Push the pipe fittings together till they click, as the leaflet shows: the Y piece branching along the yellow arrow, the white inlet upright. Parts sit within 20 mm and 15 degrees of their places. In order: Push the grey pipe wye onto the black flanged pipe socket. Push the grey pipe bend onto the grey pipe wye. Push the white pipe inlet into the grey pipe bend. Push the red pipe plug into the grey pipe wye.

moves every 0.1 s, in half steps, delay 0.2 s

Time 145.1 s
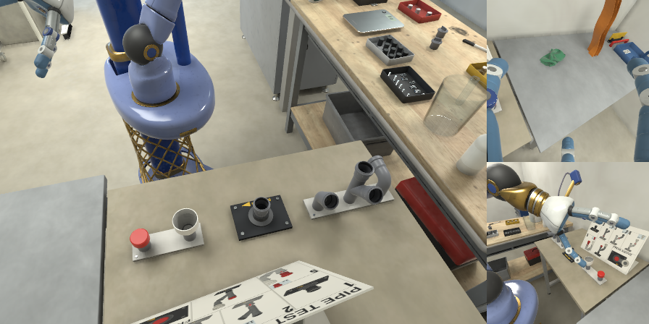C551 R402569369459547422416515552142t500418647i571541647m429541647e470549487

hold
B503504500
B511514500
B521526500
B528535500
B531538500
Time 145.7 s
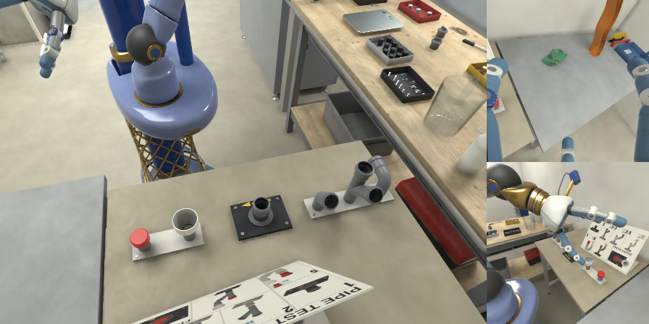C551 R409569368459547422416515552142t500418647i571541647m429541647e478549486

B530537500
B525531500
B517521500
hold
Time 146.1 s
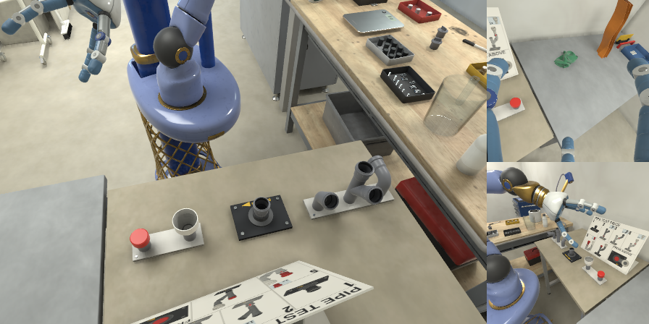C551 R429569365459547422416514552142t500418647i571541647m429541647e497549482

hold
hold
hold
hold
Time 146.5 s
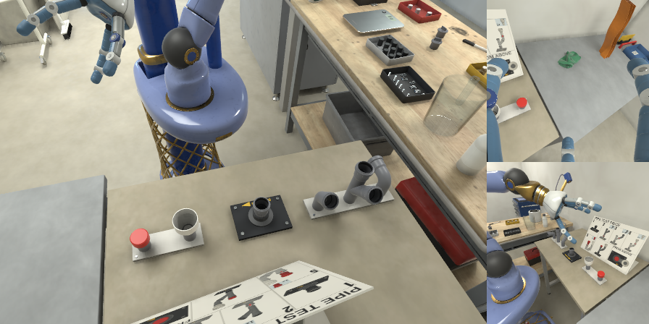C551 R431569364459547422416515552142t500418647i571541647m429541647e500549482

hold
hold
hold
R513500489507490505500t500504500i497498500m503498500
R522498479512480511500t500509500i492495500m508495500
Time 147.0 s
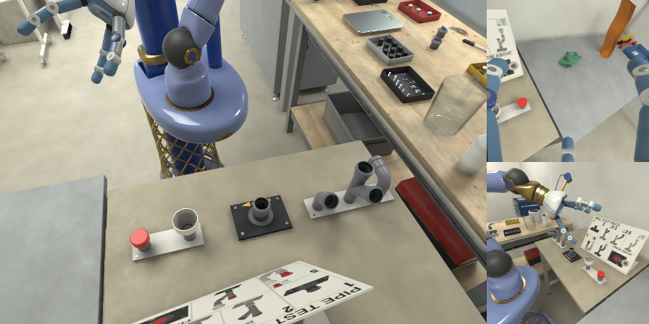C551 R431569364459547422416515552142t500418647i571541647m429541647e500549482

R514498483509484509500t500512500i490494500m510494500
Rt500510500i491495500m509495500
Rt500507500i491495500m509495500
Rt500506500i491495500m509495500
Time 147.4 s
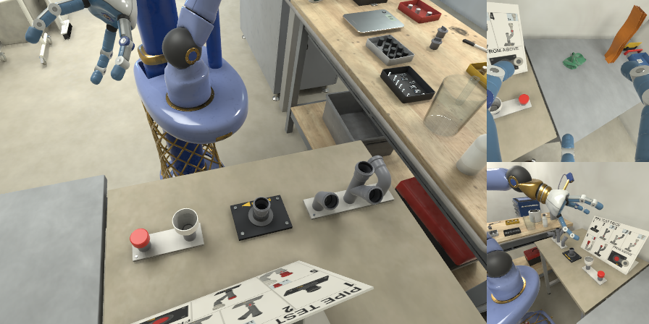C551 R434569361464549421411507545126t500429647i562535647m438535647e496547482

Rt500505500i491495500m509495500
Rt500506500i491495500m509495500
Rt500507500i491495500m509495500
Rt500508500i490495500m509495500
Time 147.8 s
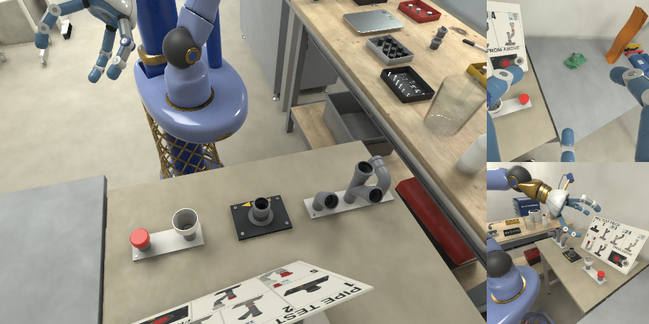C551 R434569361464549421411507544105t500437647i551530647m449530647e495547482

Rt500508500i496498500m504498500
R501500498t500508500i496498500m504498500
R500504490502498501500t500508500i497498500m504498500
R499510477503496502500t500498500i499499500m501499500
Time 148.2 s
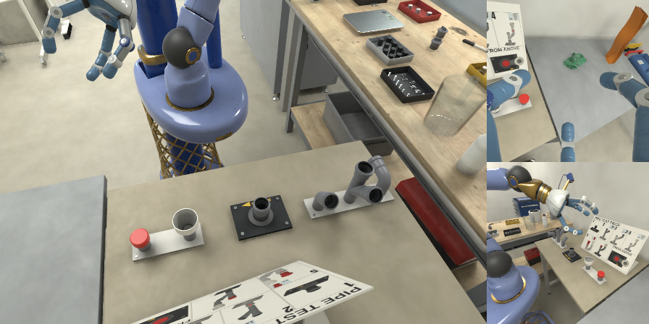C551 R434569361464549421411507544086t500446647i543525647m457525647e496547482

R499516463504490505500t500509499i483490497m517490497
R508520451506482509500t500503500i499499500m501499500e465470470
R529518442514466518500t500505500e450466467
R563512435525446527500e430462467
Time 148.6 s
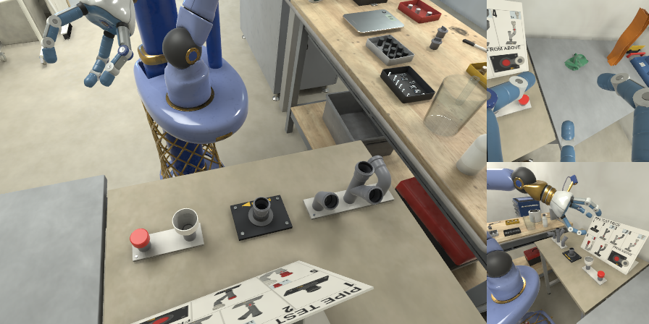C551 R435572355467550420408504540068t500453647i534520646m466520646e490542477

R595506432528426537500i503502500m497502500e416462463
R618506434528410544500e410464454
R634512438527398549500e409468435
R646518447523390551500
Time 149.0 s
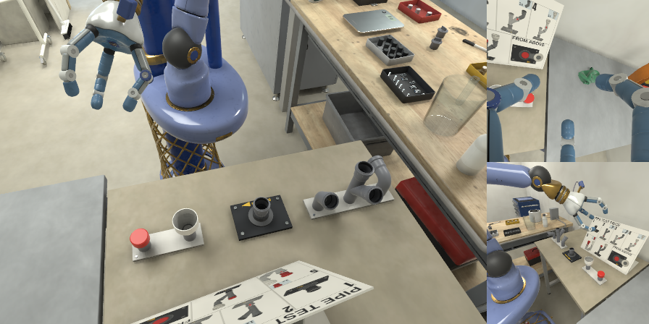C551 R451574342490560421403478496074t500455647i539523647m461522647e474534469

R657524455516380553500
R666532466510374551500
R673540478504370550500
R672550492498370545500e490518373
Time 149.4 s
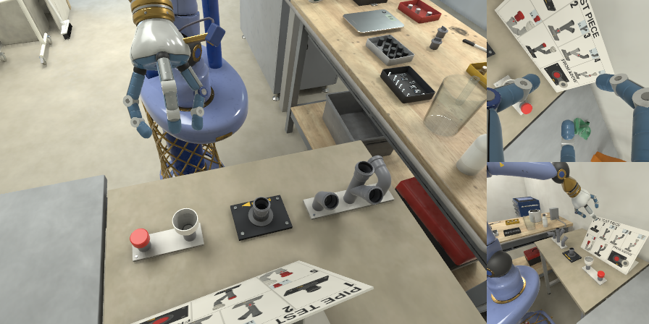C551 R483579332523575438452453426075t500455647i539523647m461523647e459531448

R672558507494368540500e513528374
R669566522491370533500e536538381
R659570535490376527500e552546392
R647574545489382522500e563552407
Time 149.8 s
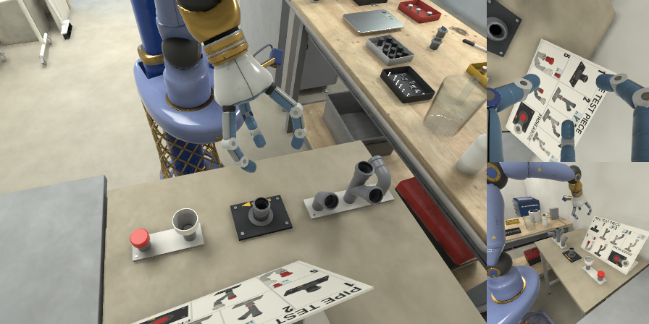C551 R520591332542586470547451426075t500455647i539523647m461523647e461536422

R632574552490392517500e570554425
R615572555491402513500e573554442
R599568558491412509500e570552457
R581560555494426505500e562546471
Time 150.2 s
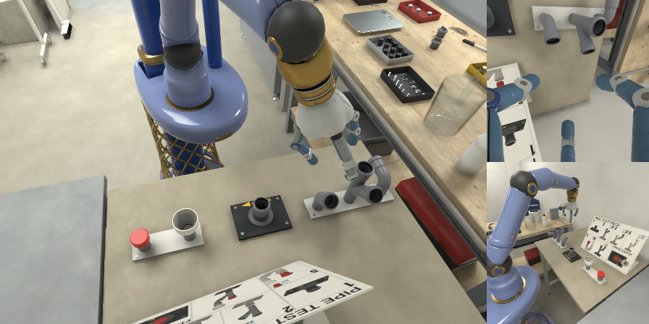C551 R550607342540592500592461492075t500455647i539523647m461523647e476548404

R563548550497440505500e553540481
R545538540498454503500e543532488
R530526526499470502500e527520492
R515512513500486500500e514510498
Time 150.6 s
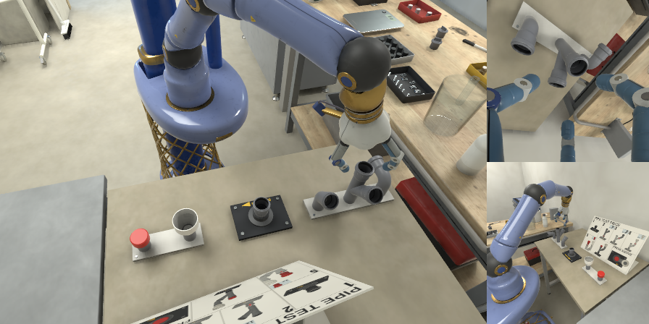C551 R567619354531594515584466541075t500455647i539523647m461523647e488557399

hold
hold
R500500500
hold
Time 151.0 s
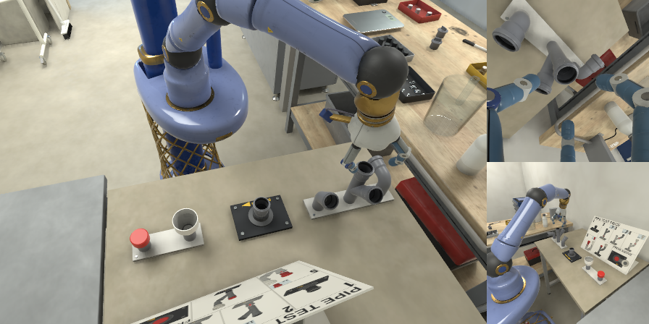C551 R569622357529594518580466549075t500455647i539523647m461523647e490558399

R499502502t500505500i496498500m504498500
R498508506501498498500i496497500m504497500
R499518509t500506500i496497500m504497500
R500530510501498498500t500506500i496497500m505497500
R501540508501498498500t500506500i495497500m505498500
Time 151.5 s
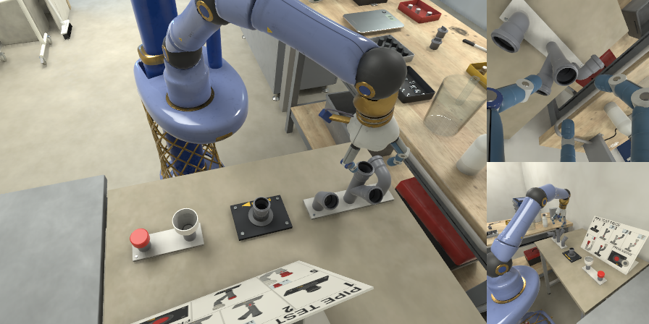C551 R569623358529594519579465550067t500459647i536521647m464521647e489558399

R503546507t500506500i495497500m505497500
R504546505t500506500i495497500m505497500
R505546503t500506500i495497500m505497500
R503540502t500506500i495497500m505497500
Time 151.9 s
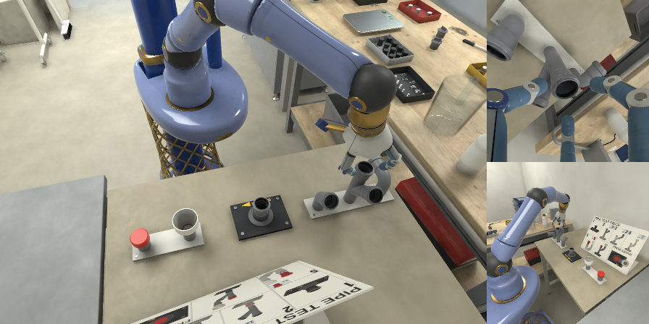C551 R570632359530593520579464550055t500466647i531518647m469518647e489559398

R502530501t500506500i495497500m505497500
R502518501t500506500i495497500m505497500
R502508501t500506500i495497500m505497500
Rt500506500i495497500m505497500
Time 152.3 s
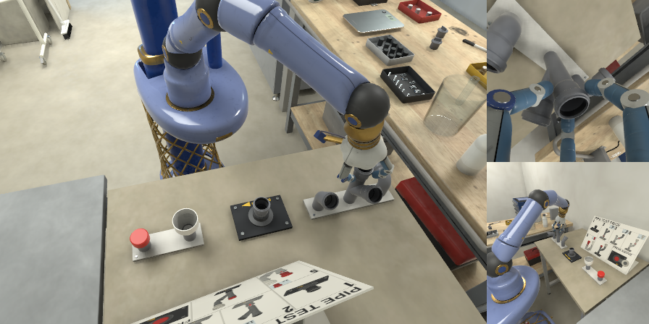C551 R571640360530593520579464550041t500474647i526515647m474515647e490561397

Rt500505498i494497498m506497498
Rt500519490i475486486m525486486
R500500500t500532480i461478470m539477470
Rt500536475i457475461m544474461
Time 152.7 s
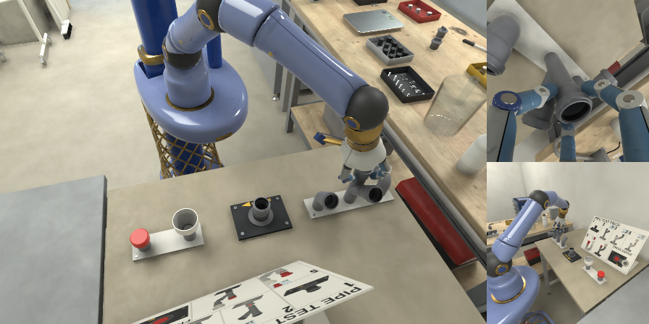C551 R571640360530593519579464550035t500477647i523513647m477514647e490561397

Ri457475462
Rt500534477
Rm542474462
Rt500533478
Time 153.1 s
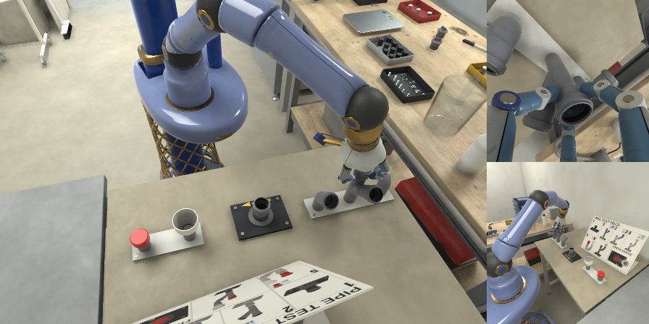C551 R571641360529594519579465550030t500480645i521513646m479514646e490561397

R499496502
R499490502
R500480500
R502468501
R499456502501504498500
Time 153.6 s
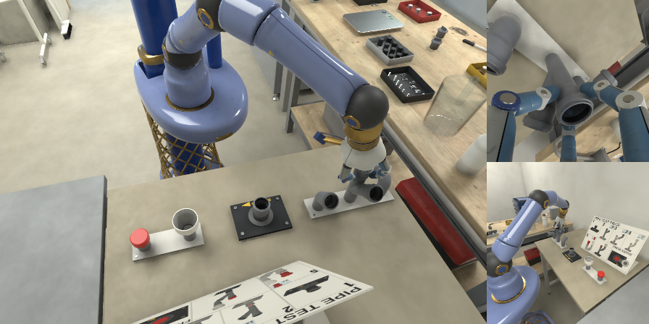C551 R570639360529594519579465550030t500480645i521513646m479513646e490560397

R494448501501510498500
R488444499501516498500
R478446497502524501500
R469450495502532501500
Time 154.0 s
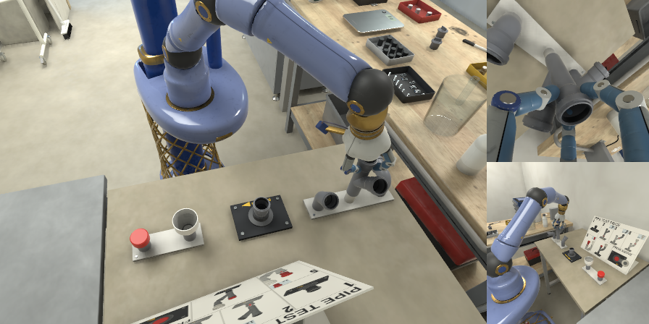C551 R570629360531593518581464546030t500480645i521512646m479513646e488556400

R460454494500536500500
R453460494500538500500
R449466493500540500500
R444472492502540501500
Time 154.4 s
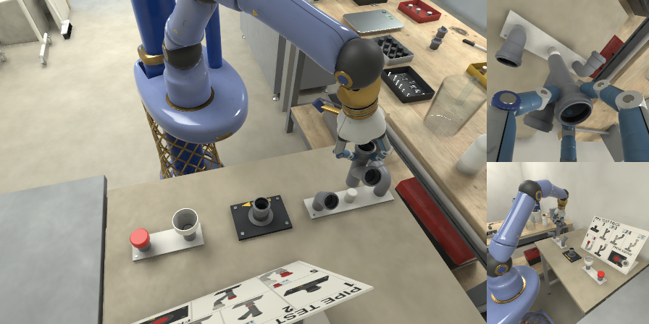C551 R563619359534593510590464525030t500480645i521512646m479513646e481547408

R443476491502538501500
R441480490502538501500
R441482493502538501500
R441484493499538502500i457477462
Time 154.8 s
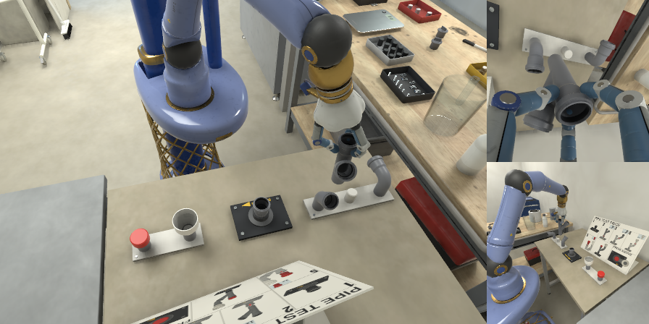C551 R551614356536593500593464498030t500480645i521512646m479513646e474540417

R440488492499538502500
R438492490500538503500
R438494490502540501500
R440498492502540501500
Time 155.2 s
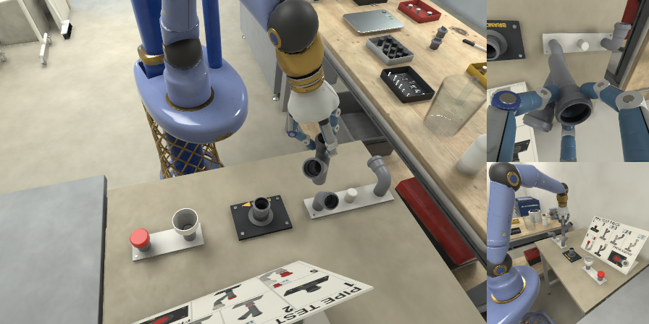C551 R538611354534593490589464471030t500480645i521513645m478513646e468536426

R440502492502538501500
R441506490500538503500
R441512490499538502500
R446518493499538502500t500533479i458476464m543475462
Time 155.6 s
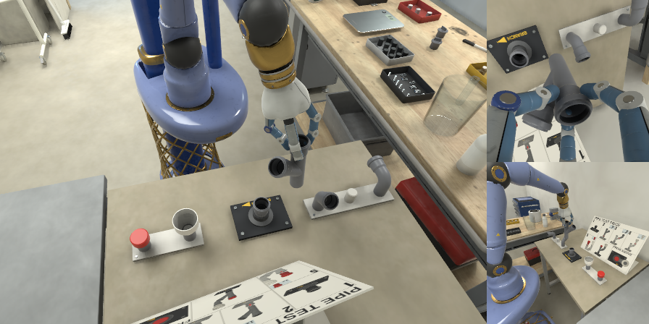C551 R525611352530594482577465446030t500480645i520513645m478513646e465533432

R453526494502538501500
R463532493502534501500
R472534495499528502500
R483528500499520502500
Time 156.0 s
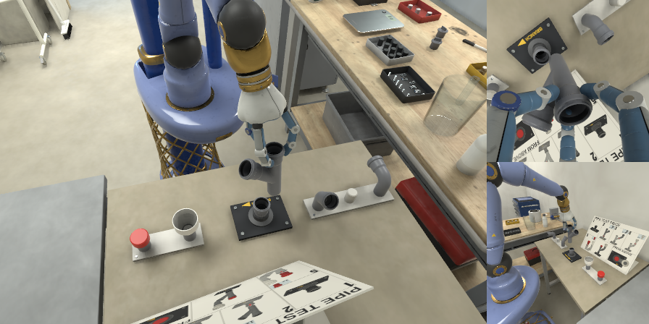C551 R514615350523594474559466427030t500480645i520513645m478512646e463532435

R492520501500512500500
R496514499500506500500
R498508499
hold
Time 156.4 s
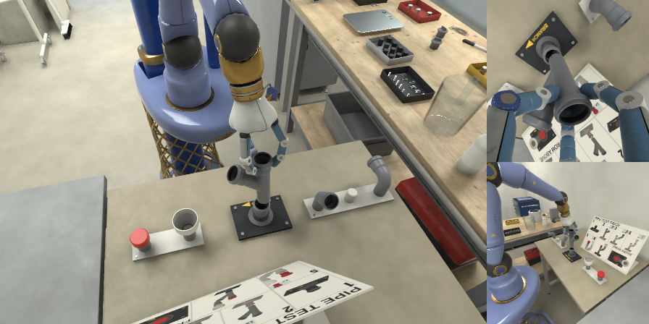C551 R510621350519594471549465420030t500480645i521513645m478512646e463533435

hold
hold
R503502500502500504500
R505506496505500506500
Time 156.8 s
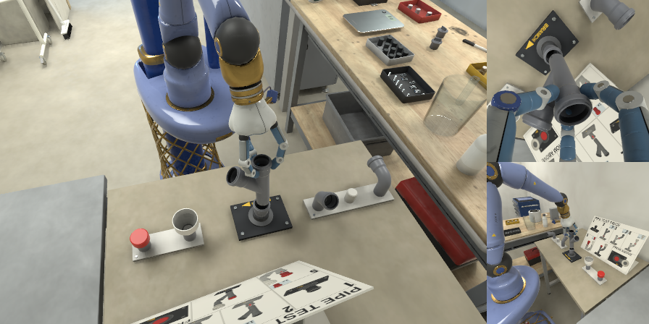C551 R510622350519594471548465420030t500480645i521513645m478512646e463533435

R506508495505498506500
R505508493505498506500
R505508496505498506500i459475464m544476461
R505508496504498505500
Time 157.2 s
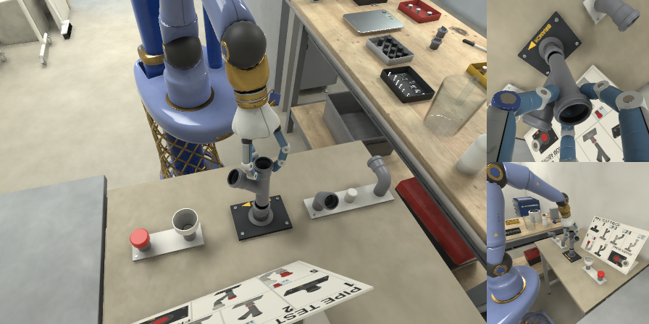C551 R511623349515596475550471419030t500480645i520513645m478512646e465534431

R502510497
R500510500
R499510502
R500510500
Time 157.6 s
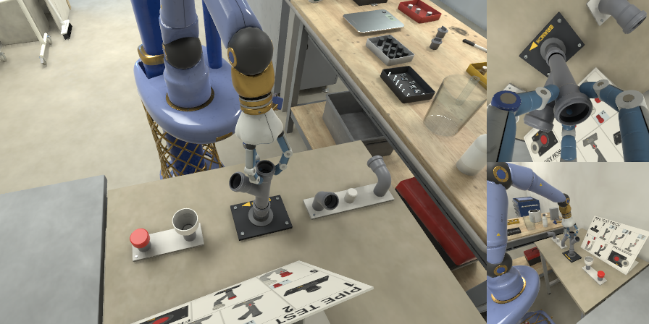C551 R512626348513596477552473419030t500480645i522512645m479513646e467534429

R500512500i457477464m542475462
R500512500
R500510500
R500510500
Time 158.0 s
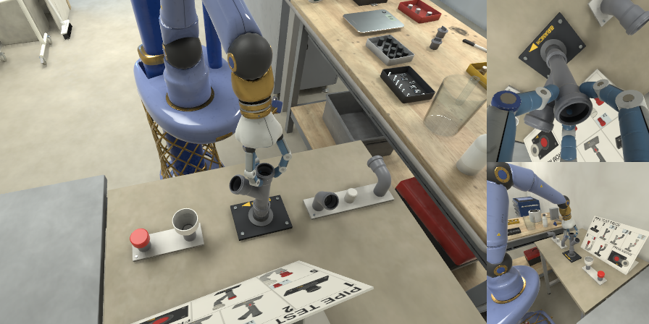C551 R512628348513596477552473419030t500480645i521512645m479513646e467535428

R500512500
R500510500
R500510500
R500510500
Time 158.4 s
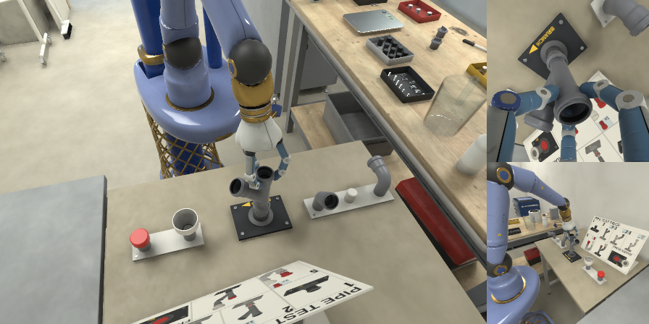C551 R512631348513596477552473419030t500480645i521512645m479513646e468535427

R500512500
R499512502
R499512502
R500516500502500501500
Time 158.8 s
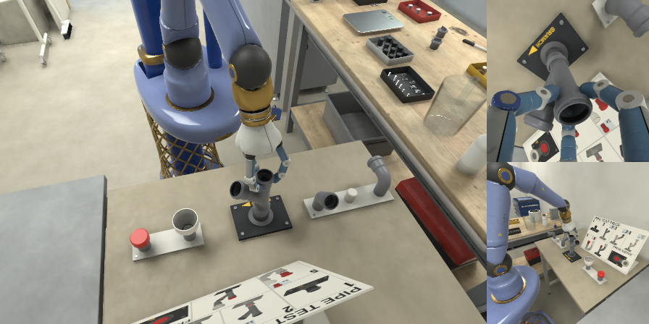C551 R512633348513596476552473419030t500480645i521512645m479513646e468535426

R500520500
R500524500t500534477i458476464m542474464
R500528500
R501500498500500500500
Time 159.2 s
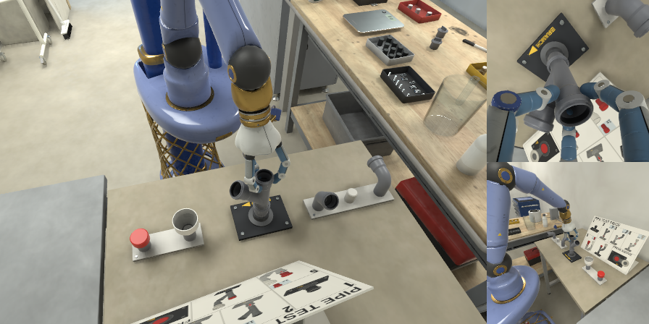C551 R511633348513596476552473419030t500481645i521513645m479514645e468535426

hold
hold
R501500498500500500500
hold
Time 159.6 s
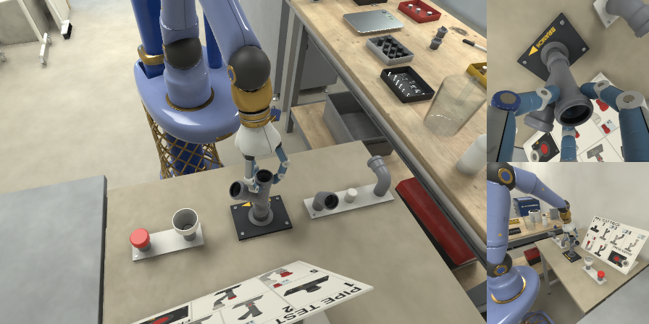C551 R511633348513596476552473419030t500481644i521513645m479514646e468535426

hold
R502498501500500500500
R502494501
hold
hold
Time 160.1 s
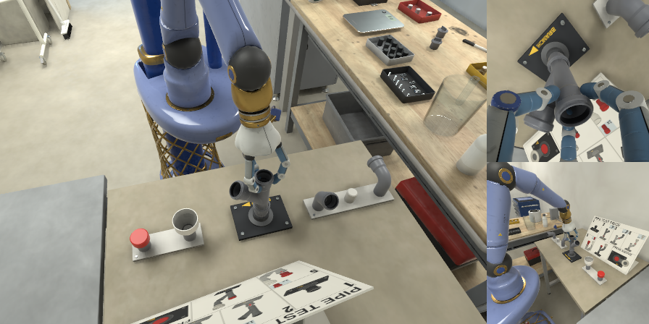C551 R512633348512597477552474419030t500481644i521513645m479514646e468535426

R502496501t500526484i466480476m535480475
Rt500510496i487492495m514492495
R502498501t500499500i500500501m500500501
R502500501t500499500i501501500m499501500
Rt500499499i501501499m499501499
Rt500499499i501501499m499501499
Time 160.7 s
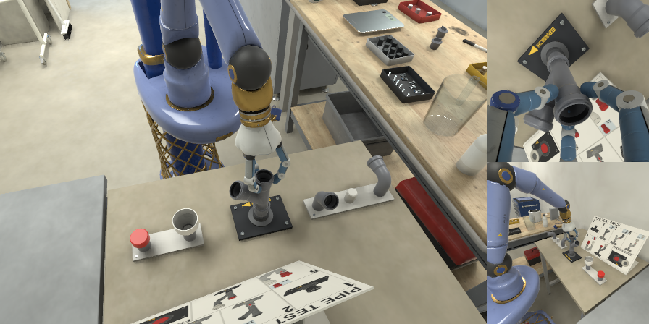C551 R512633348513596477552473419035t500478645i523513647m476514647e468535426

Rt500494500i505503500m497502499
Rt500485501i510506500m490505499
Rt500480502i514508501m485508500
Rm488506500
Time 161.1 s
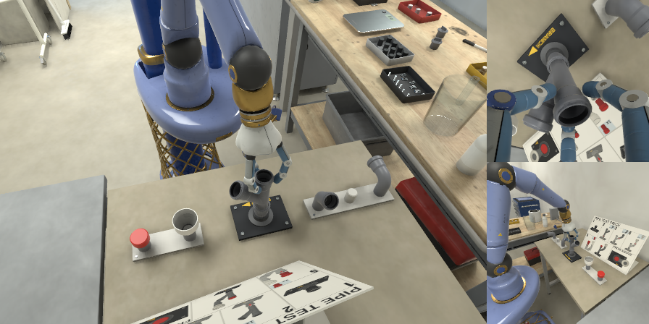C551 R512633348513596477552473419045t500471645i527516646m473516646e468535426

Rm494503501
Rt500497500
R498498499
R499492502i501500500
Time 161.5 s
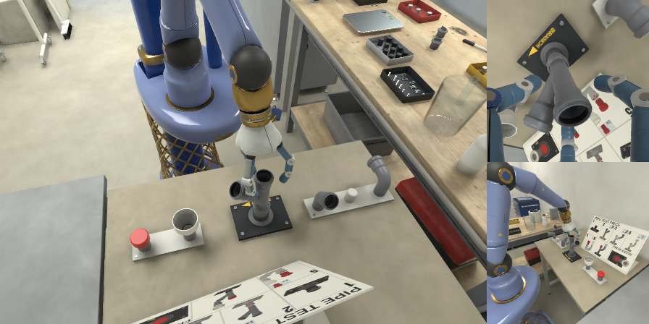C551 R512633348513596477552474419072t500456647i537522647m462522647e468535426

R499482502
R502466501501502498500
R506452502500504497500
R520446499499508494500
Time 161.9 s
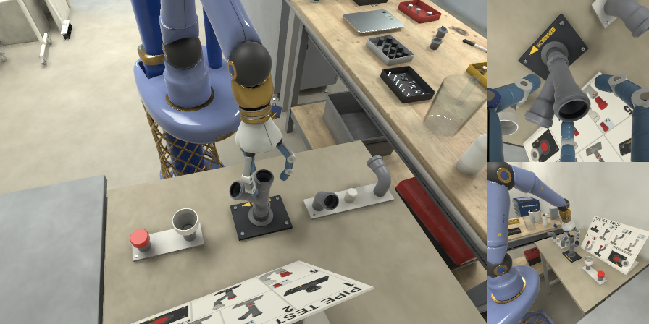C551 R512629349513596477551474418072t500456647i538522647m462522647e467535428

R538448498499510494500
R560466491503512495500
R577494488508514496500
R586526485516516499500
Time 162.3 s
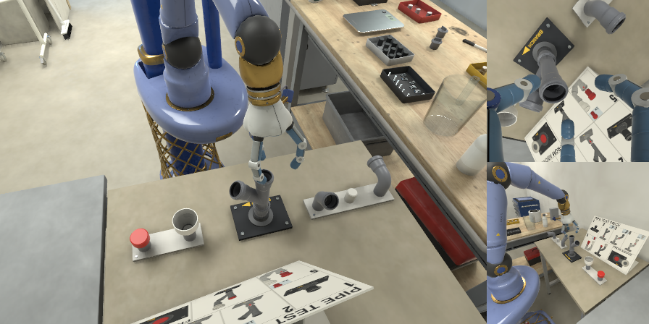C551 R520619348515596476544472415072t500456647i538522647m462522647e468535428

R589548485522516503500
R584560486527514507500
R574564489527512510500
R562564492531512512500
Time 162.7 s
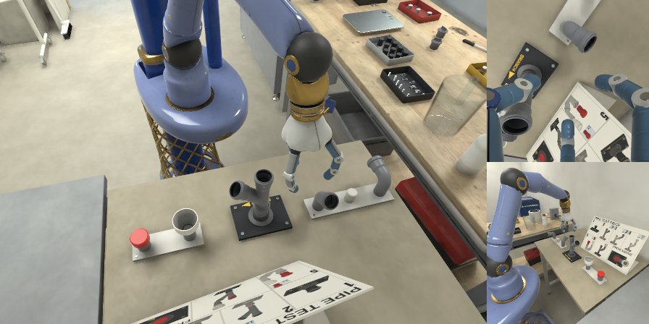C551 R538628345510599490534487407072t500456647i538522647m462522647e482545413

R552562495532510513500
R542558500530508514500
R529548504525508513500
R518534506520506509500
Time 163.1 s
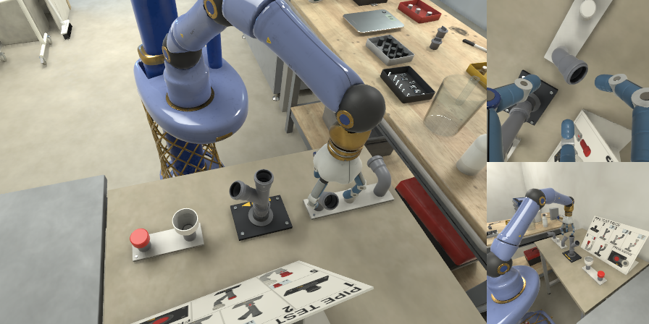C551 R549639345501599510528510404072t500456647i538522647m462522647e493559400

R509524504513504506500
R503512502506502502500
hold
R498500499500500500500
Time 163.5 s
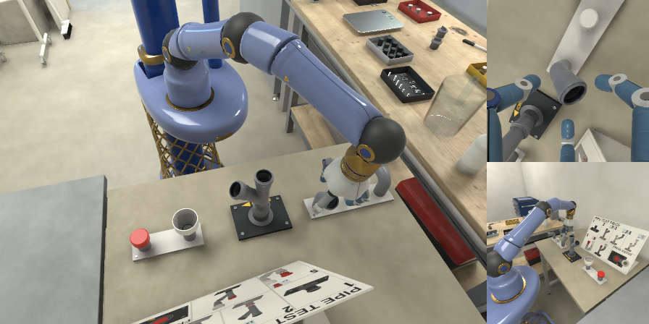C551 R552646346495597523523524406072t500456647i538522647m462522647e502576392

hold
hold
R501504506t500503500i497498500m503498500
R502512511502500501500t500505500i496497500m505497500
R502524518500500503500t500505500i496497500
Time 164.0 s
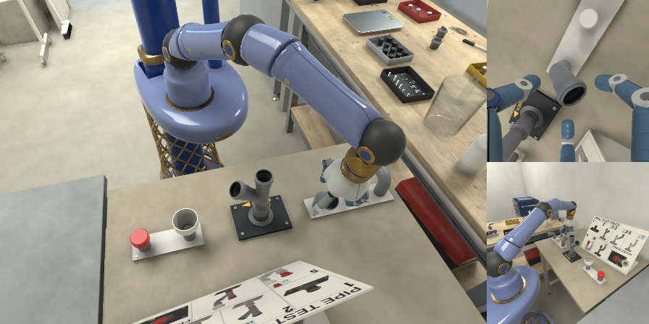C551 R552646346495597523523524406072t500456647i538522647m462522647e502576392

R499532522500500503500t500505500i495497500m505497500
R497534525t500505500i495498500m505497500
R494534525t500505500i495498500m505497500
R495526521t500505500i495497500m505497500
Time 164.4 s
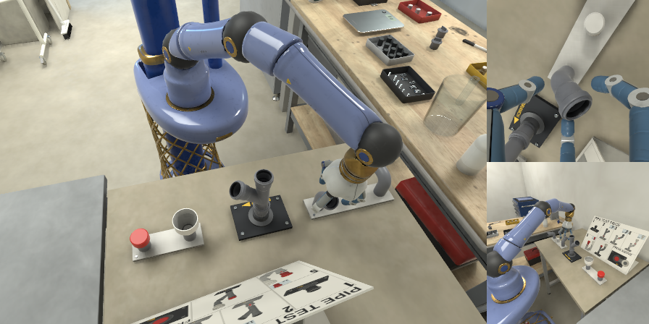C551 R552652350493597524522525406060t500462647i533519647m467519647e502574394

R495516514t500505500i495497500m505497500
R498508506t500505500i495497500m505497500
Rt500505500i495497500m505497500
Rt500505500i495497500m505497500
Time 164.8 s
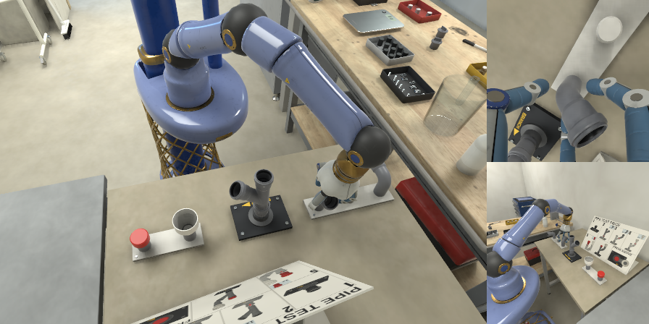C551 R551657354493597524522525406047t500468647i527516647m473515647e501572395

Rt500505500i495497500m505497500
Rt500505500i495497500m505497500
Rt500505500i495497500m501500500
Rt500505500i495497500
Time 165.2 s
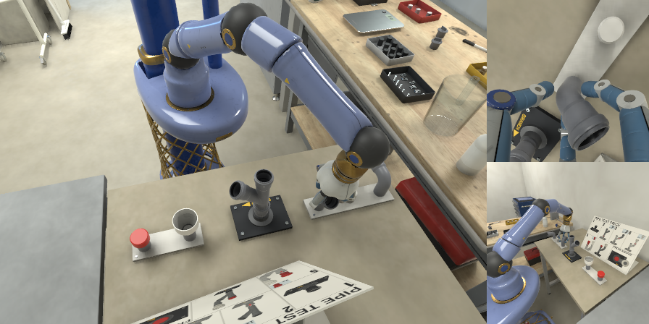C551 R551657354493597524522525406035t500474647i522513647m478512647e501572395

Rt500505500i495497500m500500499
Rt500505500i500500499
Rt500501500i498499499m502499499
Rt500514493i480488488m521488489
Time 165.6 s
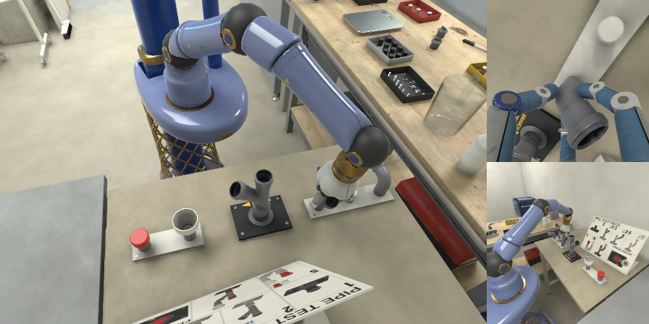C551 R551657354493597524522525406029t500480647i518510648m477513647e501572395

Rt500527483i464479472m536479474
Rt500529481i462479469m538478471
Rt500525485i466482475m534480476
Ri467483475
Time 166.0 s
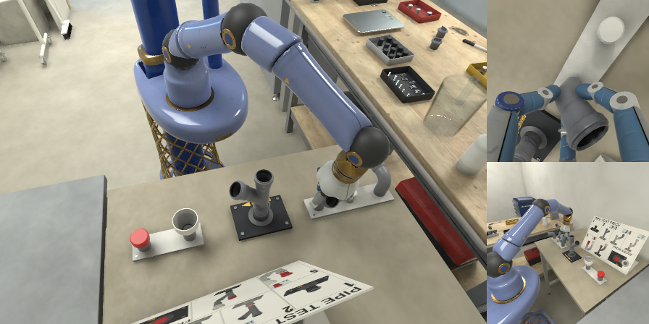C551 R551657354493597524522525406024t500483645i516508646m480512646e501572395

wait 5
R498498499i466484475
hold
hold
R500492500t500529481i461481467m540477468
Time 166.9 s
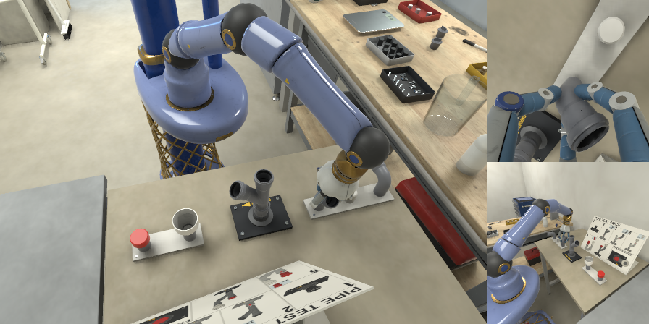C551 R551657354493597524522525406023t500483645i516508646m479512646e501572395

R500482500t500532478i458479462m543475463
R498470499i459479463m542476464
R498458499498498499500t500526484i463482472m537478472
R497444498498492496500t500528482i461481468m540477468
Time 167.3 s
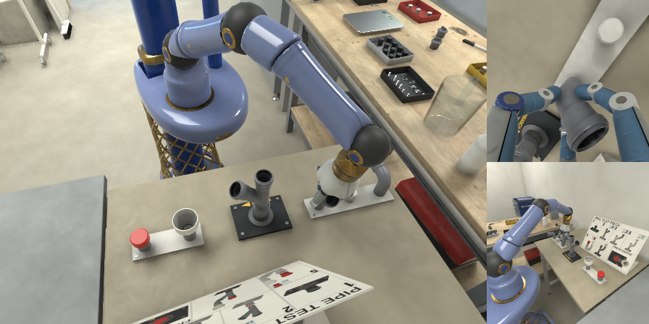C551 R551655354493597524522525406023t500484645i516508646m479512646e501571396

R494434498497488493500t500531479i458480463m543475463
R490428497495480489500t500532477i457479460m544475460
R482426497492474487500t500528482i461481468m540477468
R473424496492470484500t500525485i465483473m537479473
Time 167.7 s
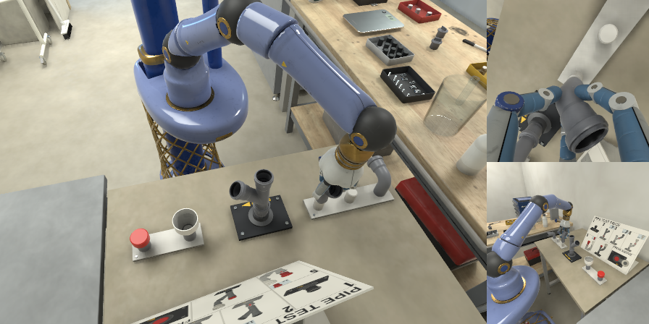C551 R550645354495597523528523407023t500484645i516509646m479512646e499566397

R466426493492466484500t500528482i462481468m540477468
R455434490492466484500t500531479i459479463m543476463
R451438490493466483500t500532477i457479460m545475460
R442444488493466483500
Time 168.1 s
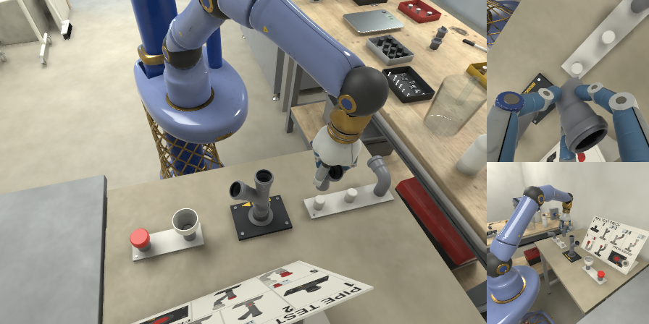C551 R544627353502599515552512416023t500484645i515509646m479512646e487553404

R439450486492466484500
R434456485492466484500m544476461
R430460485493466483500
R426468484493466483500
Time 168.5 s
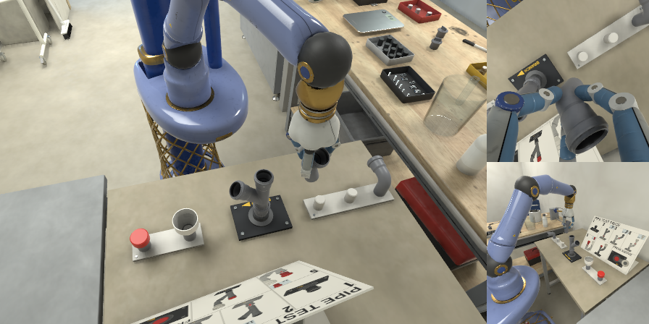C551 R532616350512599511573498431023t500484644i515509646m479512646e475545409

R424472483492466484500
R424478483492468484500
R421482483492466484500
R421488483492466484500
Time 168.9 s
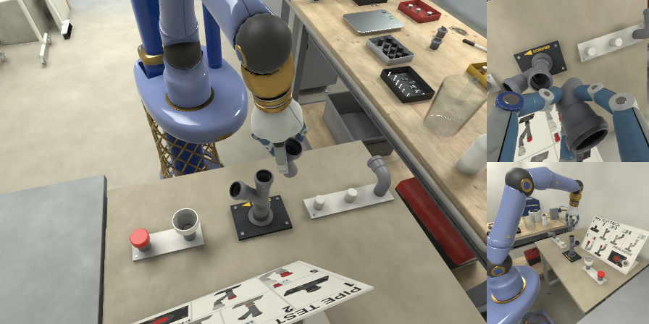C551 R516609346523597509586484452023t500484644i515509646m479512646e464540414

R421494483493466483500
R421502483493466483500
R421508483492466484500
R429520486492466484500
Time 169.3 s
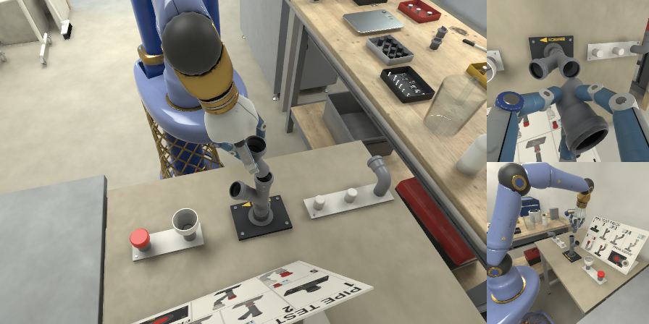C551 R500607343533594510592470476023t500484644i515509646m479512646e456539414

R442532488493468485500
R461540492493470485500t500531479i457479460
R480544498493472485500
R498542503495478489500
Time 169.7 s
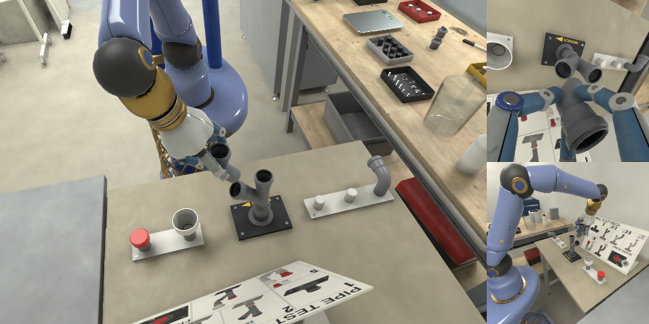C551 R486612340541590513591458501023t500484644i515509646m479512646e450541411

R509534504495484494500
R512524504496490495500t500529481i459480464m543477464
R509514504t500524486i463484472m539480472
Rt500521488i466486475m536481475
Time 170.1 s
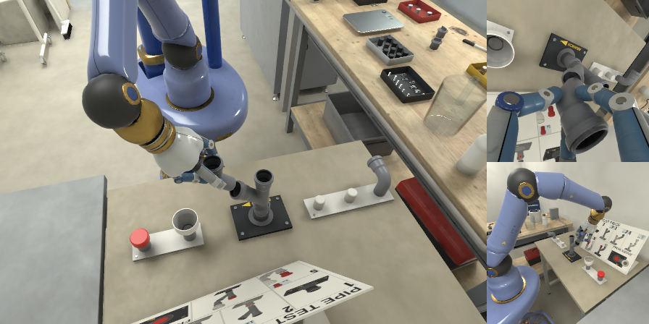C551 R486620340546587516586452517023t500484644i515509646m479512646e448543408

Rm537481473
hold
R500500500
hold
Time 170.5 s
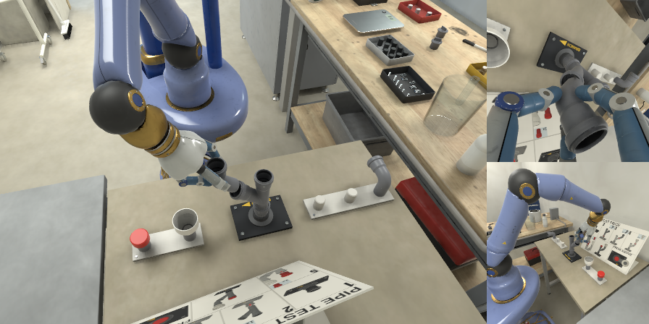C551 R487621341546587517586451517023t500484645i515510646m479512646e448543408

R500500500500498500500
R500502500
R501506498497498500500
R503510500
R503510500496498502500
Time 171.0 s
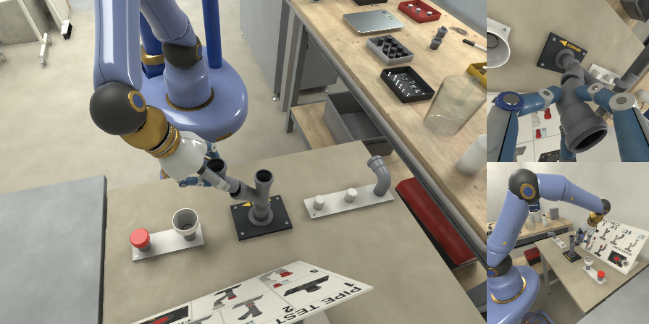C551 R487622341546587517585451519023t500484645i515510646m479512646e448544407

R501510498
R504508501
R506508502499500502500
R508508503
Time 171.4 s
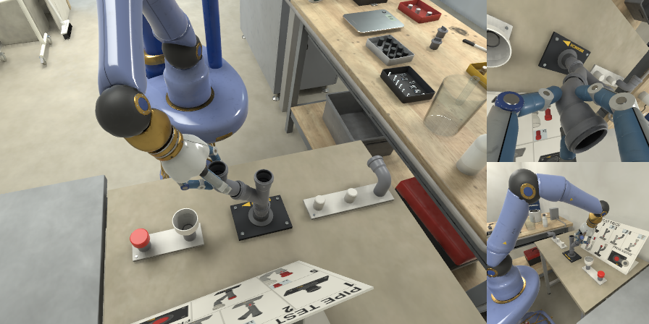C551 R487625340545588516586452520023t500484645i515510646m479512646e448544407

R508508503t499521488m538481472
R508508503
R509508501
R509506501
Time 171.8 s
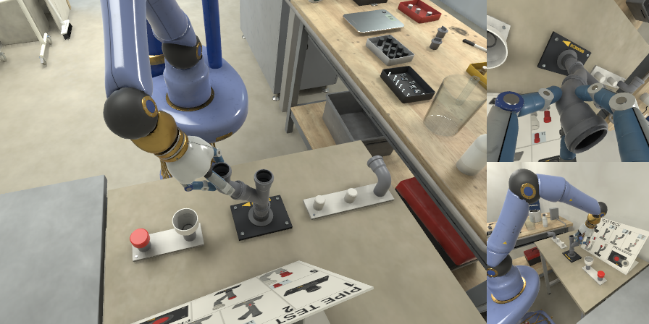C551 R489626341544588515586453521023t500483645i515510646m479512646e449544407

R508506503
R508508503
R508508503
R506508502
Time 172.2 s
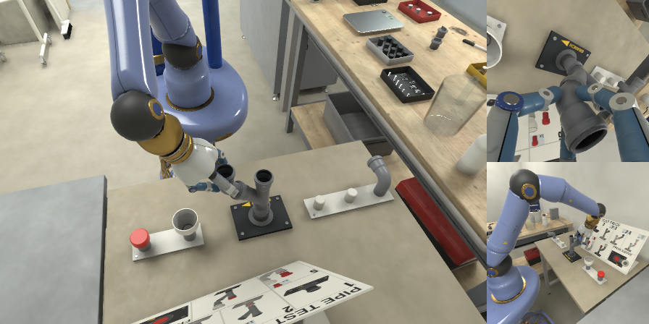C551 R491628342544588515586453521023t500483645i515510646m479512646e449544407

R508506503
R508506503
R509508501
R510512503t499524486i462483471m542479467
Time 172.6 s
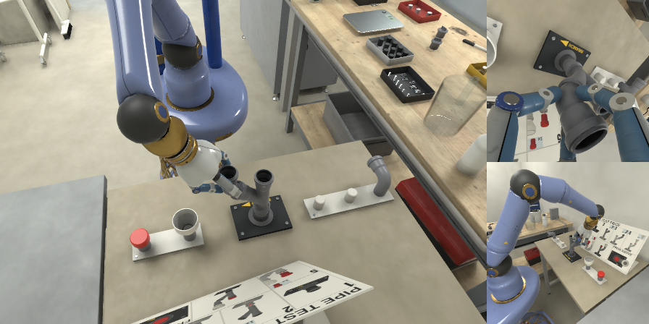C551 R492629342544588515586453521023t500483645i515510646m479512646e450544407

R514514505t499528483i460481466m545477461
R517516504t499531480i457479461m547476456
R518518503t500533477i459476460m544475462
R504502498500500500500
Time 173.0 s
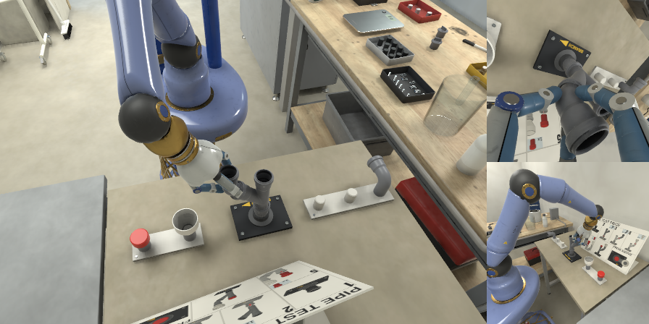C551 R492630342544588514586453520023t500484645i515509645m479512646e450544407

Rt500532477
hold
hold
hold
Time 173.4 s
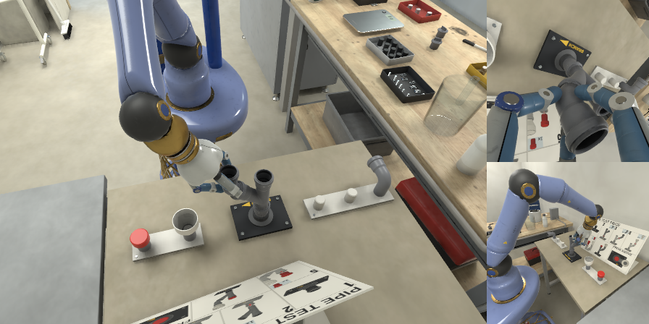C551 R492630342544589514586454520022t500484644i515508645m479512646e450543407

hold
R504502498501498498500
R501500498
R500498497
R498496499
hold
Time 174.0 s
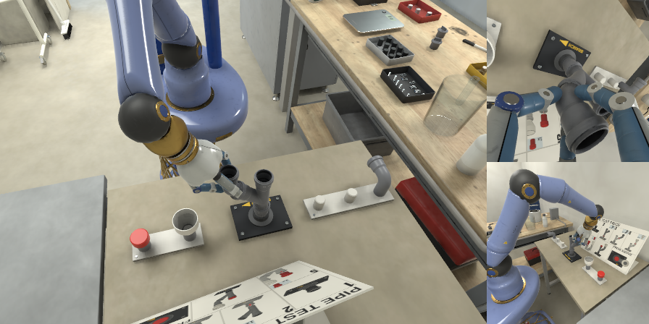C551 R492629342545588515586453520023t500484644i515508646m479512646e450544407

R500498497
hold
R500500500500500500500
hold
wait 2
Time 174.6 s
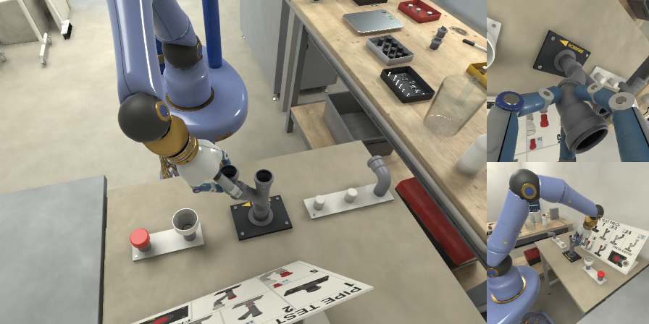C551 R492630342545588515586453520023t500484644i515509646m479512646e450543407

Rt500528482i463479468m540478469
R498498499t500513494i482490490m519489491
R498498496t500499500i500500501m500500501
Rt500499500i501500500m499500500
Rt500499499i501500499m499501499
Rt500499499i500500498m499500499
Rt500496500i502501499m497502500
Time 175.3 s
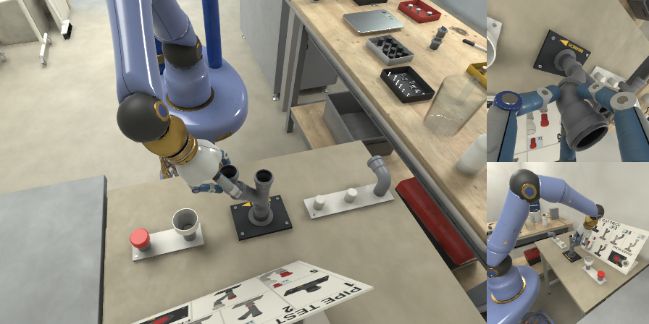C551 R492629342545588515586453520028t500481645i519510647m477513647e449544407

Rt500486501i510506499m491505500
Rt500482502i517510500m488507501
Rt500480501i519511500m485509500
Rt500481501i517510501m484509500
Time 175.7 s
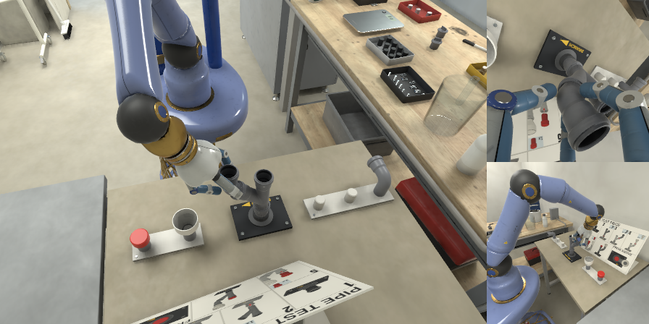C551 R492629342545588515586453520042t500473645i524514646m472516646e449544407

Rt500482500i514508500m485509499
Rm491506500
Rt500494500i505503500m496502500
hold
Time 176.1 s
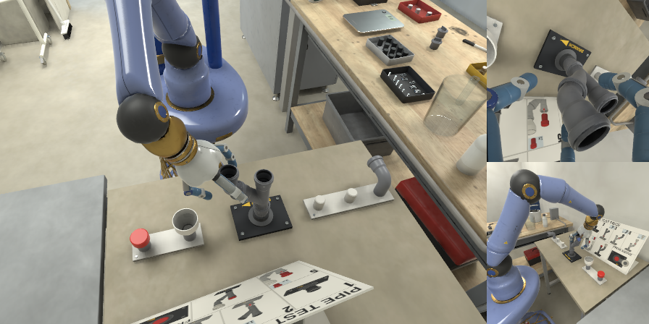C551 R492629342545588515586453520086t500449647i544525647m455526647e449544407

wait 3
R500502500
hold
R502500501
hold
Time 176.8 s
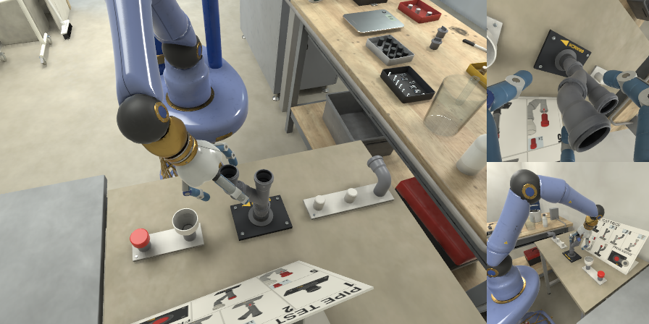C551 R492630342545588515586453520093t500446647i547527647m452527647e449544407

hold
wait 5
R500494500
R500484500
R500472500
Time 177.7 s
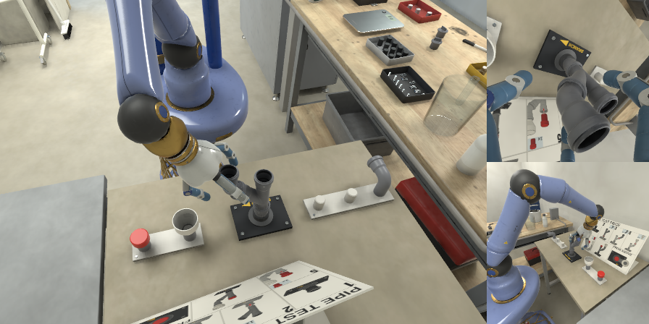C551 R492629342545588515586453520093t500446647i547527647m452527647e450544407

R500462500
R496456499497506500500
R491452499496512502500
R483456500492518504500
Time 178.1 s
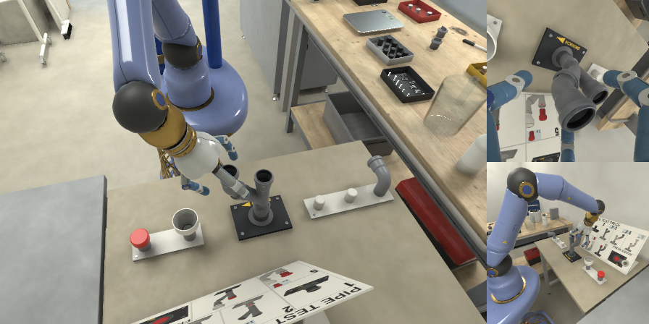C551 R492622342545589513586454519093t500446647i547527647m452527647e450542410

R472464498489524505500
R462478498488530506500
R453490496488534506500
R448504497489536505500
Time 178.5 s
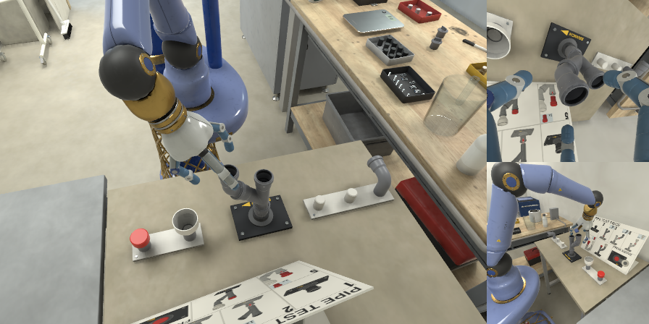C551 R488614341543590501590457509093t500446647i547527647m452527647e451538417

R446516496489536502500
R446528496492536501500
R449536496493538500500
R455548495495538497500
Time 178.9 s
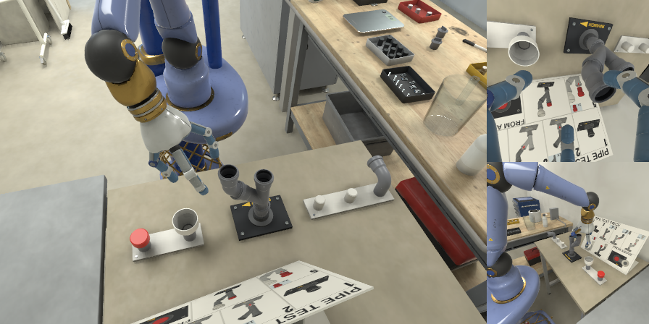C551 R475617339538590481590459485093t500446647i547527647m452527647e451534428

R463558493499538494500
R471566492503536492500
R479568492507534490500
R487562494510528490500
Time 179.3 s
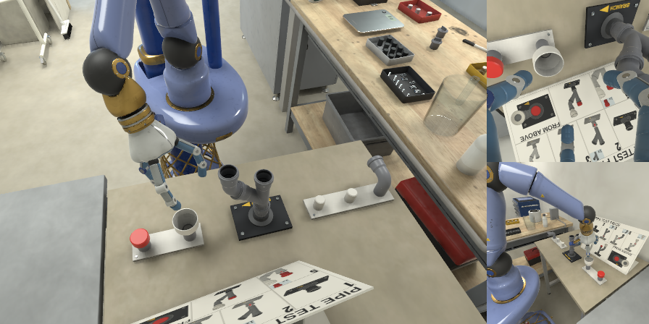C551 R467628338535589471582456464093t500446647i547527647m452527647e450534429

R493552495509522491500
R498536496506516495500
R500524500505510496500
R500512500502504497500
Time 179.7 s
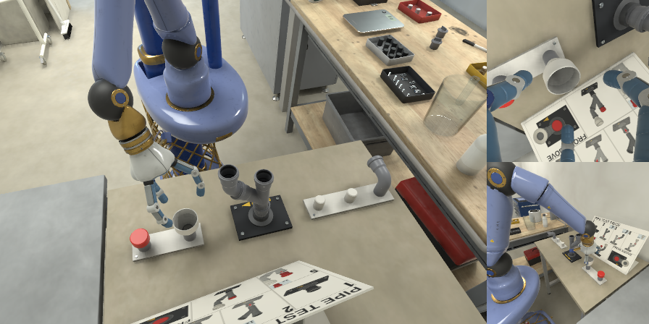C551 R465641336536588470569453445093t500446647i547527647m452527647e447537421

hold
R500498500500500500500
hold
hold
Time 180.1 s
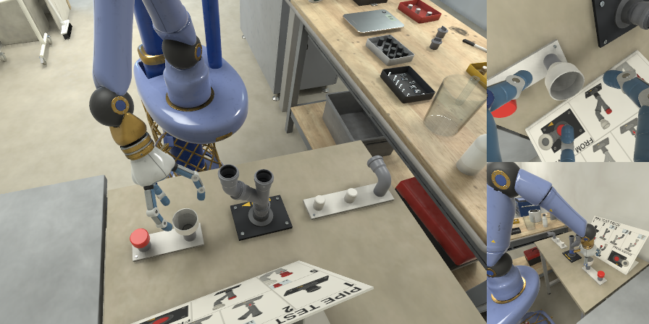C551 R465642336537588470568453444093t500446647i547527647m452527647e447537420

R502506497t500503500i498499500m503499500
R505514493t500505500i496498500m504498500
R509524491498500499500t500505500m504498500
R510530490t500505500i496498500m504498500
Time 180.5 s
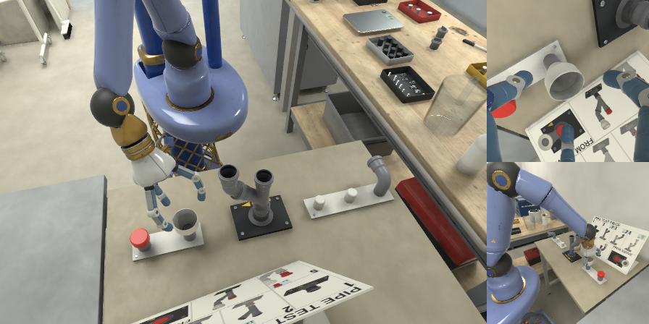C551 R465644336537588470568453444089t500448647i546526647m454526647e446538418

R507534490t500505500i496497500m504498500
R506534492t500505500i496497500m504498500
R505528496t500505500i496497500m504498500
R503518500t500505500i496498500m504498500
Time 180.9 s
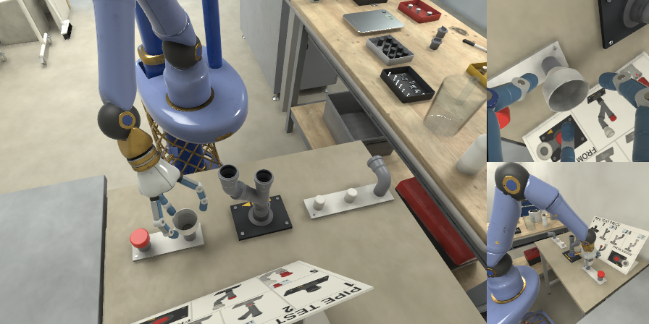C551 R467651333537588470568452444078t500454647i541523647m459524647e445541413

R500508500t500505500i495498500m504497500
Rt500505500i495498500m504497500
Rt500505500i496498500m504497500
Rt500505500i496497500m505498500
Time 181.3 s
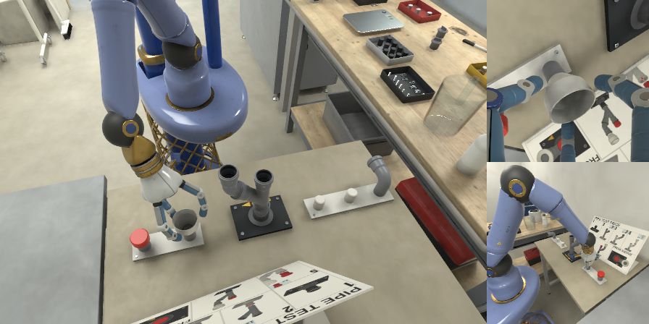C551 R467653333537588469568452444067t500460647i536521647m463521647e444542411

Rt500505500i496497500m505498500
Rt500505500i496497500m505498500
Rt500505500i495497500m505497500
Rt500507498i490495497m509494497
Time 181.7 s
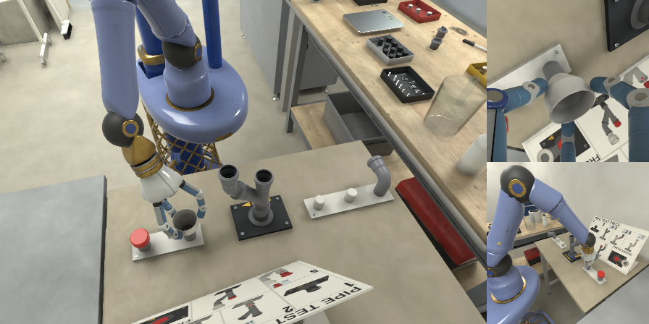C551 R467653333537588469568452444056t500466647i532518647m468519647e444542411

Rt500522491i471484487m528483487
Rt500536482i457475472m543475472
Rt500539478i454474466m546474467
Rt500537479i455474467m545475468
hold
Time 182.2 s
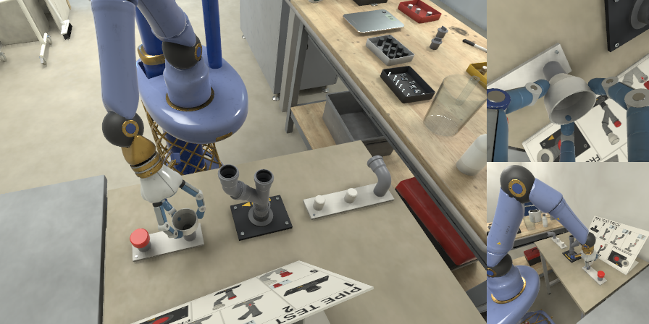C551 R467653333537588469568452444051t500468646i530517646m470517646e444542411

R502492501i455473467
R502484501t500536480m545475468
R500472500
R500458500500502500500
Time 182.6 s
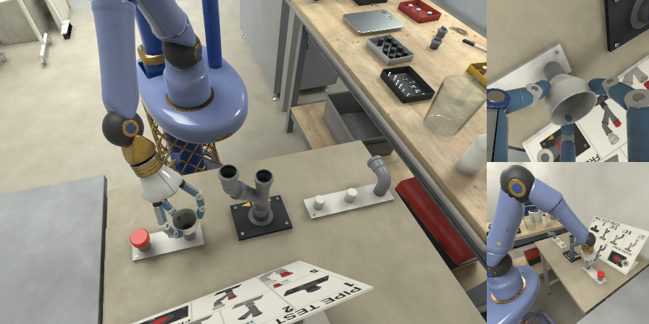C551 R467652333537588469568452444051t500469645i530518646m470517646e445541413

R502440501500506500500
R504424501500510500500
R507410500502514501500
R509400501503520500500
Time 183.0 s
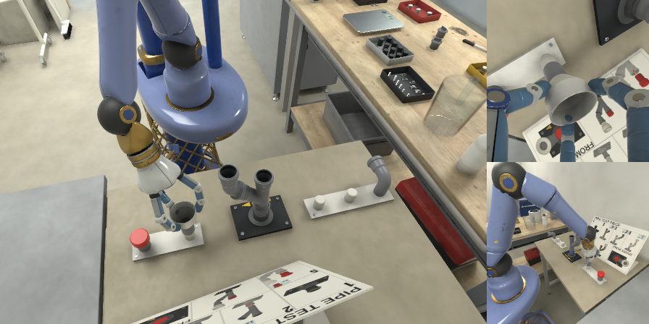C551 R467642334536588468566452442051t500469645i530518646m470517646e448537420

R517396504503524500500
R524394507503526502500
R533394509503526502500
R544400511503526500500m546476468
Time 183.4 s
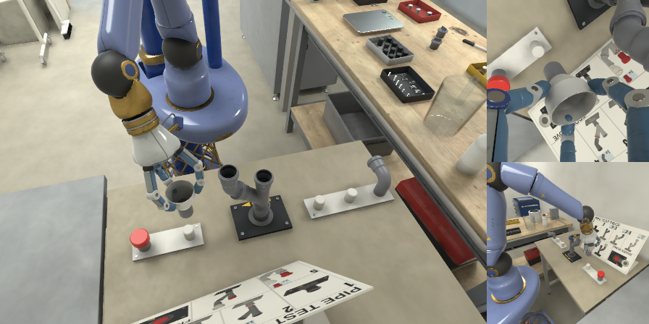C551 R470620334530589464556454432051t500469645i530518646m470517646e454533433

R554410514503526500500
R563422515503526502500
R563448515503522502500
R558474514503520500500
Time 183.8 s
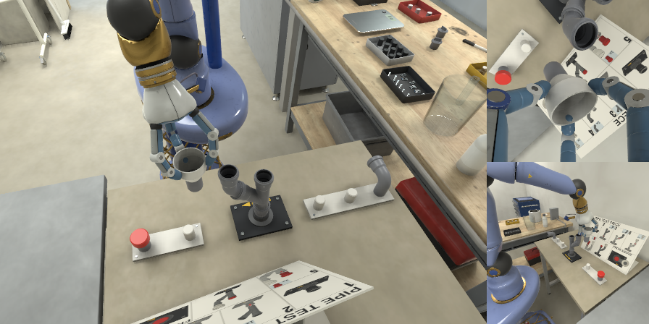C551 R480599337522590461542456421051t500470645i530518646m470518646e457531442

R547494514501514498500
R532508510500510500500
R518514506500506500500
R508512503
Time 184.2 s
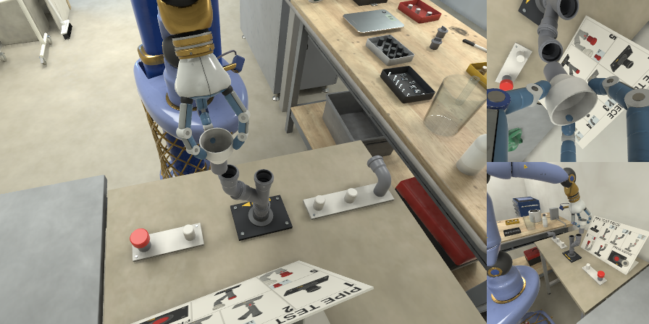C551 R490594340516590460533457416051t500470645i531518646m470518646e458531443

R502508501
hold
hold
hold
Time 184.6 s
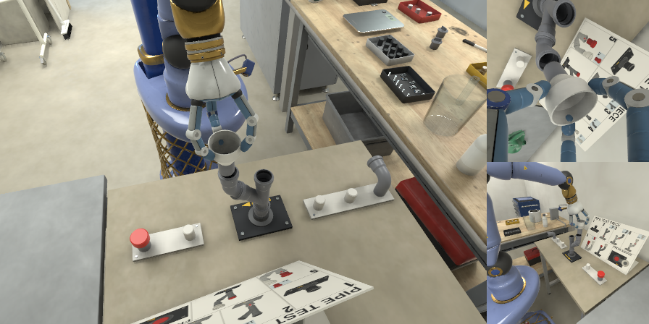C551 R492597341515590460530457415051t500470645i531518646m470518646e459531443

R499500502
R499504504498500499500
R500508507497502498500
R501508508497502498500
R501508508496500499500
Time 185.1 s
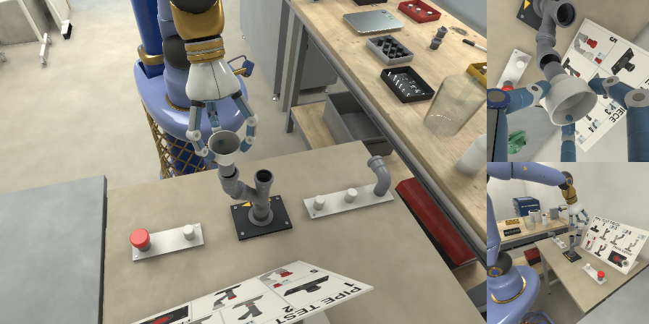C551 R492598341515590459530456415051t500470645i531518646m470518646e459531444

R501508506
R501510506498500499500
R502510501t500535481i454474466
R500512500
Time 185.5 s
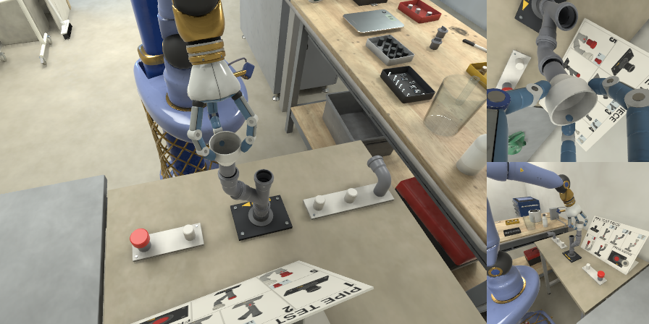C551 R493600343516589457529454416051t500470645i531518646m470518646e458531447

R500512500
R500510500
R500510500
R500512500
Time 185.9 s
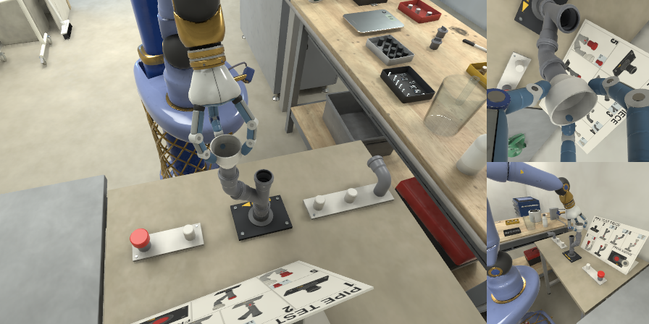C551 R493602343516589457529454416051t500470645i530518646m470518646e458531446

R500512500
R500510500
R500510500
R500510500
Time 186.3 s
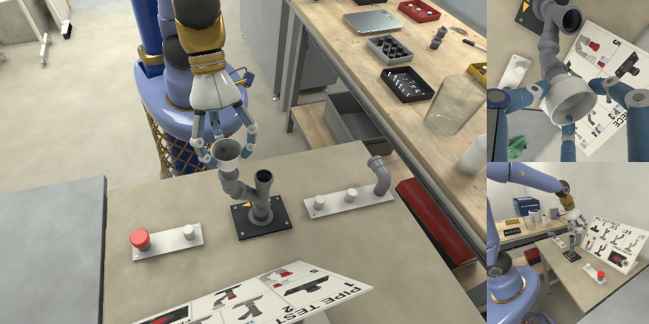C551 R493604343516589457529454416051t500470645i530518646m470518646e458531446

R500510500
R500512500
R500512500
R500514500
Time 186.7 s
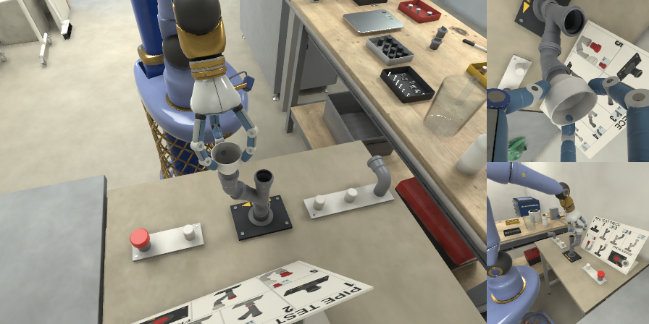C551 R493607343516589456529454416051t500470645i530518646m470518646e459531445

R501518498
R501522498
R501524498t500533483i455473467m546475467
R501526496t500533482m544473469
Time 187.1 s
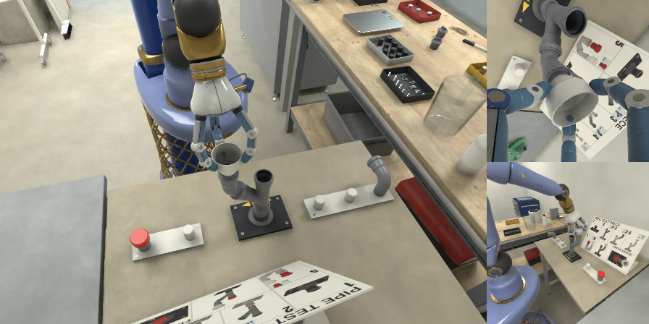C551 R493608343516588456529453417050t500471644i530519646m471519646e459531445

R501526496
R502526494
R502530494
R502500494
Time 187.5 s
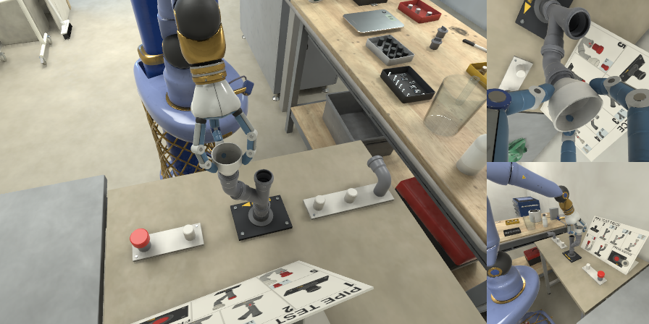C551 R493610343516588456529453417048t500475642i531519646m470519646e459531445

Rt500527486
hold
R502500497498500499500
R502500497t500530484i453475468m544476469
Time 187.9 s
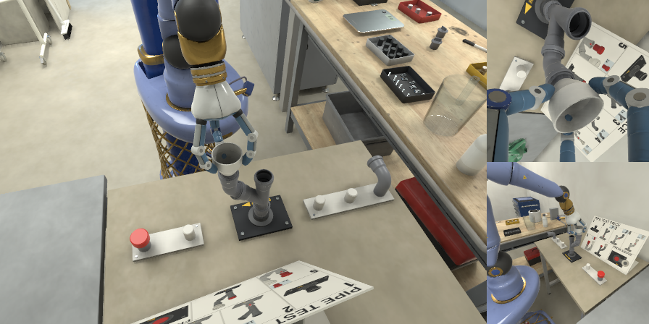C551 R493610343516589457529454416047t500475642i532517646m470516646e459531444

hold
R502498497
R502494497
R502492497
hold
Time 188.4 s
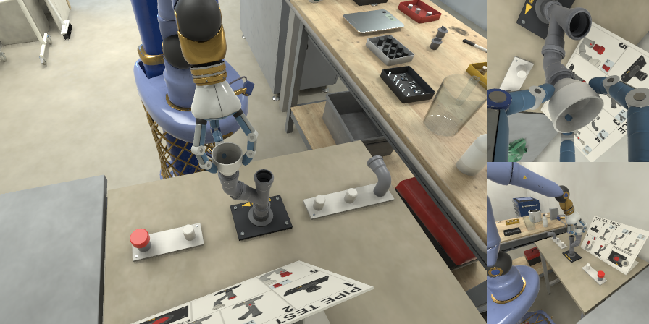C551 R493610343516589457529454416048t500475642i532518646m470516646e459531444

hold
Rt500517493i473485489m525486489
R501496496t500501500i499500500m501500500
Rt500499500i501500500m499500500
R502500497t500499500i501501500m499501500
Rt500499500i501501500m499501500
R501500498t500499500i501502500m499501500
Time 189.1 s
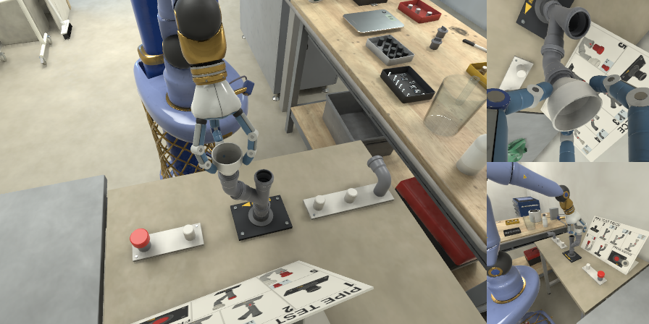C551 R493609343516589457529454416053t500471644i534518647m468517646e459531444

Rt500489502i506505500m493505500
Rt500483502i506505500m492506500
Rt500484502m494505500
Rt500493501
R500498500
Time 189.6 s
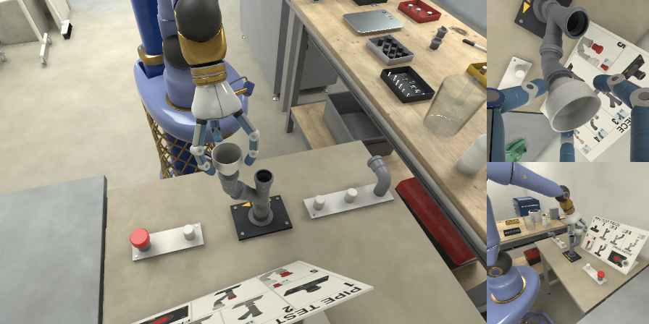C551 R493609343516588456529453416071t500458646i539522647m462521646e459531444

R499492502
R498484503
R497472505
R492460504497502500500
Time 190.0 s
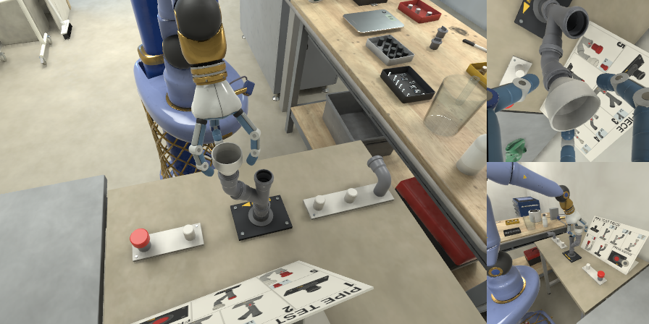C551 R493608343516588456529453416076t500454646i540523647m461523646e459531445

R478452504493506500500
R463452503491510499500
R446468496490514500500
R429492489490516500500
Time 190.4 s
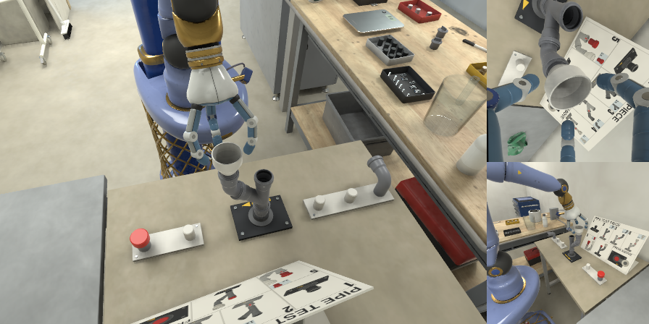C551 R489599344515587453526450417076t500454646i540523647m461523646e458531451

R420524482491516499500
R415546479494518498500
R419564477498518499500
R422572474503518500500
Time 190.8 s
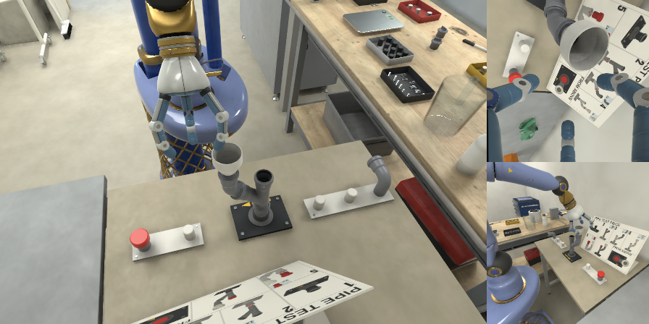C551 R474600341510583446516445418076t500454646i540523647m461523646e457531453

R427580475508518499500
R431584476511516498500
R436586476516516499500
R443586477520516499500
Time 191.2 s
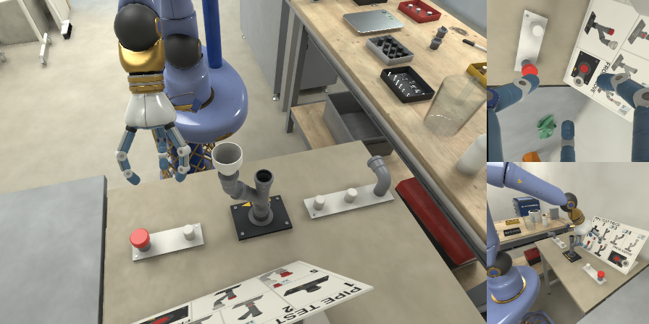C551 R459614336505585447506447415076t500454646i540523647m461523646e456531445

R449588479523516499500
R456584479524514500500
R466574483522512501500
R476560488519510501500
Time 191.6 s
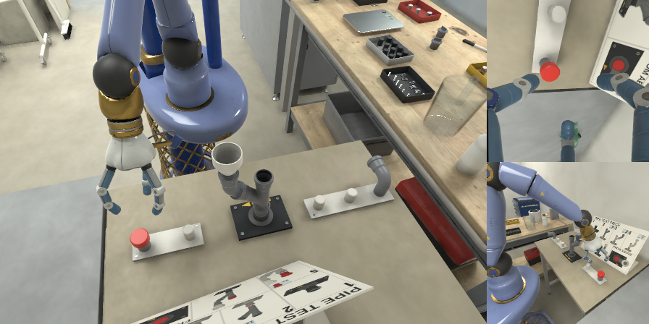C551 R445635331500592462494462408076t500454646i540523647m461523646e453536422

R487540494514506500500
R493524495509504501500
R498510499
hold
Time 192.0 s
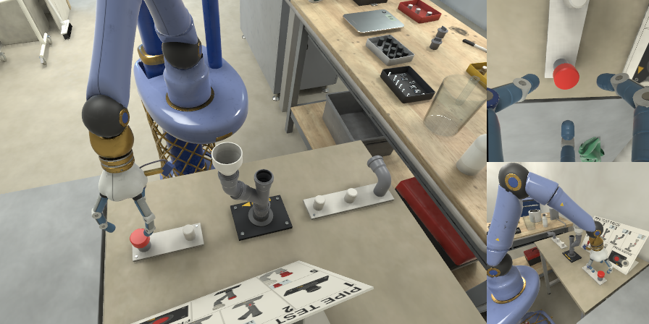C551 R441647329498597474488474404076t500454646i540523647m461523646e452541411

R500500500
hold
hold
hold
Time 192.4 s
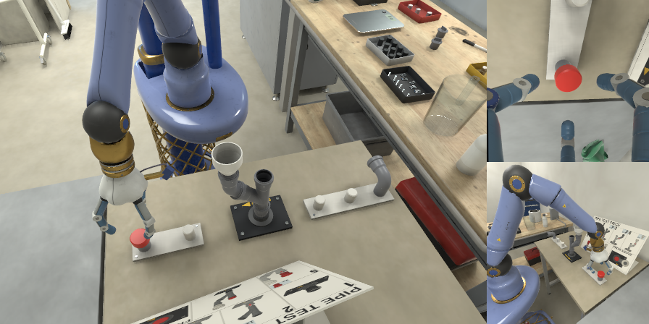C551 R441648329498597475488475404076t500454646i540523647m461523646e452541411

R504504498t500505500i496498500m504498500
R506512495
R507522490t500505500i496497500m504498500
R508528489497500500500t500505500i495497500m504498500
R504534491t500505500m504497500
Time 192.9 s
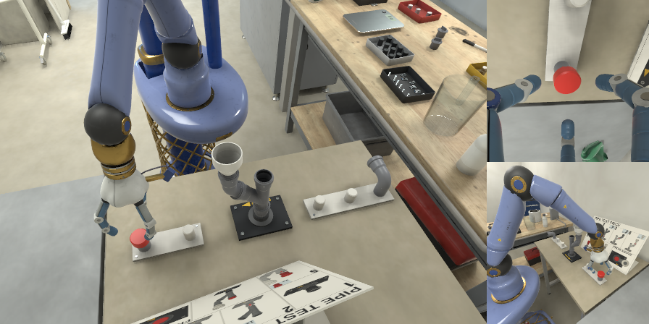C551 R441650328498597475488475404069t500458646i537522647m464521646e452542409

R502534494t500505500i495497500m504497500
R501526496t500505500i495497500m504497500
R501516498t500505500i495497500m504498500
R502508501t500504500i495497500m504498500
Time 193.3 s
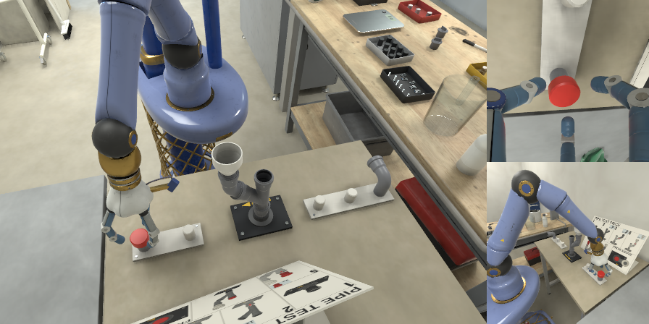C551 R442657326497597474488474404058t500464646i533519647m468518646e452545405

Rt500504500i495497500m504498500
Rt500504500i495497500m504498500
Rt500504500i495497500m504498500
Rt500504500i495497500m504498500
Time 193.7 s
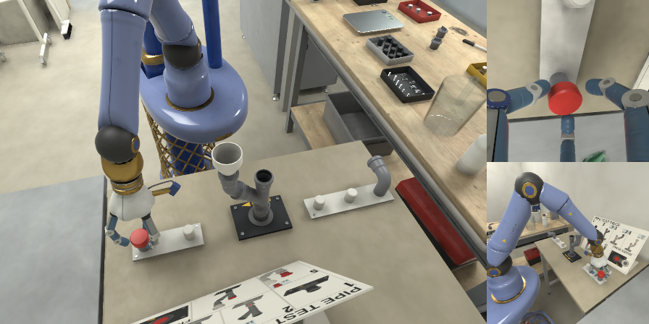C551 R443658326497596474488474404048t500469646i527516647m472516646e452545404

Rt500499500i495497500m499500500
Ri495497500m499500500
Ri495497500
Rt500516495i482490491m519489492
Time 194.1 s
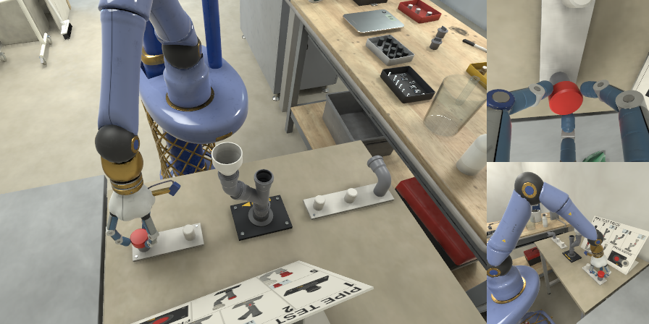C551 R443658326497596474488474404041t500471647i521512647m473516647e452545404

Rt500530486i467481476m536479478
Rt500534481i462479467m541477470
Rt500528486i468482476m535480478
R498498499
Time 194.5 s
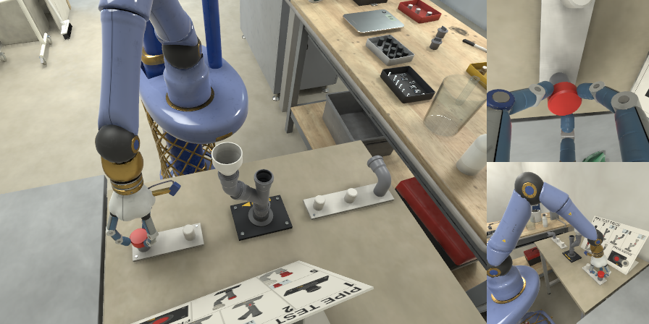C551 R443658326497596474488474404035t500473646i518510646m474515646e452545404

R498492499t500526487
R500484500
R500472500t500530484i465481472m538478474
R500462503t500533481i462479467m542476469
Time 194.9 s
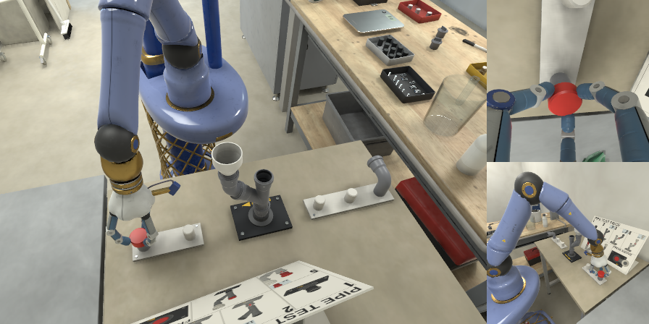C551 R443657326497597474488474404035t500474646i518510646m475515646e452545405

R503450510500496500500t500528485i467482474m537478475
R509440519500492500500t500530484i465481472m538477473
R518434533500486500500t500526487i469483477m535480478
R530430544500482500500t500530484i466481472m539478473
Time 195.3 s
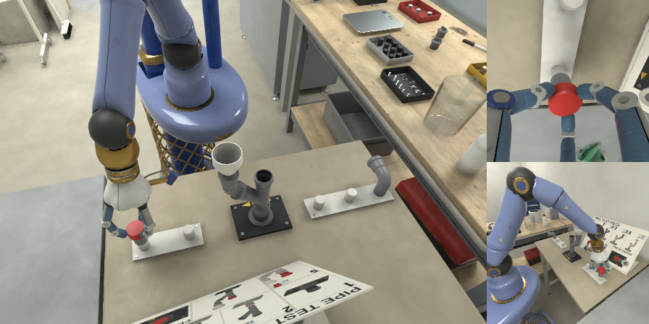C551 R443647328498596473491473404035t500474645i518510646m474515646e453541412

R541424549500478500500t500533481i462479467m542476468
R550424550500476500500t500536478i459477462m545474463
R560424550501474498500
R565424546501474498500
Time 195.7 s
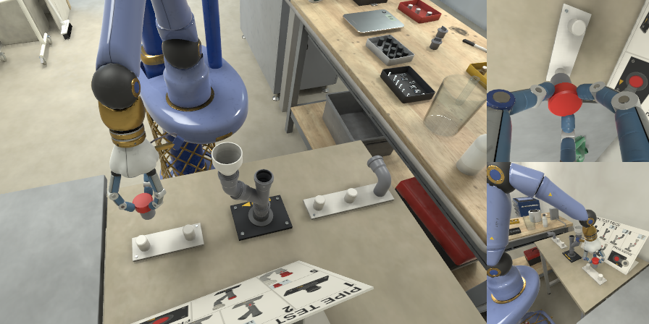C551 R452631338502596472505472404034t500474645i518510646m475515646e455534428

R568426546502474501500
R572428544502474501500
R577430540501474498500
R579434537501474498500
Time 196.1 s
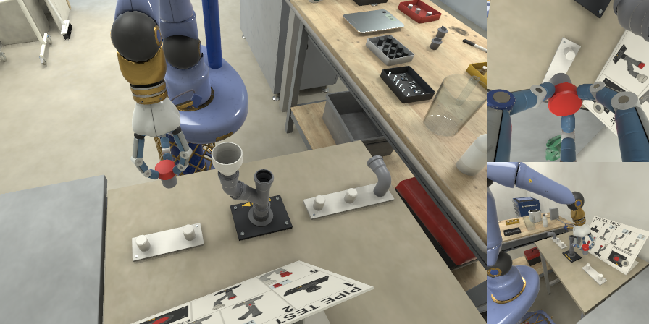C551 R466615348507596473524472407034t500474645i518510646m475515646e457531443

R582438533501474498500
R588442531501474498500
R594452523501474498500
R597466512500474500500
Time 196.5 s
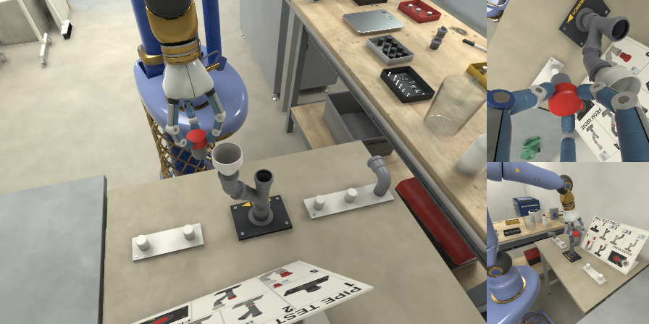C551 R484601356512596475541472413034t500474645i518510646m475515646e457531450

R592490499498474499500
R584510489500474497500i459478463
R569526478500478497500
R553538474501482498500
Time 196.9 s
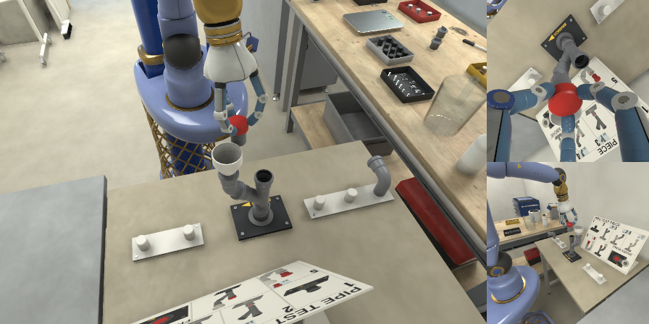C551 R504598356517596477557472423034t500474645i517510646m475515646e459531445

R534542473498484499500
R519540474498486499500
R509534480498490499500
R507528483498494499500t500533480i461479466m543475466
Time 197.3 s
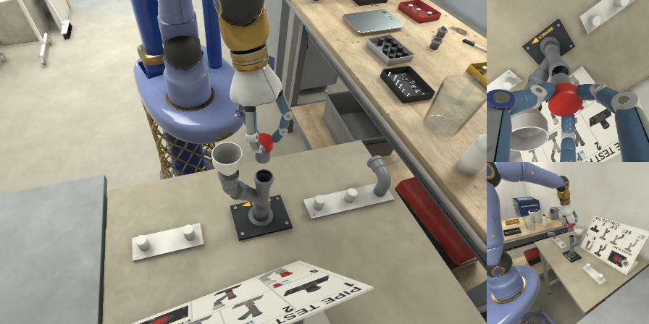C551 R512607351520596479566472430034t500474645i517510646m475515646e462532435

R504520491t500528485i466482474m538478474
R503514495500498500500t500525487i469484478m535480477
R501506498
hold
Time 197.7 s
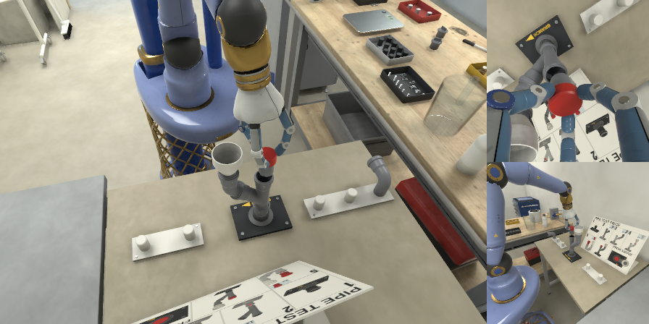C551 R513611348520596480567471432035t500474645i517511646m474515646e463533432

hold
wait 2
R499502502
R498506503500500503500
R498508503502500504500
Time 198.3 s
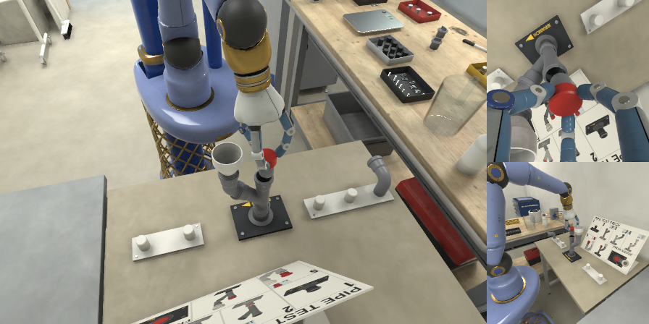C551 R513612348520596480568471432035t500474645i518511646m474515646e463533431

R499510504502500504500
R497510505501500506500
R498510503
R500510500502500501500
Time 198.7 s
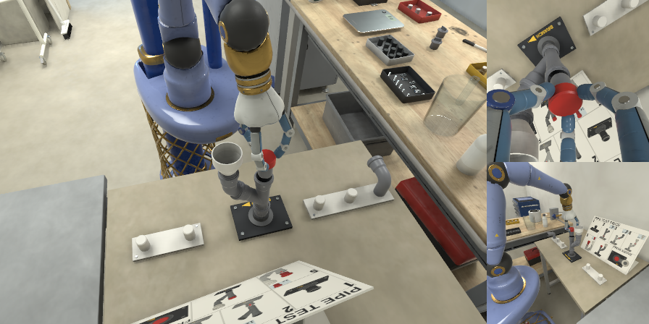C551 R513614349518596481569474432035t500474645i518511646m474515646e463534431

R500512500
R500512500
R500514500t500528485i465482473m539477472
R500518500t500531483i462479468m543475467
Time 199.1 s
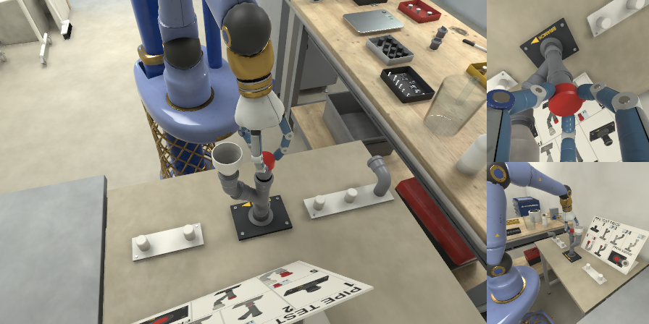C551 R513615349517597481569475432035t500475645i518511646m475516646e464534430

R500522500t500533480i459477463m546473461
R500526500t500534480i460475463m545472464
R501500498500500500500t500533480
R501500498502500501500i461474463
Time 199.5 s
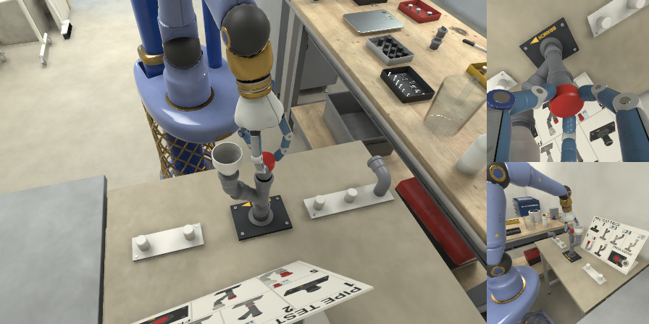C551 R513616349517597481569474432034t500477644i517513645m474517646e464534430

hold
hold
hold
hold
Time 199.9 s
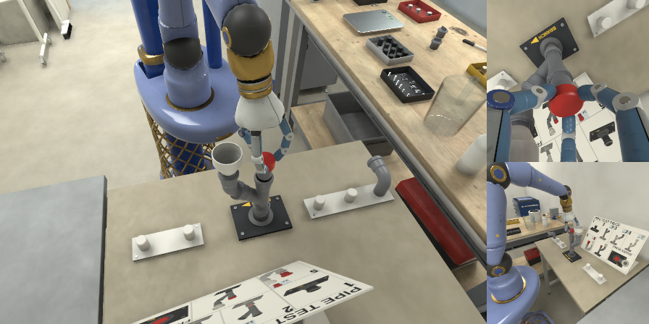C551 R513615349517597481569475432034t500476644i517512645m474516646e464534430

R499502502
R499498502
R499496502
R500496500
R500496500
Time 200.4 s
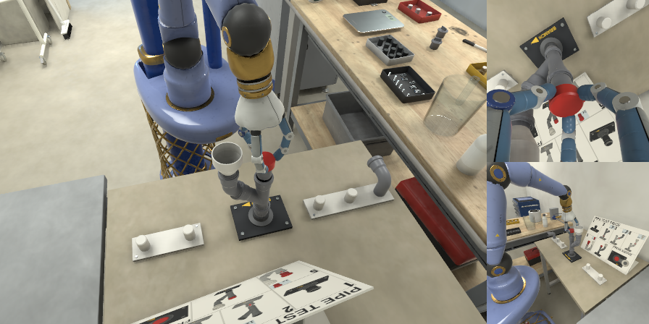C551 R513615349517597481569475432034t500476644i517511645m474516646e464534430

hold
hold
hold
R500496500499500502500
R501492498
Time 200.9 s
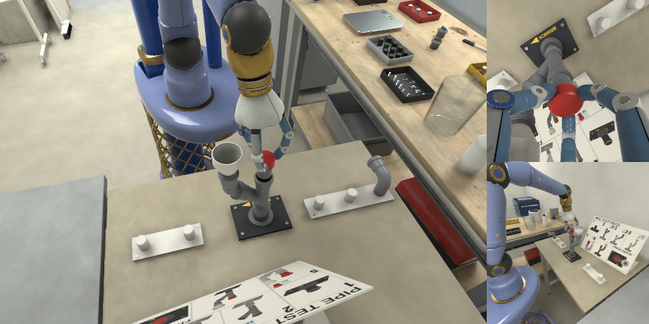C551 R513615350517597481569475432034t500476644i517511645m474516646e464534430

R501498498499500502500
R500508500t500535479i460477464m544473465
R499512502
R500510500
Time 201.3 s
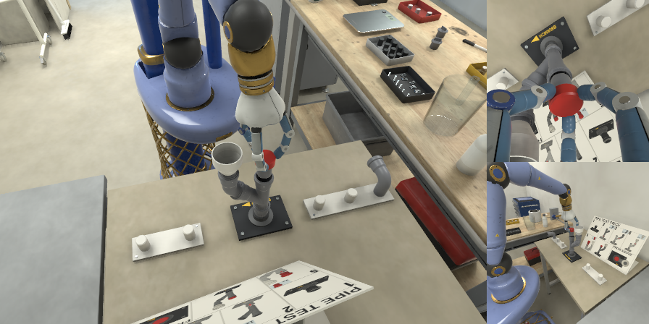C551 R513614349516597480569475432034t500476644i517511645m474516646e464534430

R500510500
R500514500
R500518500
R501522498
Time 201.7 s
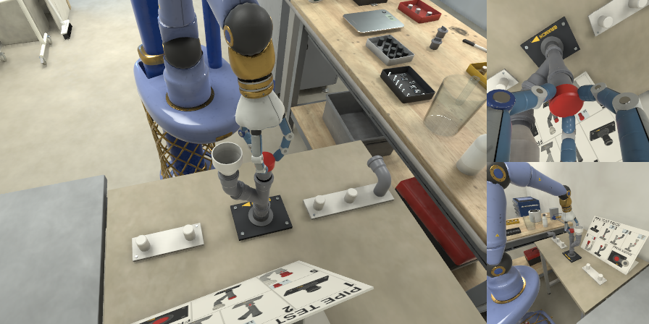C551 R513616349516597480569475432034t500476644i517512645m474516646e464534430

R501528498t500533480i461474463m545472464
R501500498500500500500
R500500500502500501500
hold
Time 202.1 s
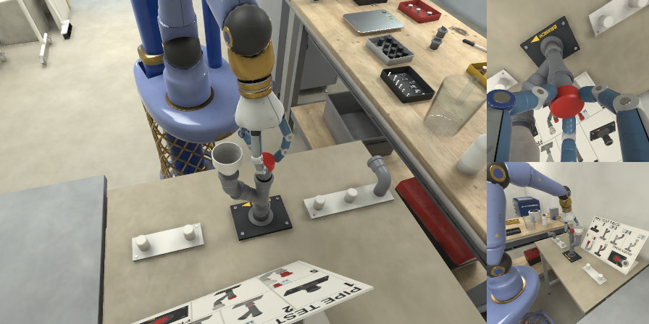C551 R513616349516597480569475432034t500478643i516514645m473517646e464534430

hold
hold
hold
R499498502
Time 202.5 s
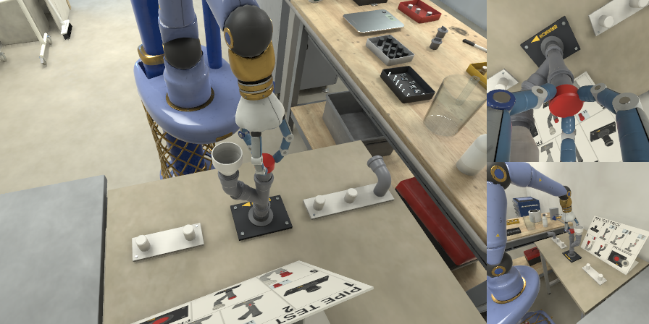C551 R513616349515597480569475432034t500476644i516512645m473516646e464534430

R499494502t500534479i461476464m546473464
R499492502
hold
R500496500
hold
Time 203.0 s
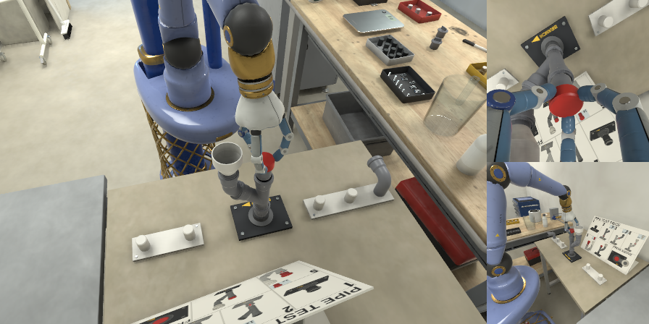C551 R512615349515597480569475432034t500476644i516512645m473516646e464534430

hold
hold
R501500498
R502500497
R502502497
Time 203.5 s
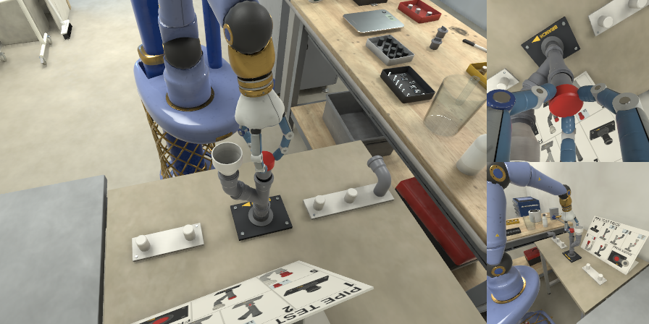C551 R513615349515597480569475432034t500476644i516512645m473516646e464534430

R501504498
R500504500
R499504502
R500506500
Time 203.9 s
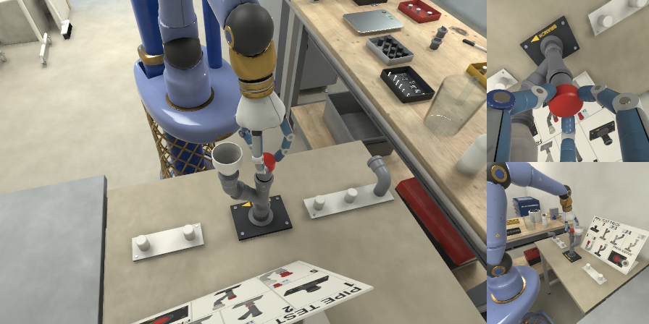C551 R513615349515597480569475432034t500476644i516512645m473516646e464534430

R500506500
R500506500
R500504500
R502506501
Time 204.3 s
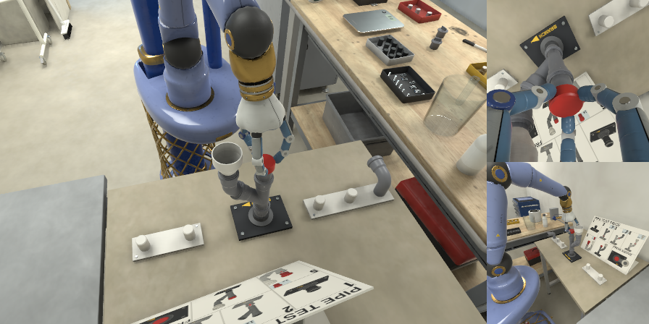C551 R513617349515597480569475432034t500476644i516512645m473516646e464534429

hold
R500502500
hold
hold
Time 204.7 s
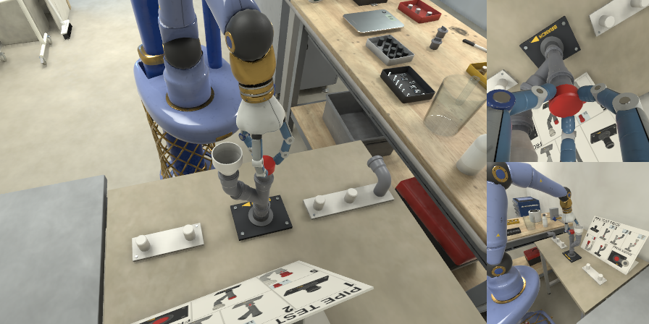C551 R513618349515597480569475432034t500476644i516512645m473516646e464534429

hold
R500502500t500535478m545474465
R500508500
R502512501
R502512501
R499510502
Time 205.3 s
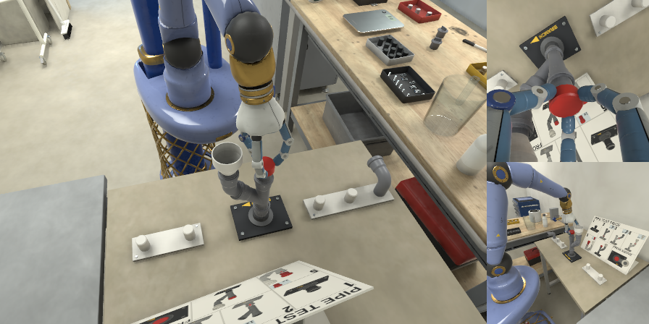C551 R513619349515597480569475432034t500476644i516512645m473516646e464534429

R500510500
R500512500
R500512500
R500512500
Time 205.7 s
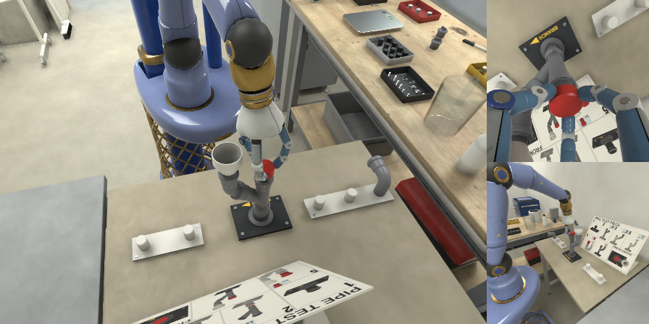C551 R513621349515597480569475432034t500476644i516512645m473516646e464534428

R500512500
R500512500
R500516500
R500522500
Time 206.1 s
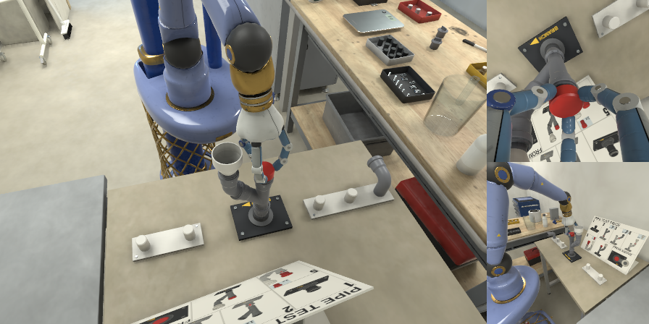C551 R513623349515597480569475432034t500477644i516513645m473517646e465534427

R500526500t500533481i462474464m546472464
R501528498
R501500498502500501500
hold
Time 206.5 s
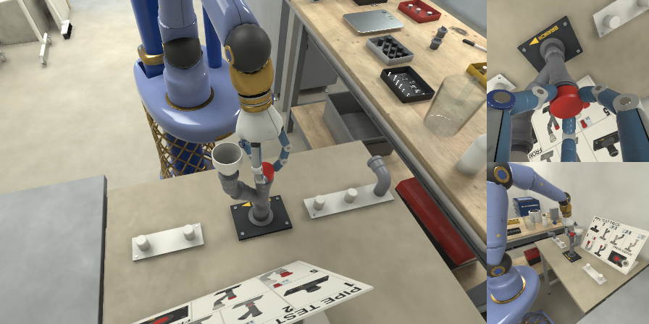C551 R513623349516596479569474433034t500477643i516513645m473517646e465534428

hold
R500504500t500534479
hold
hold
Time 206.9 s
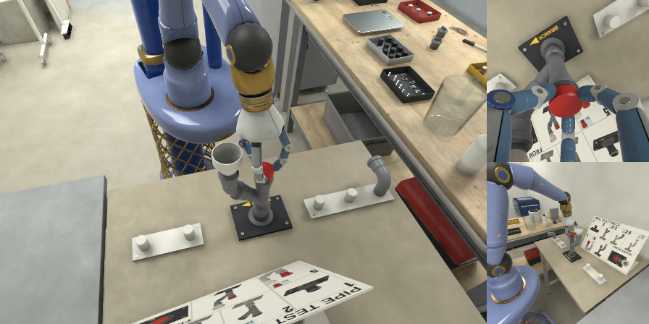C551 R513623349515597480569475432034t500476644i516512645m473516646e465535428

R502500501503500500500
R502496501
hold
R499496502
hold
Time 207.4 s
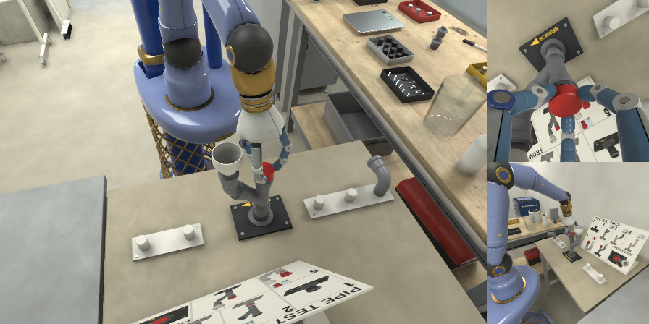C551 R513623349515597481569476432034t500476644i516512645m473516646e465535427

hold
R500498503t500519492i477486486m527484487
R500500503t500501500i499500500m501500500
Rt500499500i501500500m499500500
Rt500499500i501500500m499500500
Rt500498499i501500499m500500499
Rt500498500i502501500m499500500
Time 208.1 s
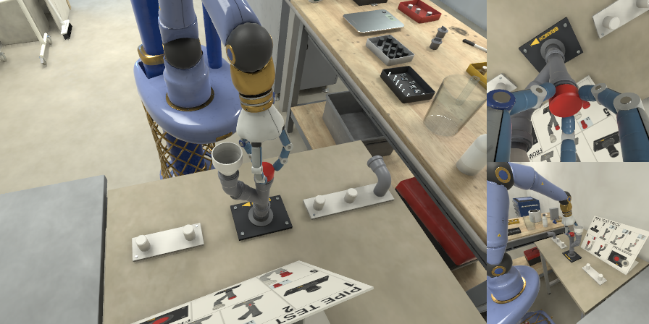C551 R513623349515597481569476432038t500474645i518513646m471517647e465535427

Rt500489501i513506500m494503500
Rt500484502i518509501m488507500
Rt500484502i518508501m487507500
Rt500490501m493504500
Rm499500500
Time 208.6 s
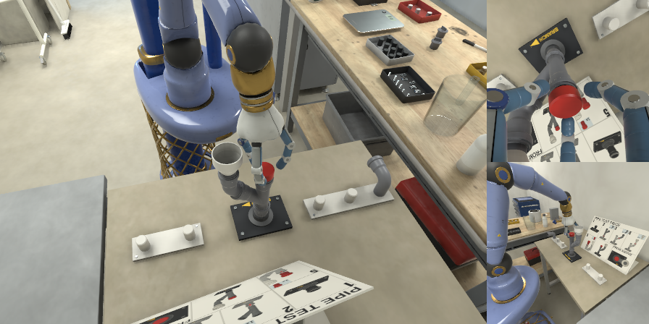C551 R513623349515597481569476432063t500461646i531519646m463522647e465535427

Ri503501500m502499500
R500494500498500499500
R499486502497500498500
R498474503492500497500
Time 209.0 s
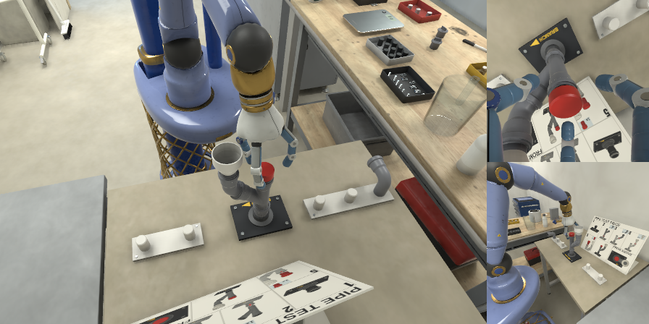C551 R513623349515597481569476432076t500454647i539523647m459524647e465535427

R497462505488502496500
R492448511481502492500
R489440519475502490500
R481442533474502489500
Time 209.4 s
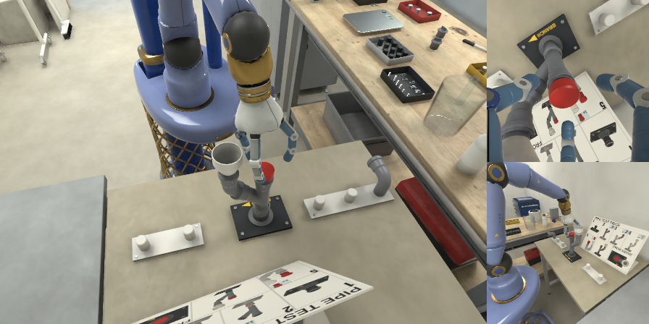C551 R512616350518595474568469434076t500454647i540523647m460523647e462532436

R475450546474502489500
R467466560480502491500
R463480569485500494500
R463496567492500497500
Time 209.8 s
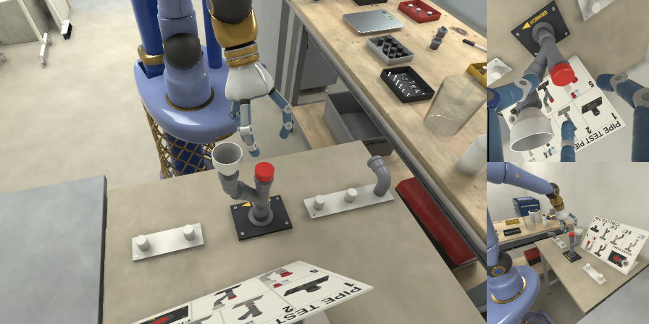C551 R509606356524587458564453440076t500454647i540523647m460523647e458531453

R468506558498500499500
R478508541
R486504527
R494502513
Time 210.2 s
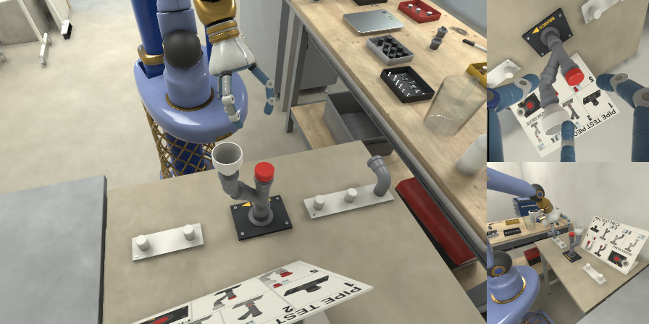C551 R501604369527583451562446444076t500454647i540523647m460523647e452533472

R498500503
R500500500502500501500
hold
hold
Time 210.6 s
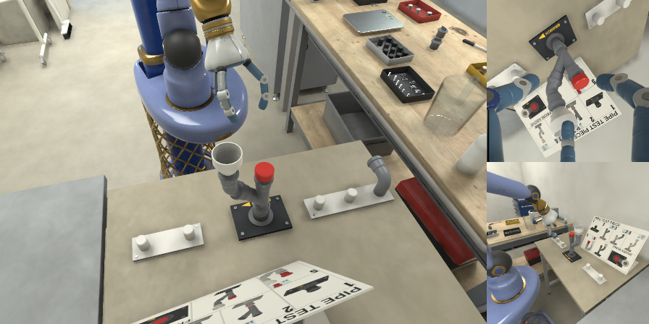C551 R500604373527583451562446443076t500454647i540523647m460523647e450534476

hold
hold
hold
hold
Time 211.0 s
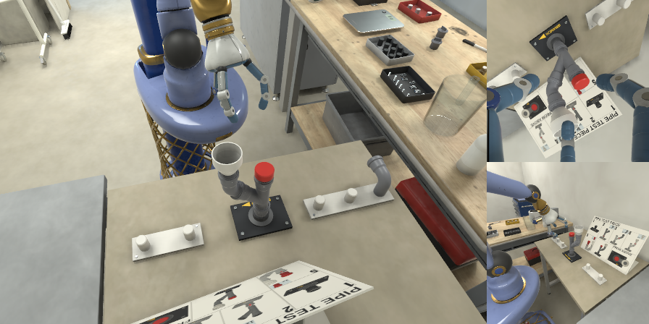C551 R500604373527583452562447443076t500454647i540523647m460523647e450534476

hold
hold
hold
hold
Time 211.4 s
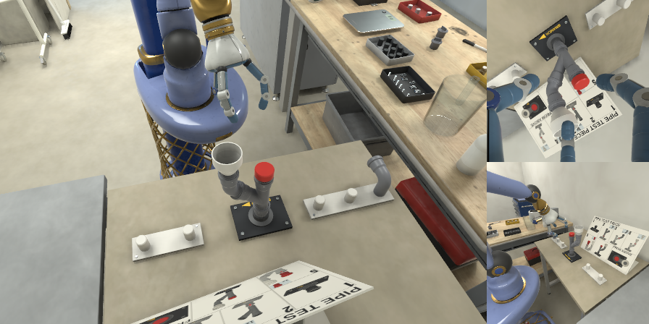C551 R500604373527583452562447443076t500454647i540523647m460523647e450534476

done
